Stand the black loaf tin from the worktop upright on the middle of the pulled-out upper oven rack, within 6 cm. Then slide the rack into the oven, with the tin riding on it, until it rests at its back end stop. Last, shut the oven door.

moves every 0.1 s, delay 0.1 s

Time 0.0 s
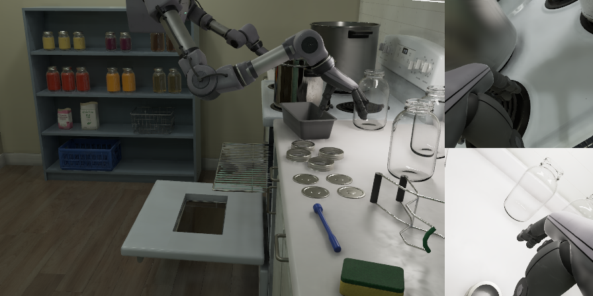C519 R585589565500600500600500494096t515488623i526605624m505606625r484606622l460602603e489571584 L554603790500600500400500507096t515512623i526395624m505394625r484394622l460398603e457528818

hold
B497499499
B489497496
B477494491
B465492486
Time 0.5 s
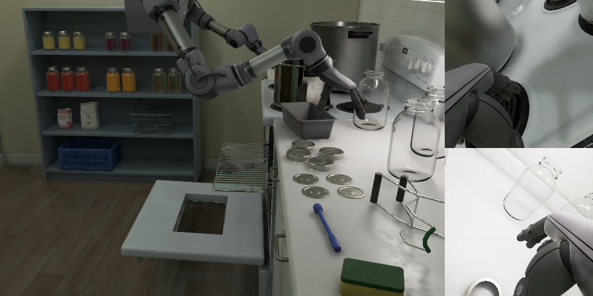C519 R578589561500600500600500492096t515488623i526605624m505606625r484606622l460602603e483571583 L550603787500600500400500508096t515512623i526395624m505394625r484394622l460398603e454528817

B456489483
B447487480
B440485477
B435485475
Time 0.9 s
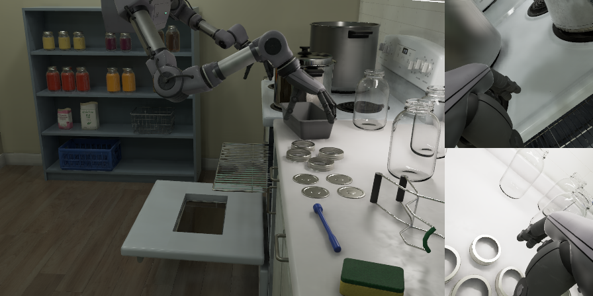C519 R552589551500600500599500487096t515488623i526605624m505606625r484606622l460602603e457571578 L536603778500600500401500513096t515512623i526395624m505394625r484394622l460398603e441527813

B432484474
B432484474
B434485474
B439486476
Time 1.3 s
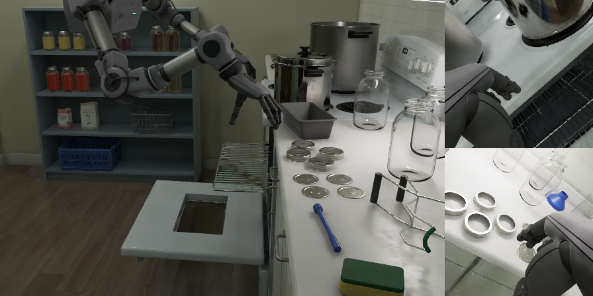C519 R509589538500600500598500479096t515488623i526605624m505606625r484606622l460602603e421571572 L512603766500600500402500522096t515512623i526395624m505394625r484394622l460398603e422528809

B443487478
B451488481
B460490484
B472493489
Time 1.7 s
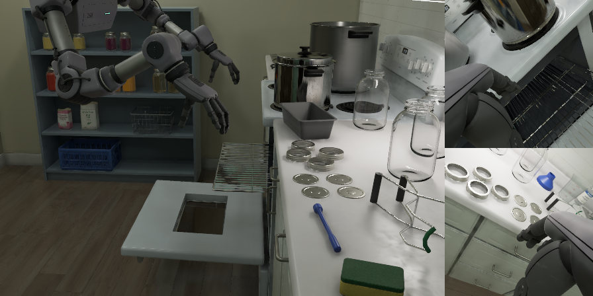C519 R484589532500600500597500474096t515488623i526605624m505606625r484606622l460602603e393571571 L498603759500600500404500526096t515512623i526395624m505394625r484394622l460398603e409528806

B482495493
B494497496
B501496489
B505492476
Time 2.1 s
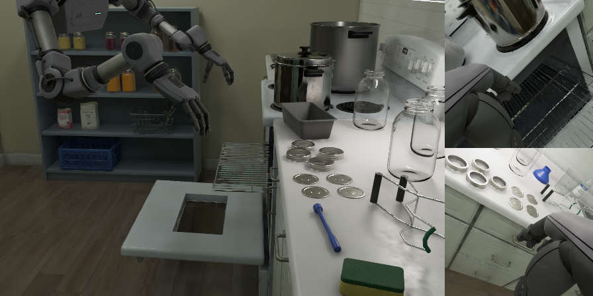C519 R476589528500600500596500471096t515488623i526605624m505606625r484606622l460602603e387571570 L497603755500600500404500529096t515512623i526395624m505394625r484394622l460398603e407528805

B507485460
B509479446
B510475434
B511473427
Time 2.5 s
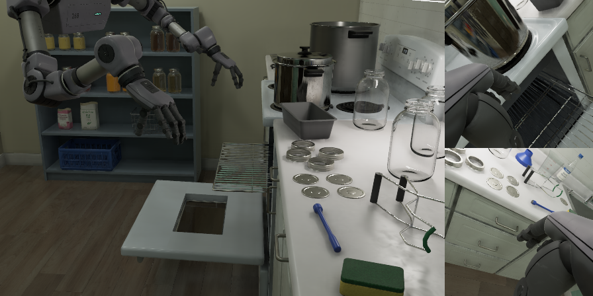C519 R457589507500600500591500459096t515488623i526605624m505606625r484606622l460602603e373571559 L507603729500600500409500541096t515512623i526395624m505394625r484394622l460398603e426528790

B511471423
B511472426
B511473428
B510476437
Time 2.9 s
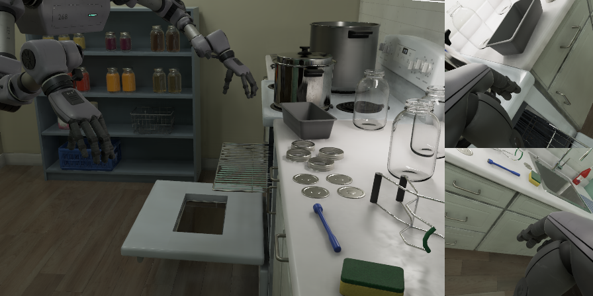C519 R419589478500600500580500440096t515488623i526605624m505606625r484606622l460602603e349571548 L517603684500600500420500560096t515512623i526395624m505394625r484394622l460398603e450528761

B508481449
B506486462
B504492476
hold
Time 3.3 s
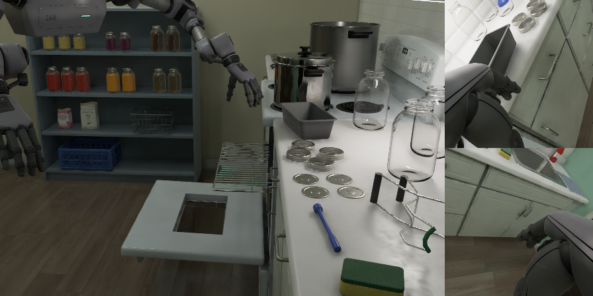C519 R397589466500600500572500431096t515488623i526605624m505606625r484606622l460602603e335571543 L517603659500600500428500569096t515512623i526395624m505394625r484394622l460398603e461528743

hold
hold
hold
hold
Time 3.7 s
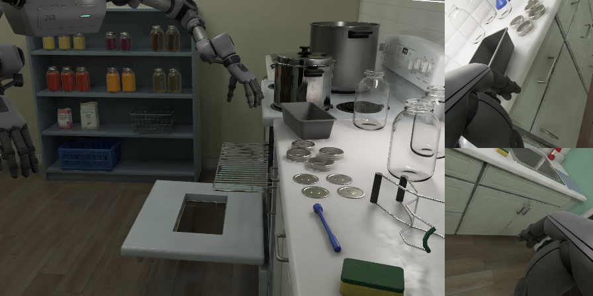C519 R397589466500600500572500431096t515488623i526605624m505606625r484606622l460602603e335571544 L518603659500600500428500569096t515512623i526395624m505394625r484394622l460398603e461528744

hold
L505497498499497498500t500499500i500501500m500501500r500501500l500501500
L510493494498494496500t500496501i500504501m500504500r500505500l501503502
L516490489496490494500t500493501i499507501m500508500r501508500l501505503
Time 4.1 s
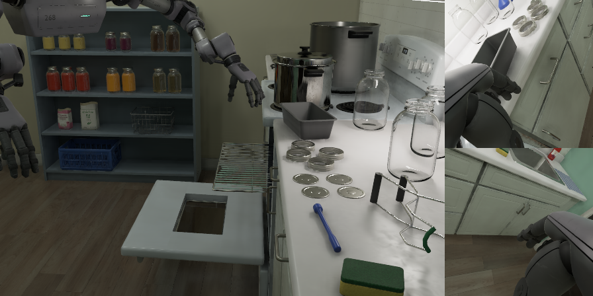C519 R397589466500600500572500431096t515488623i526605624m505606625r484606622l460602603e335571544 L520601658503600498424504565096t515510624i526397625m505396625r484397622l461400604e458534743

L521489486495488492500t500490501i499509501m500510500r501510500l502507504
L527489483494485490500t500489500i499510500m500511500r501510500l502507503
L529490481495484490500t500489500i499510500m500511500r501511500l502507503
L530492478495484490500t500489500i499510500m500511500r501511500l502508502
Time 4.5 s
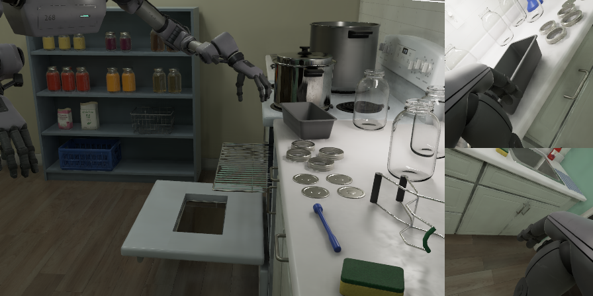C519 R397589467500600500572500431096t515488623i526605624m505606625r484606622l460602603e335571544 L531597652515599493415517550074t515498624i525409626m505408625r485408622l462408608e450560731

L531493476495483489500t500493500i499511500m500511500r501511500l502509502
L529494473496483489500t500494500i500504500m500505500r500505500
L527495469497482490500t500495500i500503500m500505500r500504500l501505500
L525495465498482491500t499500500m500501500
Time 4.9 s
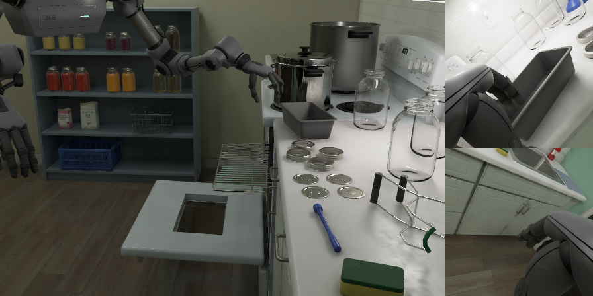C519 R397589466500600500572500431096t515488623i526605624m505606625r484606622l460602603e335571544 L544594639532595493408532524056t515489624i524417626m505418625r486418622l465418610e446579702

L523495465498482491500t500495500i500504500m500502500
L521495466499483491500t500499500i500501500r500501500
L519496469499485492500t500497500i500501500m500501500
L516498475500489493500t500499500
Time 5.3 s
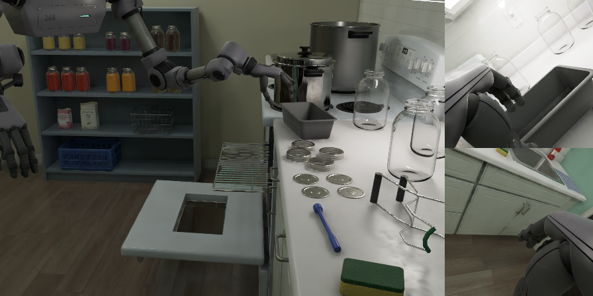C519 R397589466500600500572500431096t515488623i526605624m505606625r484606622l460602603e335571544 L553592626542591499409542503053t515487624i524419626m505419625r486419622l465419609e446582674

L512500483500492495500i500501500
L506501492
L502500497
hold
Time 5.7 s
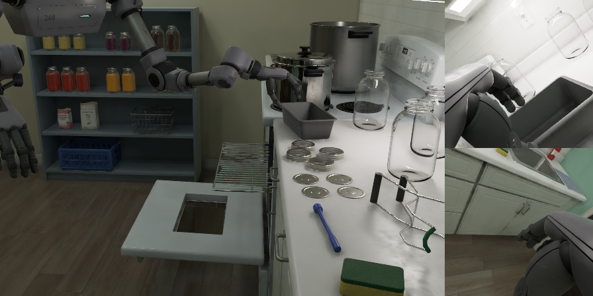C519 R397589466500600500572500431096t515488623i526605624m505606625r484606622l460602603e335571544 L556592623545589501411545498052t515486624i523420626m505419625r486419622l465419609e447581666

hold
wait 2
L500500501
L501500502
hold
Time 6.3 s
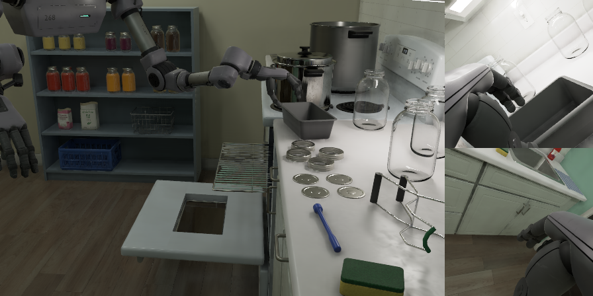C519 R397589466500600500572500431096t515488623i526605624m505606625r484606622l460602603e335571544 L556592623545589501411545498052t515486624i523420626m505419625r486419622l465419609e447581667

hold
hold
hold
R500503500
R500507500e500507500 L500499500e501506499
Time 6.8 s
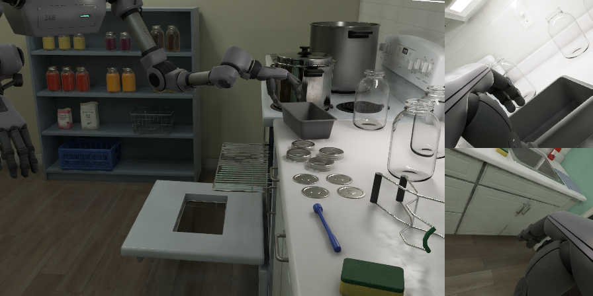C519 R397589466500600500572500431096t515488623i526605624m505606625r484606622l460602603e335571544 L556592623545589501411545498052t515486624i523420626m505419625r486419622l465419609e447581667

R500512500e500513500 Le503511498
R500515500e500517499 Le504515497
R500516500e500518500 Le504515497
R500518500e500519500 Le504516497
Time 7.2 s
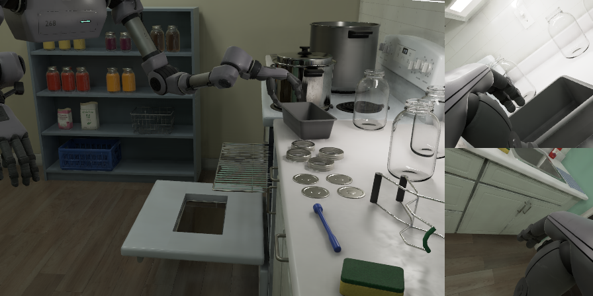C519 R397596466500600500572500431096t515488623i526605624m505606625r484606622l460602603e335577544 L556592623545589501411545498052t515486624i523420626m505419625r486419622l465419609e448586666

R500518500e500519500 L500500500e505515496
R500516500e500516500 Le504513497
R500512500e500512500 Le503510497
R500508500e500508500 L500501499
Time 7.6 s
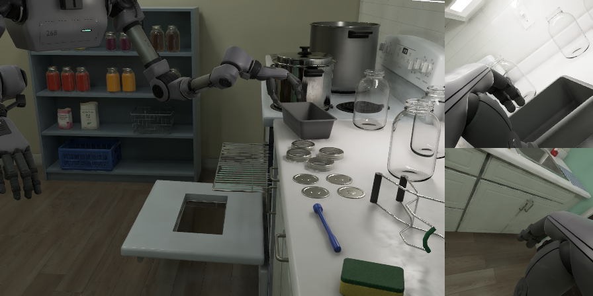C519 R397602466500600500572500431096t515488623i526605624m505606625r484606622l460602603e335584544 L556592623545589501411545498052t515486624i523420626m505419625r486419622l465419609e450592665

L500501500
L500500500
hold
hold
L501509500t500498500i500503500m500503500r500503500l501503500
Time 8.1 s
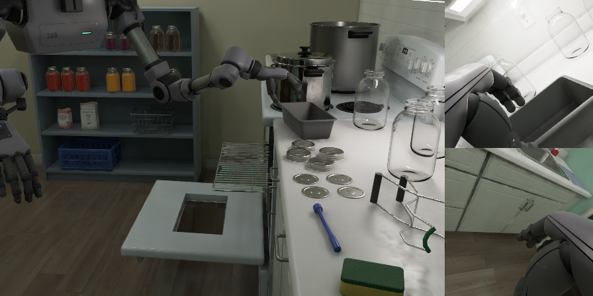C519 R397602466500600500572500431096t515488623i526605624m505606625r484606622l460602603e335585544 L556592623545589501411545498052t515486624i523420626m505419625r486419622l465419609e450592665

L503517501t500495500i500505500m500505500r500505500l501505500
L504524502i500505500m500505500
L505525502t500496500i499506500m500505500r500505500l501505500
L506526502t500496500i499506500m500505500r500505500l501505500
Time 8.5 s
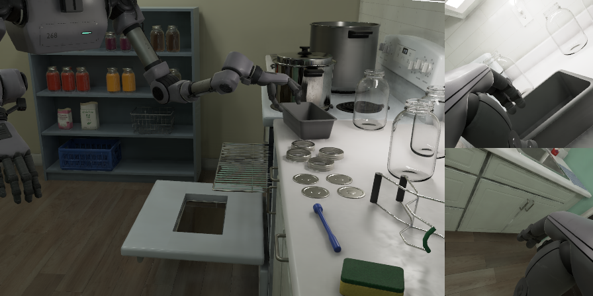C519 R397602466500600500572500431096t515488623i526605624m505606625r484606622l460602603e335585544 L557599624545589501411545498043t515482624i523425626m505424625r487424622l466423609e449593667

L506525501t500496500i499506500m500505500r500505500l501505500
L505521501t500496500i499506500m500505500r500505500l501505500
L504517500t500496500i499507500m500505500r500505500l501505500
L503510500t500496500i499507500m500505500r500505500l501505500
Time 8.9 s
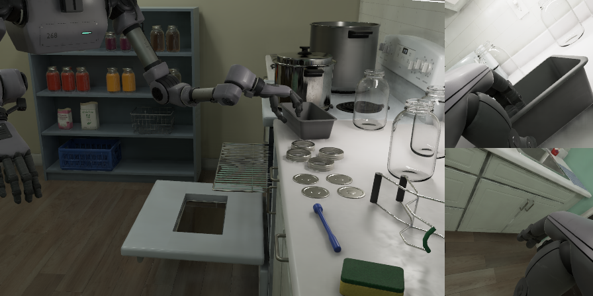C519 R397602466500600500572500431096t515488623i526605624m505606625r484606622l460602603e335585544 L560609624545589501411545498030t515477624i522433626m505431625r487431622l467430609e449593667

L501503500t500496500i499507500m500505500r500505500l501505500
Lt500495500i499507500m500505500r500505500l501505500
Lt500495500i499507499m500505500r500505500l501505500
Lt500495500i499507499m500505500r500505500l501505500
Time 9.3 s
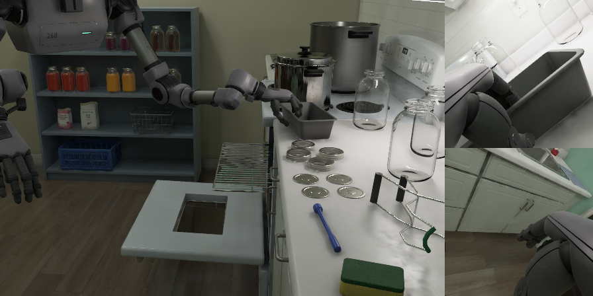C519 R397602466500600500572500431096t515488623i526605624m505606625r484606622l460602603e335585544 L560610624545589501411545498017t515472624i521442626m505437625r488437622l469437609e449593667

Lt500495500i499507500m500505500r500505500l501505500
Lt500495500m500505500r500505500l501505500
Lt500495500m500505500r500505500l501505500
Lt500495500i500503499m500505500r500505500l501505500
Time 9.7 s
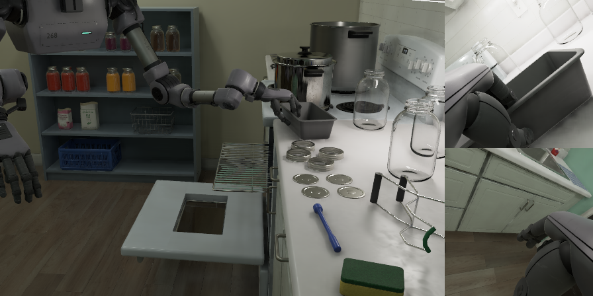C519 R397602466500600500572500431096t515488623i526605624m505606625r484606622l460602603e335585544 L560610624545589501411545498007t515467625i521447626m505443626r488442622l470442609e449593667

Lt500499500m500506500r500506500l501505500
Lt500494498i500506498m500501499r501506500l501505500
Lt502482494i499511496m500503498r501507500l501506500
Lt503471487i499517492m500505496
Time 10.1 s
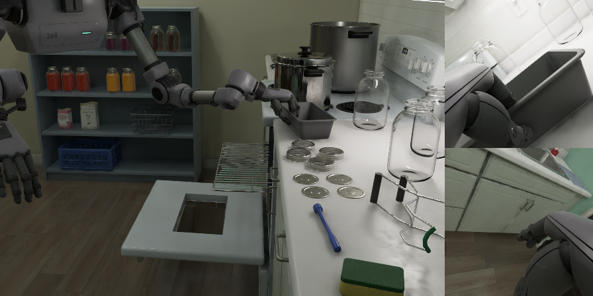C519 R397602466500600500572500431096t515488623i526605624m505606625r484606622l460602603e335585544 L560610624545589501411545498002t515465624i521449626m505447625r489450622l471449610e449593667

Lt504468485i498519491m500506496
L500500500500500499500t504469485i498519491m500505497r500506497
Lt504470486m500504498l500504499
Li498520491
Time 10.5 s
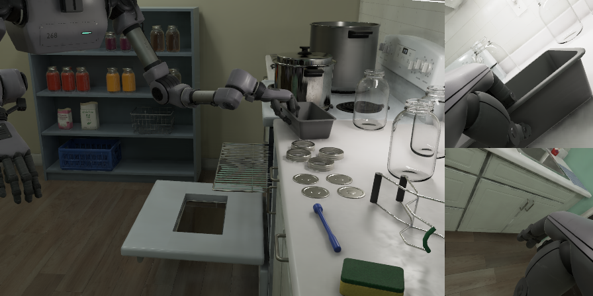C519 R397602466500600500572500431096t515488623i526605624m505606625r484606622l460602603e335585544 L560610624545589501411545498000t515463624i521450625m505450623r489452622l471451610e449593667

hold
hold
hold
L501499500r500504498l499500499
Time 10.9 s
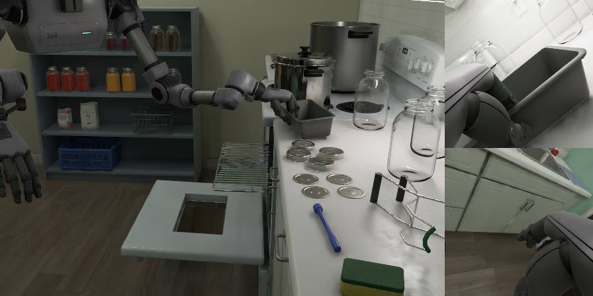C519 R397602466500600500572500431096t515488623i526605624m505606625r484606622l460602603e335585544 L560610624545589501411545498000t515463624i521450625m505451623r489453622l472453609e449593667

hold
hold
hold
L500490500l499500500
L500481500
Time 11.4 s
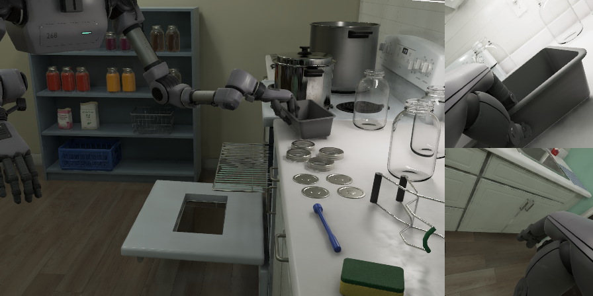C519 R397602466500600500572500431096t515488623i526605624m505606625r484606622l460602603e335585544 L560610624545589501411545498000t515463624i521450625m505451623r489453622l472452609e449593667

L497470500
L490464500500500499500
L475464501i498518491l499500500
L462470502500500498500
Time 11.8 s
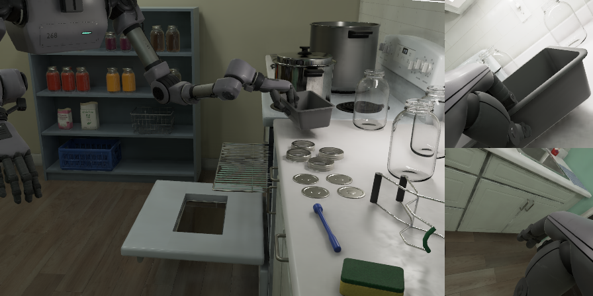C519 R397602466500600500572500431096t515488623i526605624m505606625r484606622l460602603e335585544 L557598624545589501411545498000t515463624i521450625m505451623r489453622l472451609e449594667

L452472503501500498500
L452474503501500498500
L456475503
L459477503
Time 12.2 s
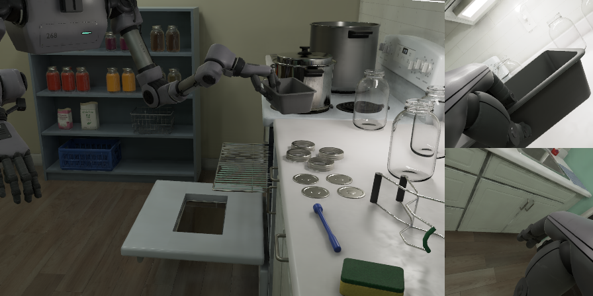C519 R397602466500600500572500431096t515488623i526605624m505606625r484606622l460602603e335585544 L538587625547588501412547498000t515463624i521450625m505450623r489453622l471451609e437599666

L469483502501500499500
L479488501
L489493501
L496496500500500499500
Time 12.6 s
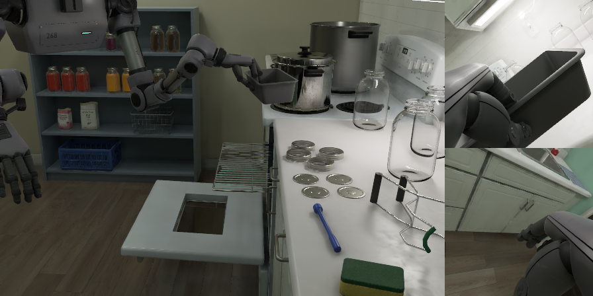C519 R397602466500600500572500431096t515488623i526605624m505606625r484606622l460602603e335585544 L527581626548588501412548498000t515463624i521450625m505450623r489453622l471451609e430600662

hold
hold
hold
hold
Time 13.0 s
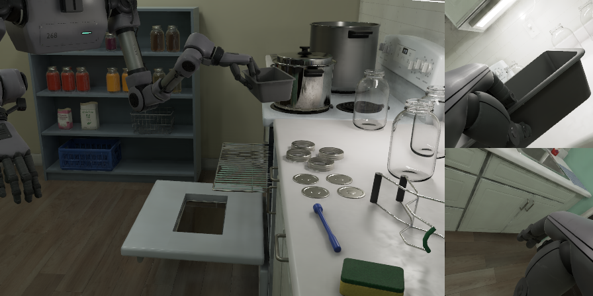C519 R397602466500600500572500431096t515488623i526605624m505606625r484606622l460602603e335585544 L526580626548588501412548498000t515463624i521450625m505450623r489453622l471451609e429600662

B496501501
B486504504
B472508508
B458512513
B448514515
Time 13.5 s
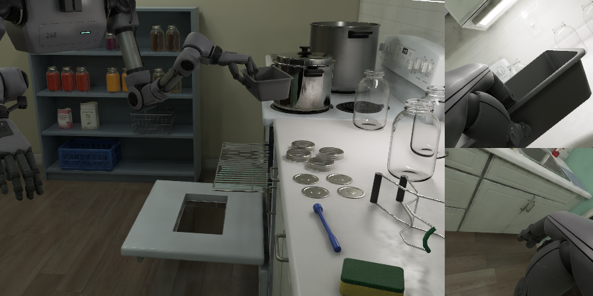C519 R395602476500600500574500433096t515488623i526605624m505606625r484606622l460602603e332585552 L522580638548588502412548497000t515463624i521450625m505450623r489453622l471451609e424600672

B441515517
B440516517
B444515517
B452513514
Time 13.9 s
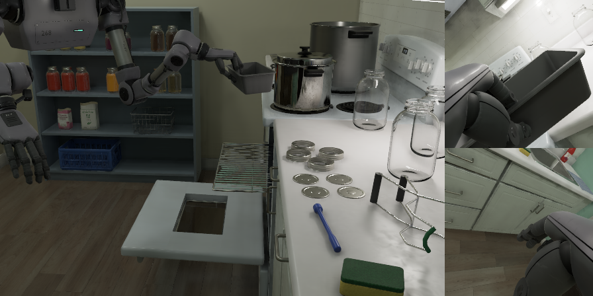C519 R390603499500600500577500436096t515488623i526605624m505606625r484606622l460602603e324585571 L508581667548588504413548492000t515463624i521450625m505450623r489453622l471451609e409600696

B464509511
B478506506
B491504504
B492509508
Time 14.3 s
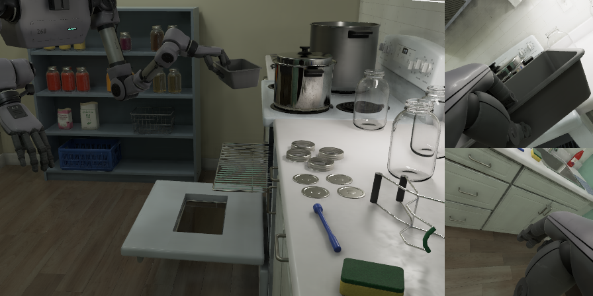C519 R387602509500600500578500438096t515488623i526605624m505606625r484606622l460602603e319585580 L502581680548588505413548490000t515463624i521450625m505450623r489453622l471451609e403600707

B485519518
B473531528
L500499505501500499500 B464540536
L500499503 B459546541
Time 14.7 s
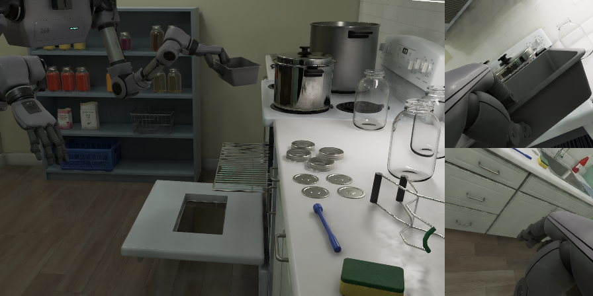C519 R399602527500600500583500444096t515488623i526605624m505606625r484606622l460602603e326585593 L502580705548588509414548484000t515463624i521450625m505450623r489452622l471451609e400600725

B458547542
B460544540
B465538535
B473530528
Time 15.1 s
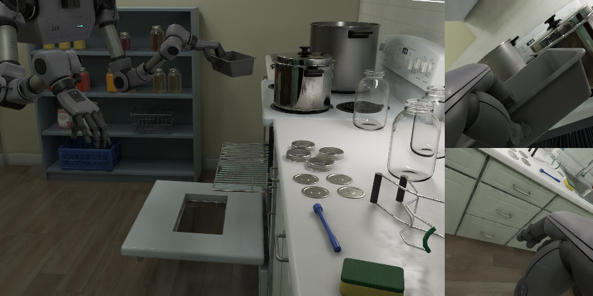C519 R415603560500600500588500453096t515488623i526605624m505606625r484606622l460602603e335585617 L496581749546587514416549475000t515463624i521450625m505450623r489453622l471451609e393600757

B484518517
B494507507
hold
hold
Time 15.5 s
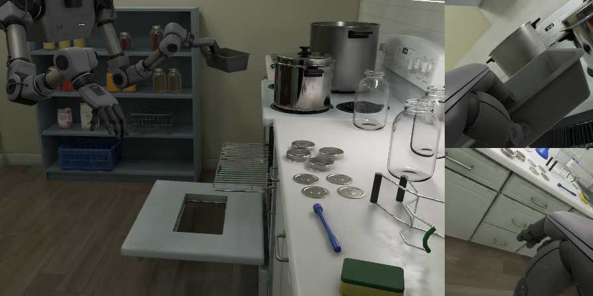C519 R418603569500600500590500456096t515488623i526605624m505606625r484606622l460602603e336585623 L493581760546587516417549472000t515463624i521450625m505450623r489453622l471451609e390600765

hold
hold
hold
hold
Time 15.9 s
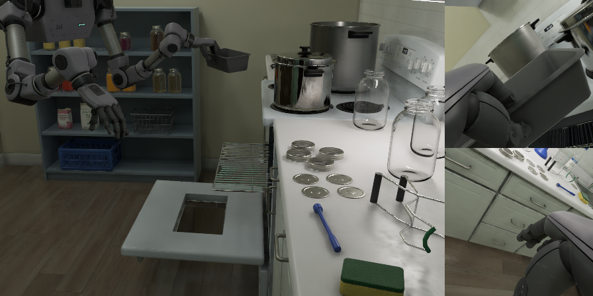C519 R418602568500600500590500456096t515488623i526605624m505606625r484606622l460602603e336585623 L494581759546587516417549472000t515463624i521450625m505450623r489453622l471451609e390600764

L500499500
R500502500 L500501500
R500505500e500505500 L500504500e500505500
R500509500e500510500 L500508500e501510499
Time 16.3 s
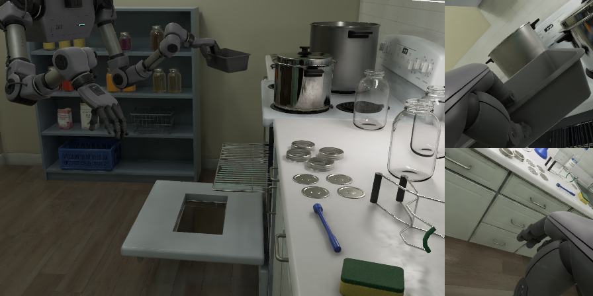C519 R418603568500600500590500456096t515488623i526605624m505606625r484606622l460602603e336585623 L494582759546587516417549472000t515463624i521450625m505450623r489453622l471451609e390601764

R501513500e501514500 L500511500e502514499
R501515500e501516500 L500513500e501515499
R500519500e500519500 L500517500e500519500
R500521501e499521500 L500521500e500521500
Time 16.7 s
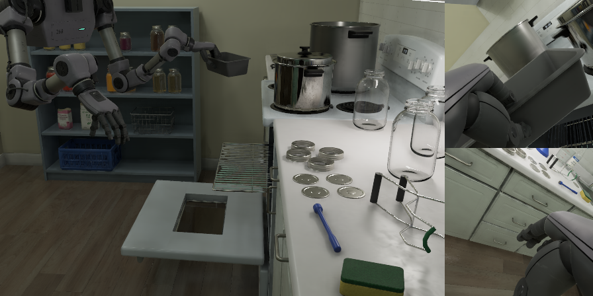C519 R418610568500600500590500456096t515488623i526605624m505606625r484606622l460602603e336592623 L494588759546587516417549472000t515463624i521450625m505450623r489453622l471451609e390607764

R500525500e499523501 L500524500t505470486i499518492r500505497l500501500e499523501
R501527500e499523502 L500526500e497523501
R500527500e499523501 L500525500e498523501
R500523501e500522501 L500522500e499522500
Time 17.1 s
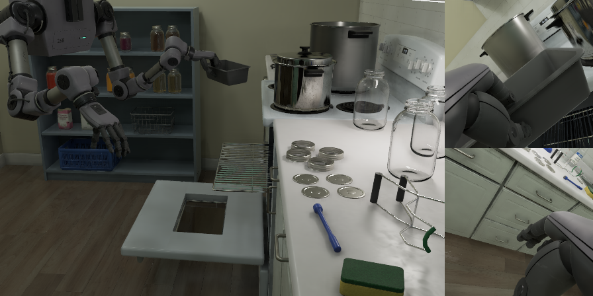C519 R418621568500600500590500456096t515488623i526605624m505606625r484606622l460602603e336602623 L494599759546588516417548472000t515463624i521450626m505450623r489453621l472451609e389617765

R500521500e500522500 L501520500e501521500
R501521500e500522500 L500520500e501521500
R500521500e500522500 L500519500e501522500
R501522500e500522500 L500520500e500522499
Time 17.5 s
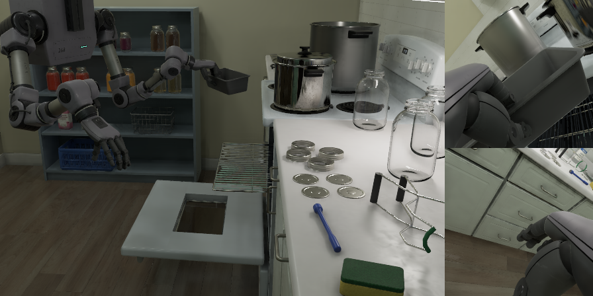C519 R418629568500600500590500456096t515488623i526605624m505606625r484606622l460602603e336611623 L494608759546587516417548472000t515463624i521450626m505450623r489453621l472451609e389626765

R500521500e500522500 L500520500e501522499
R501522500e500522500 L500521500e500522500
R500521500e500522500 L500520500e501521499
R501523500e500522500 L500521500e500522500
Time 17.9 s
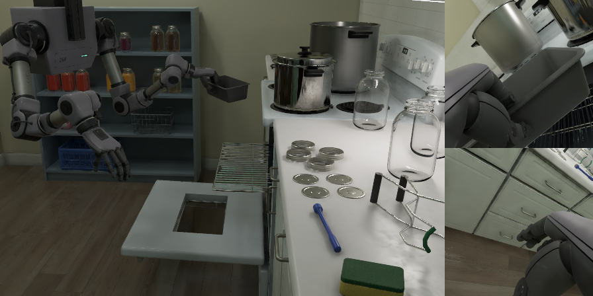C519 R418637568500600500590500456096t515488623i526605624m505606625r484606622l460602603e336620623 L494616759546587516417549472000t515463624i521450626m505450623r489453621l472451609e389635765

R500521500e500522500 L500520500e501522500
R500523500e500523500 L500522500e500522500
R500523500e500523500 L500522500e501523500
R501523500e500523500 L500522500e500522500
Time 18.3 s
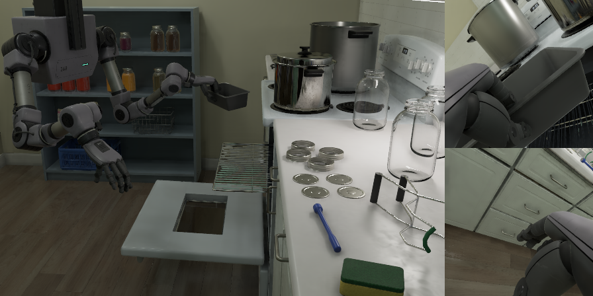C519 R418648568500600500590500456096t515488623i526605624m505606625r484606622l460602603e336629623 L494626759546587516417548472000t515463624i521450626m505450623r489453621l472451609e389644765

R501522500e500523500 L501521500e501522500
R501523500e500523500 L501522500e500522500
R500522500e500522500 L500520500e500522500
R500522501e500522500 L500520500e500522499
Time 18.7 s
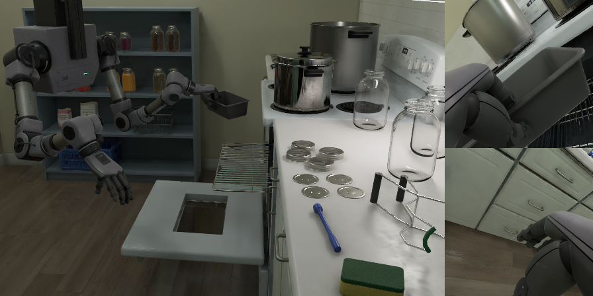C519 R418657568500600500590500456096t515488623i526605624m505606625r484606622l460602603e336638623 L494636759546587516417549472000t515463624i521450626m505450623r489453621l472451609e389654765

R500522501e500522500 L500521500e500522500
R501522500e500522500 L500521500e500522500
R501521500e500522500 L500520500e500522500
R500521500e500521500 L500520500e501521500
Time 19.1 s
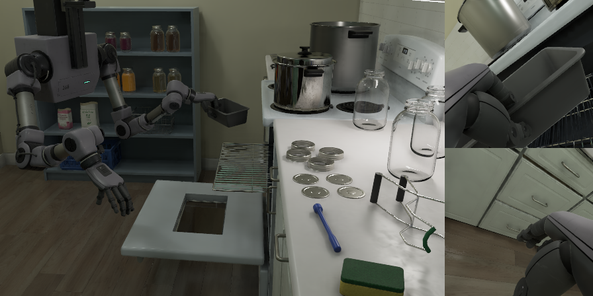C519 R418666568500600500590500456096t515488623i526605624m505606625r484606622l460602603e336647623 L494644759546587516417549472000t515463624i521450626m505450623r489453621l472452609e389663765

R500522500e500522500 L500521500e501522500
R500522500e500522500 L500520500e501522500
R500522500e500522500 L500520500e501522499
R501522500e500523500 L501521500e500522500
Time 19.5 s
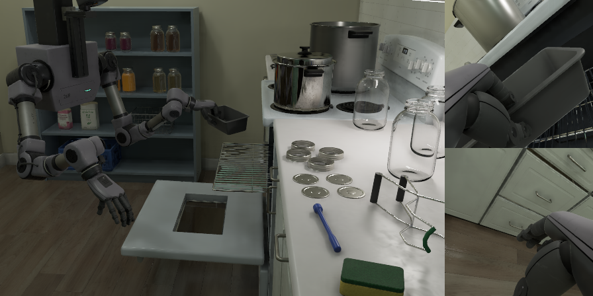C519 R418675568500600500590500456096t515488623i526605624m505606625r484606622l460602603e336657623 L494653759546587516417549472000t515463624i521450626m505450623r489453621l472452609e389672765

R501523500e500522500 L500522500e500522500
R501522500e500522500 L500521500e500522500
R500522500e500522500 L500521500e500522500
R500521500e500522500 L500520500t504471486r500504498l500501500e501522500
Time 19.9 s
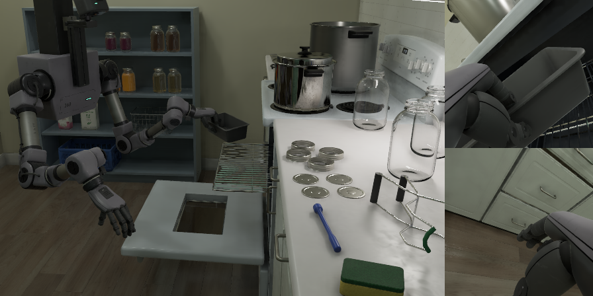C519 R418683568500600500590500456096t515488623i526605624m505606625r484606622l460602603e336666623 L494662759546587516417549472000t515463624i521450626m505450623r489453621l472452609e389681765

R500523500e500523500 L500521500e500522500
R500522500e500522500 L500521500e500522500
R500522500e500522500 L500521500e500522500
R501521500e500522500 L500521500e501522499
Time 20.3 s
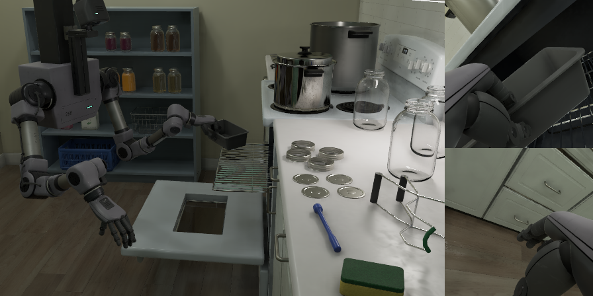C519 R418692568500600500590500456096t515488623i526605624m505606625r484606622l460602603e336675623 L494671759546587516417549472000t515463624i521450626m505450623r489453621l472452609e389690765

R501519500e501521500 L500518500e502521499
R501517500e501521499 L501515500e504520498
R501513500e500517499 L501511500e504517498
R501510500e500512499 L500509500e501512499
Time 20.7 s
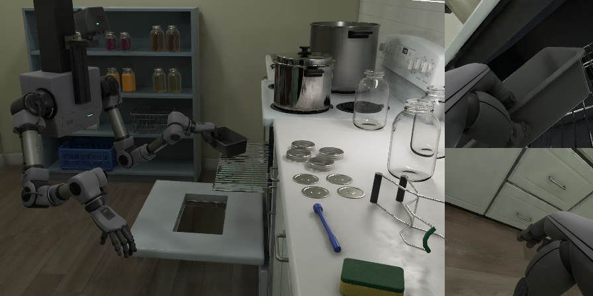C519 R418700568500600500590500456096t515488623i526605624m505606625r484606622l460602603e336683623 L494678759546587516417549472000t515463624i521450626m505450623r489453621l472452609e391698764

R500506500e500506500 L500506500e499506500
hold
hold
R501501500
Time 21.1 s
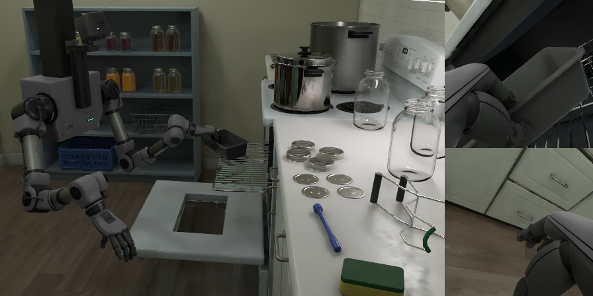C519 R418702568500600500590500456096t515488623i526605624m505606625r484606622l460602603e336685623 L494680759546587516417549472000t515463624i521450626m505450623r489453621l472452609e390700764

hold
Ll500502499
L501499500
L510500500500503500500
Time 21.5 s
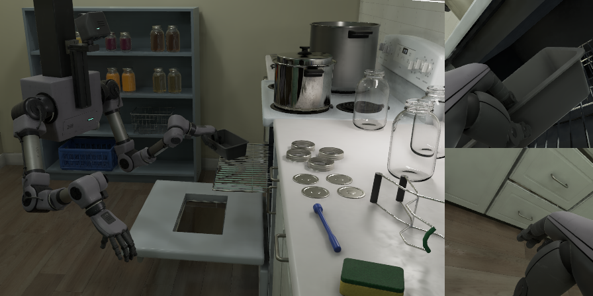C519 R418702568500600500590500456096t515488623i526605624m505606625r484606622l460602603e336685623 L494681759546587516417549472000t515463624i521450626m505450623r489453621l472453609e390700764

L522502500500507501500r500503498l499500500
L537503501501512502500
L547504501501516502500
L555505500501518503500
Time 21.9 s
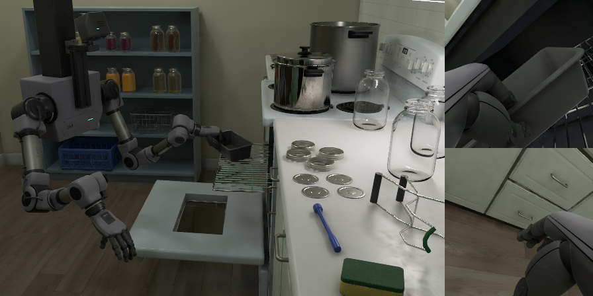C519 R418702568500600500590500456096t515488623i526605624m505606625r484606622l460602603e336685623 L507683759545589509412546485000t515463624i521450626m505450623r489453621l472452609e401697773

L557506500500519503500
L557506500500519503500
L553505500500518502500
L544505500500514501500
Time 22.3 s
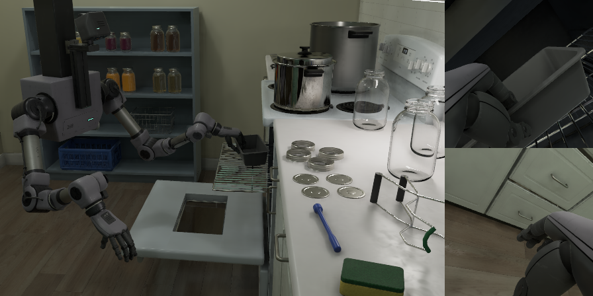C519 R418702568500600500590500456096t515488623i526605624m505606625r484606622l460602603e336685623 L527686759541591500409541506000t515463624i521450626m505450623r489453621l472452609e417687781

L534507500500510500500
L525510499
L519512499500502499500
L515512498500501499500
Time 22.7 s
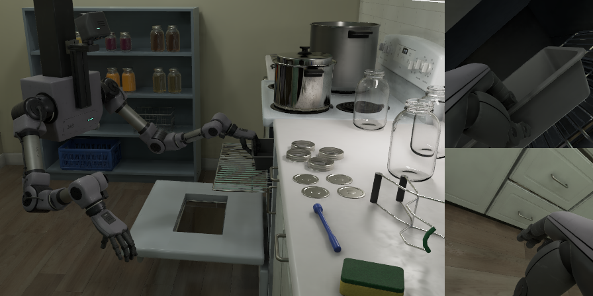C519 R418702568500600500590500456096t515488623i526605624m505606625r484606622l460602603e336685623 L541690759539592495410539517000t515463624i521450626m505450623r489452621l472452609e425681779

L512511498
L507506499
L503503500
hold
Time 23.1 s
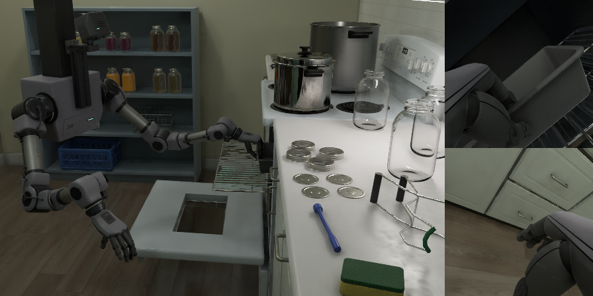C519 R418702568500600500590500456096t515488623i526605624m505606625r484606622l460602603e336685623 L544693758539592494410539518000t515463624i521450626m505450623r489452621l472452609e426679778

hold
L500504500500500500500t502484494i499510496m500502499r500501499
Lt500499500i500501500m500501500r500501500l500501500
Lt500501500i500499500m500499500r500499500l500499500
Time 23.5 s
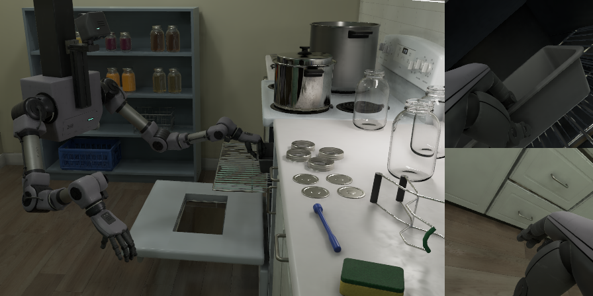C519 R418702568500600500590500456096t515488623i526605624m505606625r484606622l460602603e336685623 L544693758539592494410539518000t516464624i521449626m505450623r489452621l472452609e426679778

hold
Lt500500499i500498501m500498500r500498500l500498500
Li500496501m500498500r500498500l500498500
Lt500503499i501494499m500495500r500495500l499495500
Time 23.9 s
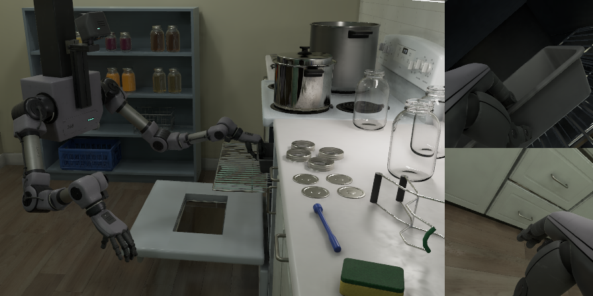C519 R418702568500600500590500456096t515488623i526605624m505606625r484606622l460602603e336685623 L545693758539592494410540518003t515466624i521448626m505449623r489451621l471451609e426679778

Lt500507500i501488498m500491501r499490500l498489501
Lt500510501i501486499m500487502r499487501l497487501
Lt500511501i501485500m500486502r499485500l497485500
Lt500509500i501489500m500487501r499490500l498490500
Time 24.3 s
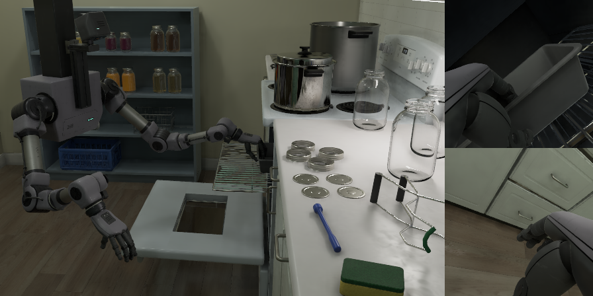C519 R418702568500600500590500456096t515488623i526605624m505606625r484606622l460602603e336685623 L544694758539592494410539518025t516475624i522433625m505436625r488437622l469437610e426679778

Lr499490500l498492500
Lt500502500i500498500l499494500
Lt500499500
hold
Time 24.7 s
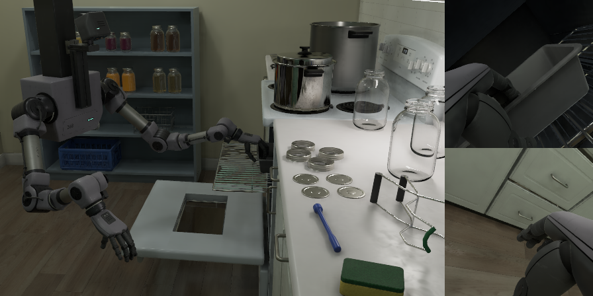C519 R418702568500600500590500456096t515488623i526605624m505606625r484606622l460602603e336685623 L544694758539592494410539518038t515480624i523427625m505428625r487428622l467428610e426679778

hold
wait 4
L500496500
L499487500
L498476500
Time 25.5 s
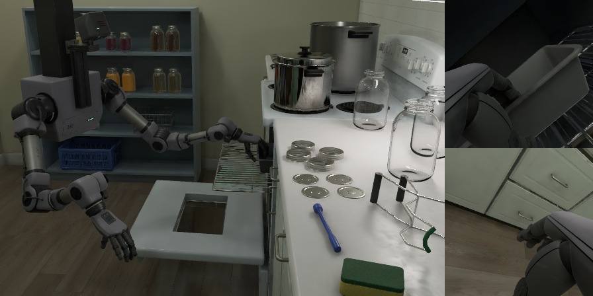C519 R418702568500600500590500456096t515488623i526605624m505606625r484606622l460602603e336685623 L544692758539592494410539518036t516479624i523428625m505427625r487428622l466427609e426679778

L495466501
L485465502500499500500
L467475503500498499500
L451490503500498499500
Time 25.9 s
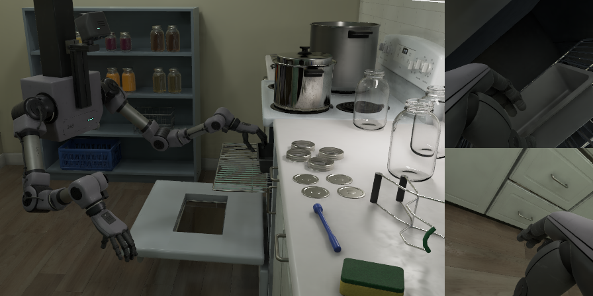C519 R419702568500600500590500456096t515488623i526605624m505606625r484606622l460602603e336685623 L535679759541591495410541516036t516478624i523428625m505427625r487428622l466427609e425680781

L443500504499497499500
L440503505499497499500
L441504505499497499500
L443504505499497500500
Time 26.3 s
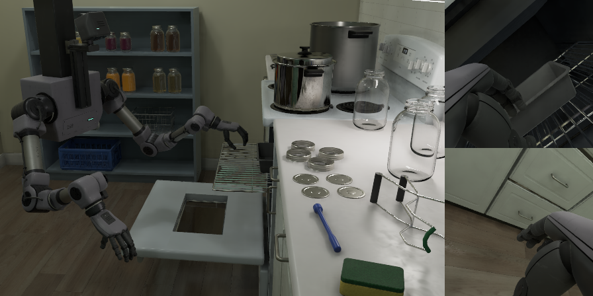C519 R418702568500600500590500456096t515488623i526605624m505606625r484606622l460602603e336685623 L511679761543590496411543512036t516478624i523428625m505427625r487428622l466427609e409690791

L442504504499497500500
L443506504499498499500
L442509504499498499500
L447517505499497500500
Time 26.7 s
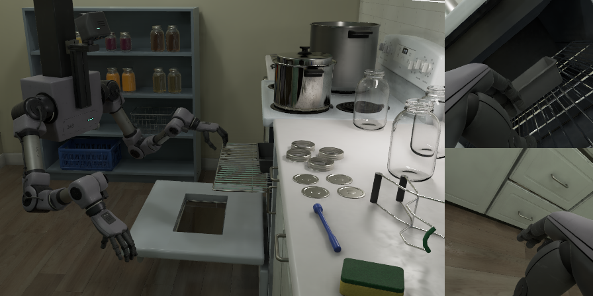C519 R418702568500600500590500456096t515488623i526605624m505606625r484606622l460602603e336685623 L491681762545589496411545508036t516478624i523428625m505427625r487428622l466427609e391697799

L456529504
L468541502500499500500
L481549501
L492550500
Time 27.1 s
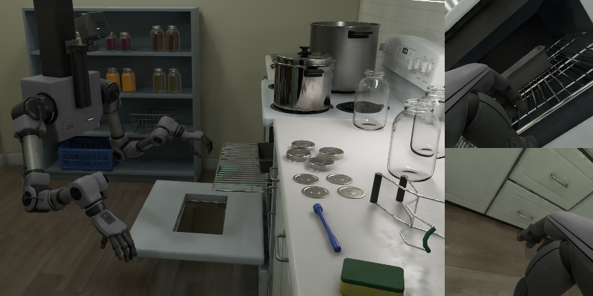C519 R418702568500600500590500456096t515488623i526605624m505606625r484606622l460602603e336685623 L477696763545589497411545506036t516478624i523428625m505427625r487428622l466427609e369700799

L503542500
L512530500
L521515499
L527505498
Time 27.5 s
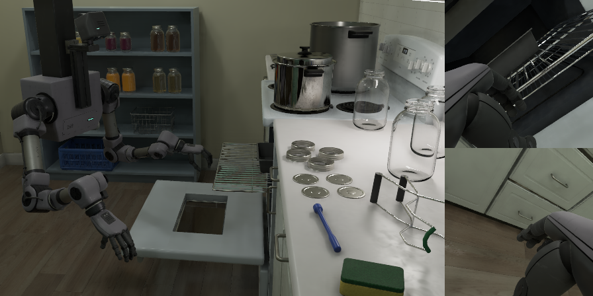C519 R418702568500600500590500456096t515488623i526605624m505606625r484606622l460602603e336685623 L482709763545589497411545506036t516478624i523428625m505427625r487428622l466427609e367701798

L531501497
L536500497
L544500497
L550499497m500495501
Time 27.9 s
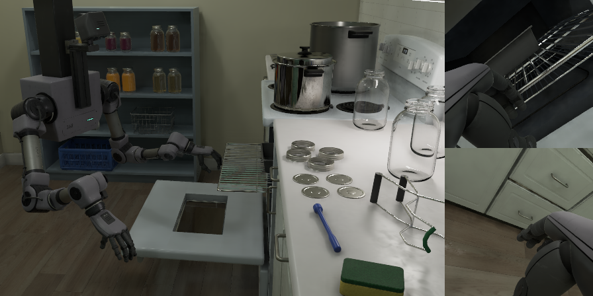C519 R418702568500600500590500456096t515488623i526605624m505606625r484606622l460602603e336685623 L497709762545589497411545506034t516478624i523428625m505431624r487428622l466427609e380701795

L552499496m500494502
L551499496m500493502
L550499496m500493502
L550499496
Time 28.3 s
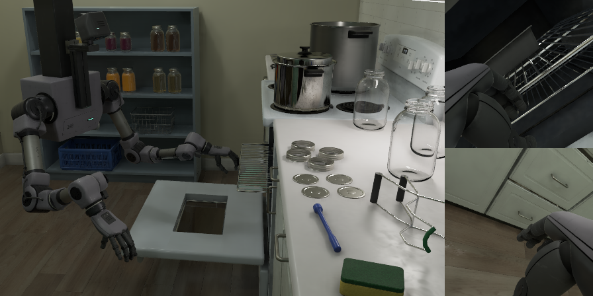C519 R418702568500600500590500456096t515488623i526605624m505606625r484606622l460602603e336685623 L518709760545589497411545506035t516479624i523428625m505430625r487428622l466427609e397697788

L552499496m500493501
L551498496m500493501
L550498496
L548498497m500493501
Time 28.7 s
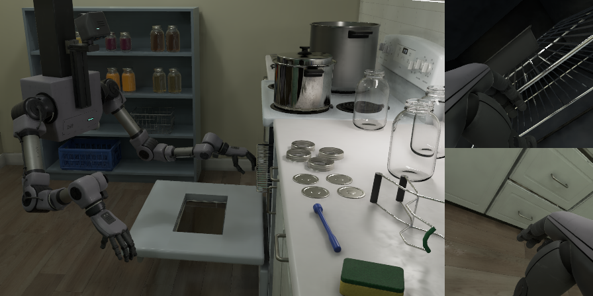C519 R418702568500600500590500456096t515488623i526605624m505606625r484606622l460602603e336685623 L536709759545589497411545506035t516479624i523428625m505429625r487428622l466427609e414689779

L545498497
L537498497
L528499498m500493501
L519500499
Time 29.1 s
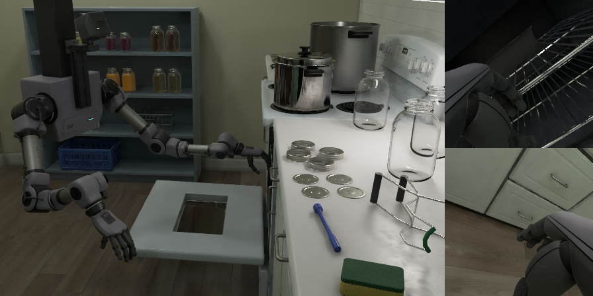C519 R418702568500600500590500456096t515488623i526605624m505606625r484606622l460602603e336685623 L552709758545589497411545506036t516479624i523428625m505426625r487428622l466427609e427678771

L516500499
L513500499m500496501
hold
L504501500
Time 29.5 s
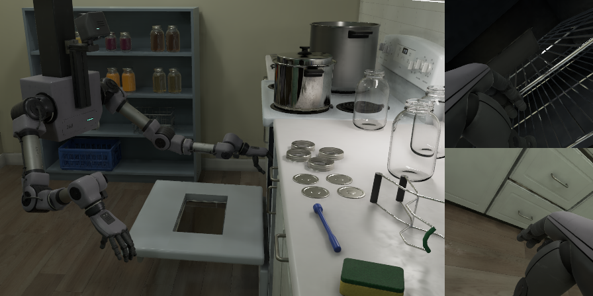C519 R418702568500600500590500456096t515488623i526605624m505606625r484606622l460602603e336685623 L555709758546589497411546506034t516479624i523428625m505431625r487428622l466427609e432673768

Lm500491502
Lm500490502
L500502500501500501500t499498500i500503500m500499501r500503500l501503500
L493506500504501500500t499496500i500505500m500503501r500505500l501505500
L483511500509503499500
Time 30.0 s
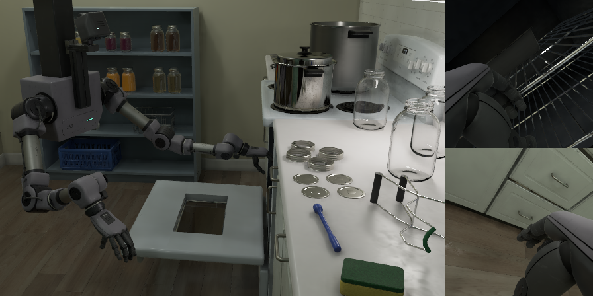C519 R418702568500600500590500456096t515488623i526605624m505606625r484606622l460602603e336685623 L555709758546589498412546507033t515478624i523429625m505429625r487429622l467428609e430675769

L470518500513505498500t500496500i500505500m500506500r500505500l501505500
L461521500516506497500t500497500i500505500m500506499r500505500l501505500
L455522501517506496500t500497500i500505500m500506499r500505500l501505500
L455519502518506496500t500497500i500505500m500505500r500505500l501505500
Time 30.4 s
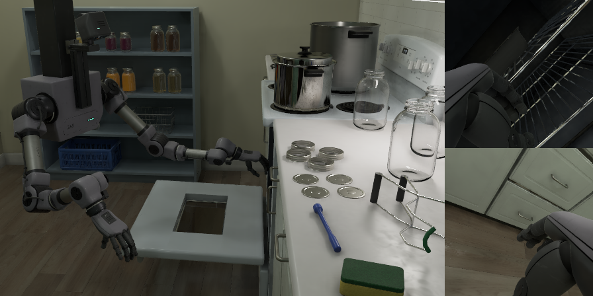C519 R418702568500600500590500456096t515488623i526605624m505606625r484606622l460602603e336685623 L540716759551585514415547524021t515473624i522436625m505437625r488436622l468436609e416688773

L454518502518507496500t500497500i500505500m500504500r500505500l501505500
L452517502519507496500t500496500i500505500m500504500r500505500l501505500
L451517502519507496500t500496500i500505500m500505500r500505500l501506500
L452517502518507496500t500496500i500505500m500505500r500505500l501506500
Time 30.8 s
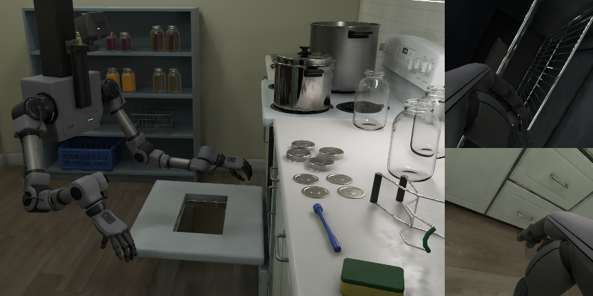C519 R418702568500600500590500456096t515488623i526605624m505606625r484606622l460602603e336685623 L521723760557576530421543543011t515469624i521442625m505443625r488442622l470442610e398698779

L452516503518507496500t500496500i499505500m500505500r500505500l501506500
L452514504518507497500t500496500i499506500m500505500r500505500
L451514504519507497500t500496500r500504500
L451514503519507497500t500496500
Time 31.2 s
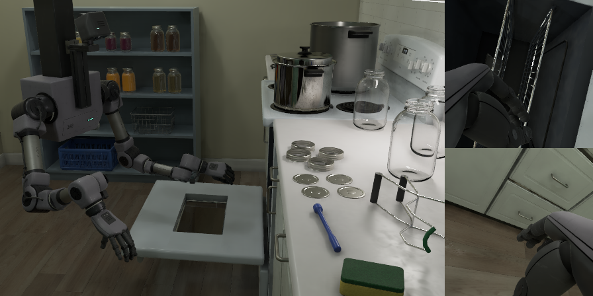C519 R418702568500600500590500456096t515488623i526605624m505606625r484606622l460602603e336685623 L502728762564563543428532561001t515464624i521448626m505449625r489448622l471447610e378703784

L451513503518507498500t500496500
L450512504519507498500t500496500
L450510504518507498500t500495500
L449510504518507499500t500498500
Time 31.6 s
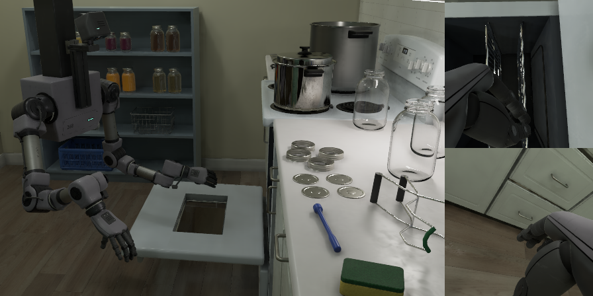C519 R418702568500600500590500456096t515488623i526605624m505606625r484606622l460602603e336685623 L484732763570550550434519573000t515461624i521449626m505449625r489449622l471448610e359703789

L448509505518507499500t501492497i500505498m500502499
L448508505519507499500t502488495i499508497m500504498
L448507505519507500500t502487495i499508497
L448507506519507500500t501497499i500503499m500501500
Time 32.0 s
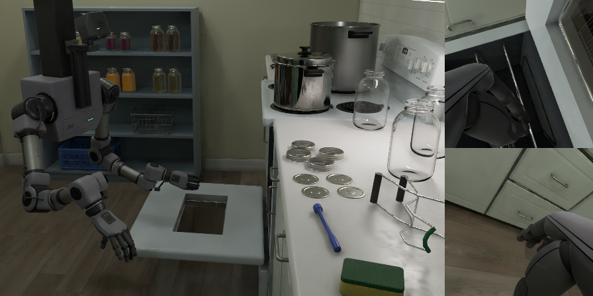C519 R418702568500600500590500456096t515488623i526605624m505606625r484606622l460602603e336685623 L463734765576536554442499581000t515458624i521449626m505450625r489449622l471448610e341698793

L448506506518507500500
L449506506518507501500t501498499i500502499
L451506506518507501500
L452506506519507501500
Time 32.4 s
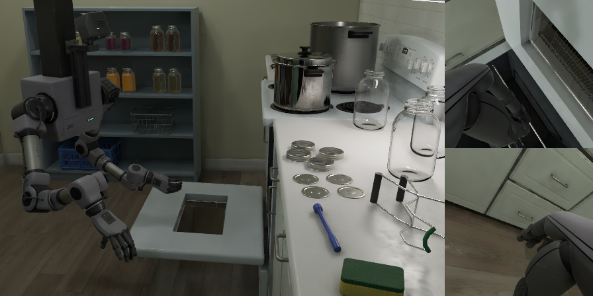C519 R418702568500600500590500456096t515488623i526605624m505606625r484606622l460602603e336685623 L442736767581522554450476584000t515459624i521449626m505450625r489449622l471448610e324690798

L453506506519507501500
L455507506518507502500
L456509507518508502500
L456510507518508502500
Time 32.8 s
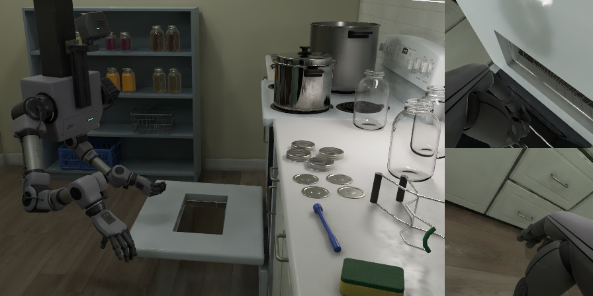C519 R418702568500600500590500456096t515488623i526605624m505606625r484606622l460602603e336685623 L423738769586510550460454579000t515459624i521449625m505450625r489449622l471448610e312680801

L457511508518508502500
L458513507518508502500i500503499
L460516507518509502500
L462518507518509502500
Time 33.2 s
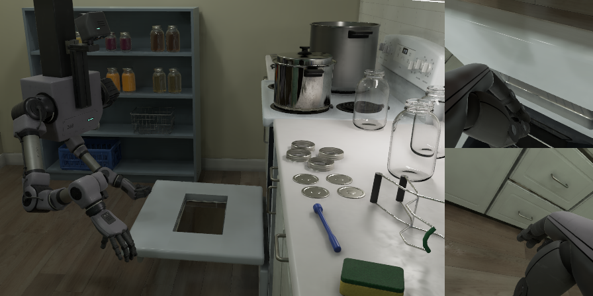C519 R418702568500600500590500456096t515488623i526605624m505606625r484606622l460602603e336685623 L403743771592500539471431567000t515459624i521449625m505450625r489449622l471448610e304672802

L464521508518509503500
L467524508517509503500
L469529507517509503500
L473532506516510503500
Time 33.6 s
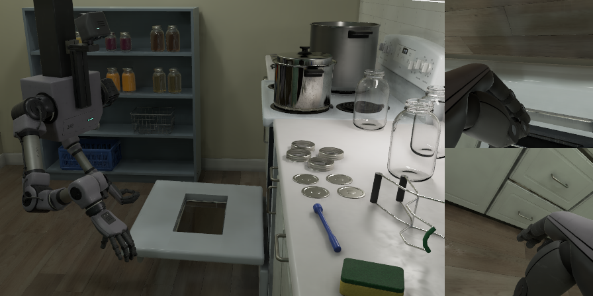C519 R418702568500600500590500456096t515488623i526605624m505606625r484606622l460602603e336685623 L389753774596495526482415550000t515459624i521449625m505450625r489449622l471448610e303670803

L479536505516510503500
L484540505516510504500
L490544504517510504500
L496546503517511505500
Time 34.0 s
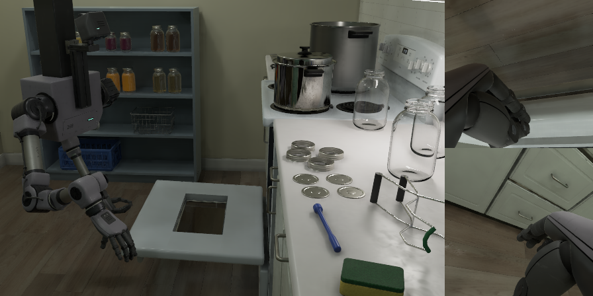C519 R418702568500600500590500456096t515488623i526605624m505606625r484606622l460602603e336685623 L382769775599495510492405531000t515459624i521449625m505450625r489449622l471448610e308676802

L504548503516510505500
L511547503515509505500
L516543503514508505500
L518537503513507505500
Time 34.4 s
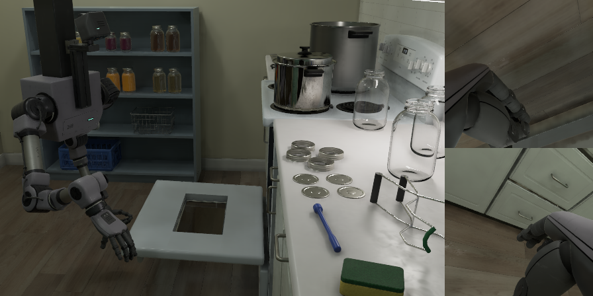C519 R418702568500600500590500456096t515488623i526605624m505606625r484606622l460602603e336685623 L385789776600500496500400510000t515459624i521449625m505450625r489449622l471448610e322688798

L517528502510505505500
L512517501506503504500
L505508501
hold
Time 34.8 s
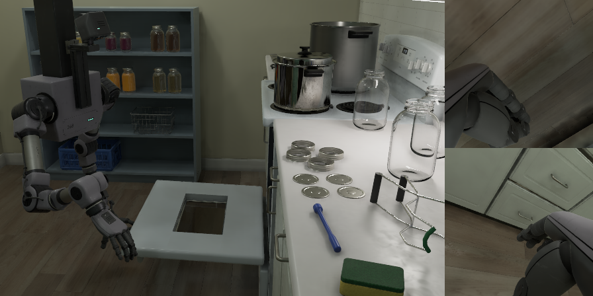C519 R418702568500600500590500456096t515488623i526605624m505606625r484606622l460602603e336685623 L390797776599505490505400500000t515459624i521449625m505450625r489449622l471448610e330693796

hold
L499499500500500500500
L505500500
L515501499
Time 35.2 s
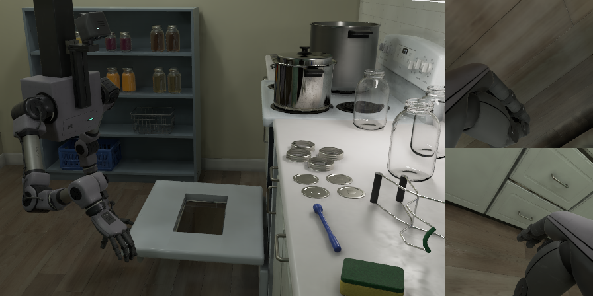C519 R418702568500600500590500456096t515488623i526605624m505606625r484606622l460602603e336685623 L390797777599505491505400500000t515459624i521449625m505450625r489449622l471448610e330693796

L529502498
L540503497
L545502496
L546502497
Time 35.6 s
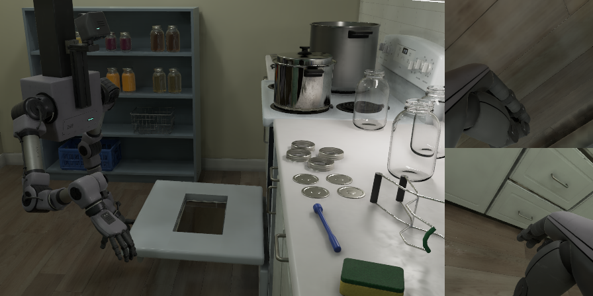C519 R418702568500600500590500456096t515488623i526605624m505606625r484606622l460602603e336685623 L405798776599505490505400500000t515459624i521449625m505450625r489449622l471448610e337696796

L538496497500500499500
L523486498
L509476499500500497500
L504466500499500493500t501492497i499510496m500504498
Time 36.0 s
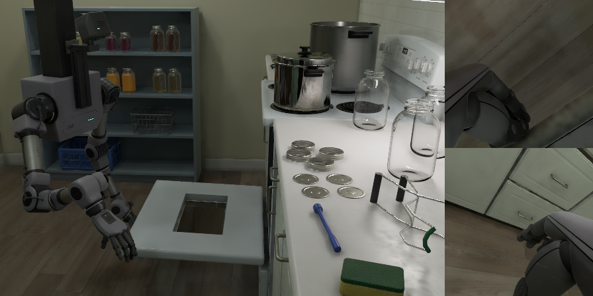C519 R418702568500600500590500456096t515488623i526605624m505606625r484606622l460602603e336685623 L415795775599505491505400500000t515454622i521446626m505449626r489449622l471448610e339697798

L503457501499500491500t502482492i499517493m500508496
L503449501499500488500t503477487i498520491m500510495
L503444500499500486500
L503440500499500485500t503487492i499516494m500508496
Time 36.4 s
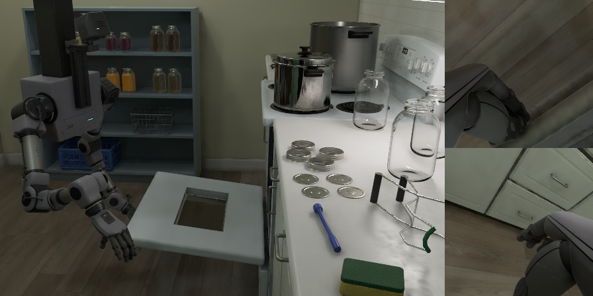C519 R418702568500600500590500456096t515488623i526605624m505606625r484606622l460602603e336685623 L415774775599489491489401501000t514450621i521446626m505449626r489449622l471448610e328690804

L504441500499500485500t501495496i499511496m500505497
L508441500498500485500t500503500i499506499m500503499
L511442500498500485500t499508501i500503499m500501499
L514444499499500485500m500501500
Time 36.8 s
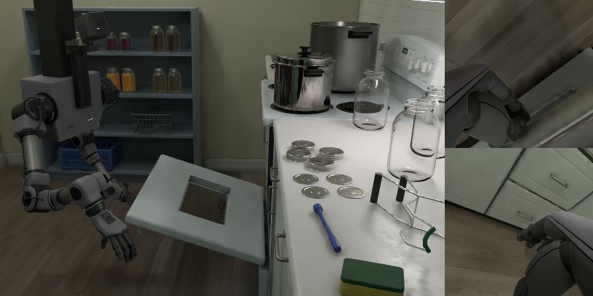C519 R418702568500600500590500456096t515488623i526605624m505606625r484606622l460602603e336685623 L417750775595470491470405503000t515453620i521446627m505449626r489449622l471448610e321683809

L518443499499500485500t500502500i500505499
L522445499499500485500t501491495i499511496m500505498
L525446498499500485500t502481490i499517493m500508496
L527448498499500485500t502483491i498518492r500504500l501504500
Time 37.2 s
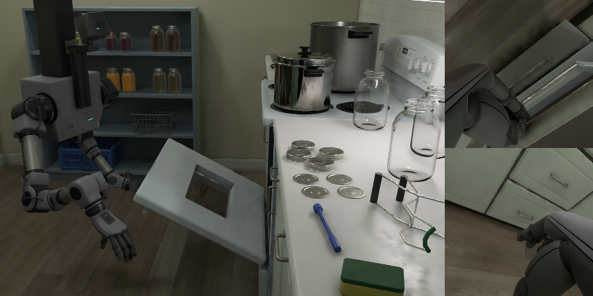C519 R418702568500600500590500456096t515488623i526605624m505606625r484606622l460602603e336685623 L424729775588453492453412504000t515453619i521447626m505449626r489449622l471448610e321680814

L530448498498500486500t502487494i499514494
L532449498498500486500t502492498i499511496m500507497
L534450498499500488500t502497500i499508497m500506498
L535451498499500490500t501502502i499506498m500505498
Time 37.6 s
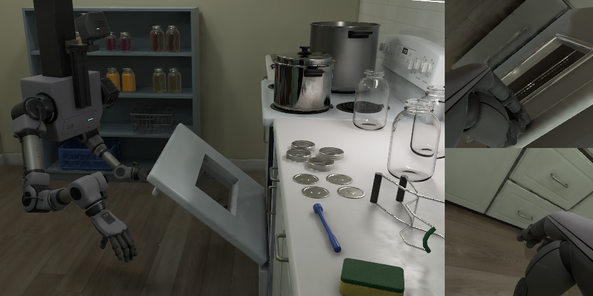C519 R418702568500600500590500456096t515488623i526605624m505606625r484606622l460602603e336685623 L435708774577437493437422506000t514453620i521448626m505448626r489453622l472451610e329682819

L537452497499500494500t501501501
L539454497
L541456497500500501500t501497500i500506498m500502499r500496500l499496500
L543457497500500503500t501501501i500503499m500501499
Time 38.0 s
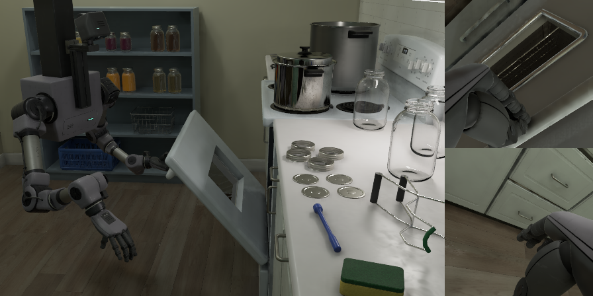C519 R418702568500600500590500456096t515488623i526605624m505606625r484606622l460602603e336685623 L450689773573432493432427506000t514455622i521448626m505450625r489453622l472452610e341684824

L545460497500500504500
L547462496500500504500t500502501r500499500
L549463496500499503500m500501500
L551465496500499503500t500502500i500503499m500501500
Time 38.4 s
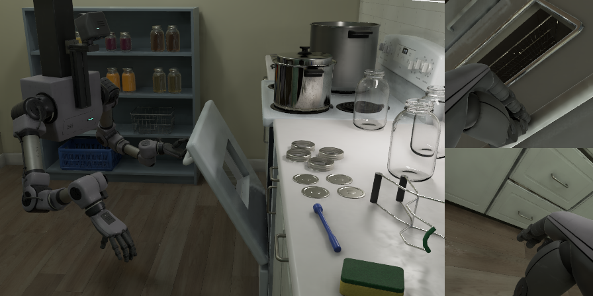C519 R418702568500600500590500456096t515488623i526605624m505606625r484606622l460602603e336685623 L471671772577436493436423506000t515456622i521446626m505449626r489449622l471448610e356690820

L551468496500500503500
L553470496501500504500m500501499
L553474497501499504500
L552477497500499504500
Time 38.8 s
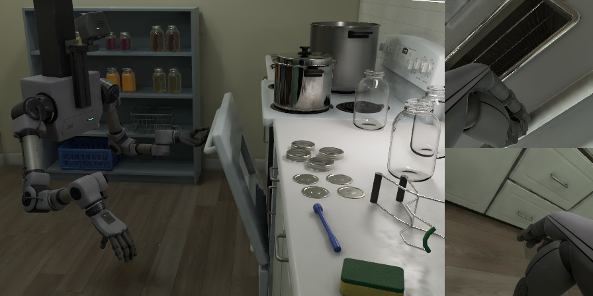C519 R418702568500600500590500456096t515488623i526605624m505606625r484606622l460602603e336685623 L492659770579440492440420506000t515457622i521448626m505449626r489449622l471448610e375696809

L549480497500500503500
L547483497500500503500
L545486498500499504500
L544488497500499504500
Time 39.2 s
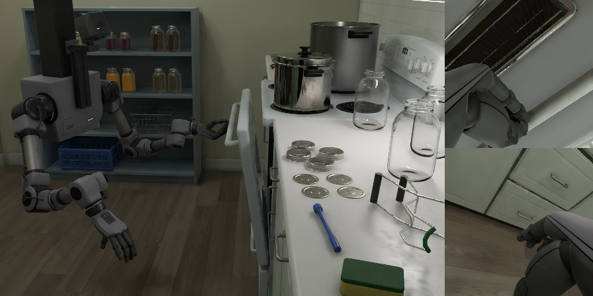C519 R418702568500600500590500456096t515488623i526605624m505606625r484606622l460602603e336685623 L512651769582443492443418506000t514457622i521448626m505449625r489449622l471448610e394695800

L539490497500500503500
L531494498500500502500m500501499
L521497499500500502500
L509499500
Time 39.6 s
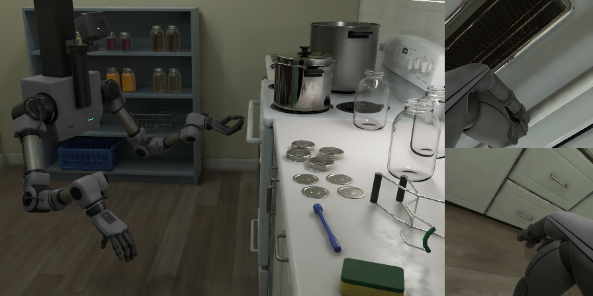C519 R418702568500600500590500456096t515488623i526605624m505606625r484606622l460602603e336685623 L525648768583445492445416506000t514457622i521448626m505450625r489449622l471448610e406692793

L502500500
hold
hold
hold
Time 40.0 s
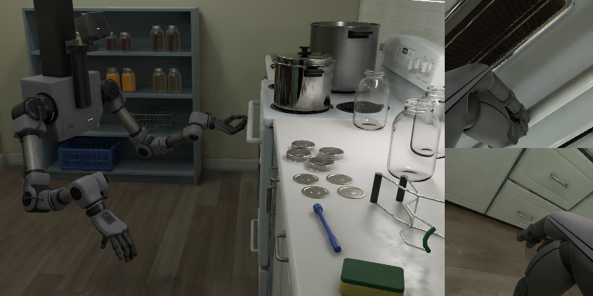C519 R418702568500600500590500456096t515488623i526605624m505606625r484606622l460602603e336685623 L526648768584446492446416506000t514457622i521448626m505450625r489449622l471448610e406692792

hold
L500501499
hold
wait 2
L491501500
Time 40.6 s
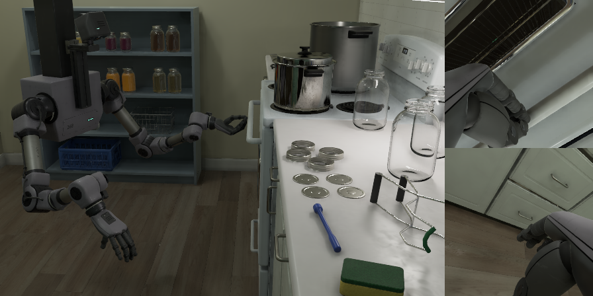C519 R418702568500600500590500456096t515488623i526605624m505606625r484606622l460602603e336685623 L526648768584446492446416506000t514457622i521448626m505450625r489449622l471448610e406692792

L481503501
L469506502
L462506503
L459506503
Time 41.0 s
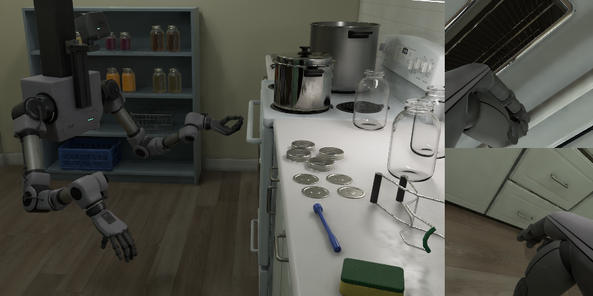C519 R418702568500600500590500456096t515488623i526605624m505606625r484606622l460602603e336685623 L515650768584446492446416506000t514457622i521448626m505450625r489449622l471448610e398695797

L462505503
L470504502
L478503502
L489501501
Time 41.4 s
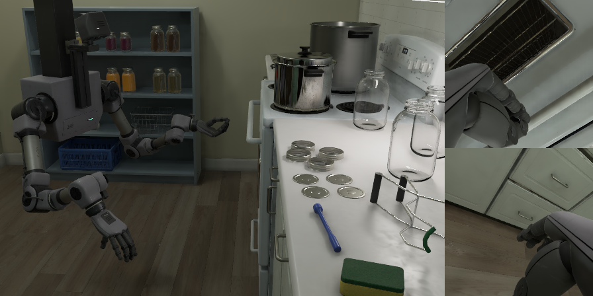C519 R418702568500600500590500456096t515488623i526605624m505606625r484606622l460602603e336685623 L503652769584446492446416506000t514457622i521448626m505450625r489449622l471448610e387696803

hold
hold
hold
Lt500501501r500499500
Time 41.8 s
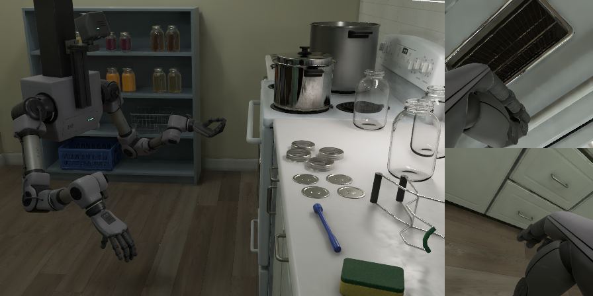C519 R418702568500600500590500456096t515488623i526605624m505606625r484606622l460602603e336685623 L501652769584446492446416506000t514457622i521448626m505450625r489449622l471448610e386696804

Lt499514504i501488503m500490503r499487503l498489502
Lt499534505i503465503m500469505r497469505l494470501
Lt500551500i505451499m500449501r495449500l491456495
Lt501542497m500459498l492462492
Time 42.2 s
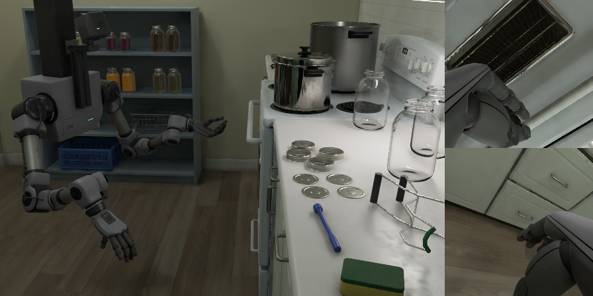C519 R418702568500600500590500456096t515488623i526605624m505606625r484606622l460602603e336685623 L501652769584446492446416506034t514478627i523427630m505431630r487429626l467428612e386696804

Lt501526496i502477495m500477497
Li501490497m500489497r499491497
hold
Li500498499
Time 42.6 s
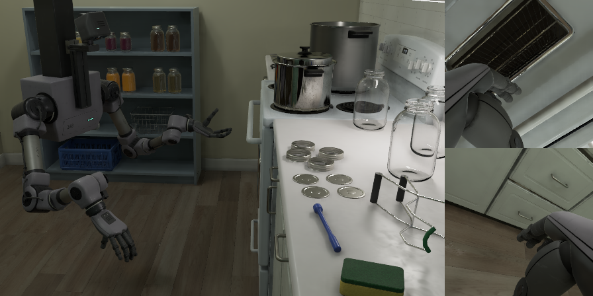C519 R418702568500600500590500456096t515488623i526605624m505606625r484606622l460602603e336685623 L501652769584446492446416506096t515512623i526395624m505395626r484394622l460399603e386696804

hold
hold
hold
hold
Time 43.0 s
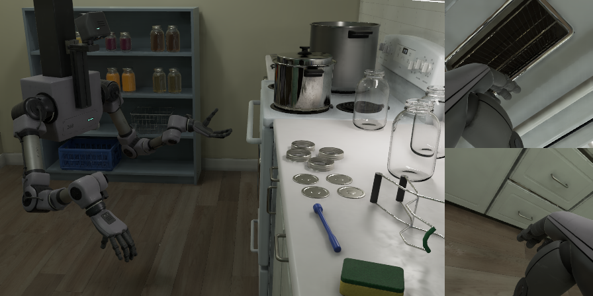C519 R418702568500600500590500456096t515488623i526605624m505606625r484606622l460602603e336685623 L501652769584446492446416506096t515512623i526395624m505394625r484394621l460398603e386696804

hold
hold
hold
hold
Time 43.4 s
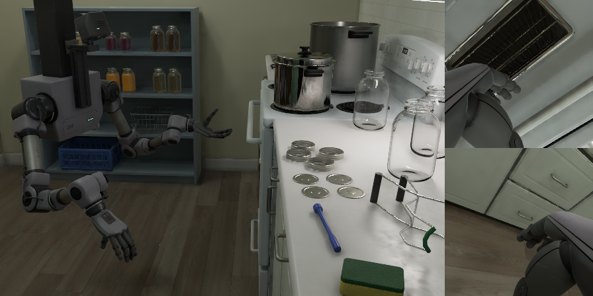C519 R418702568500600500590500456096t515488623i526605624m505606625r484606622l460602603e336685623 L501652769584446492446416506096t515512623i526394624m505394625r484394621l460398603e386696804

hold
hold
hold
hold
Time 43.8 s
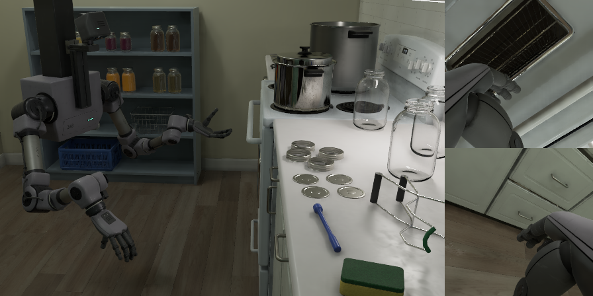C519 R418702568500600500590500456096t515488623i526605624m505606625r484606622l460602603e336685623 L501652769584446492446416506096t515512623i526394624m505394625r484394621l460398603e386696804

done
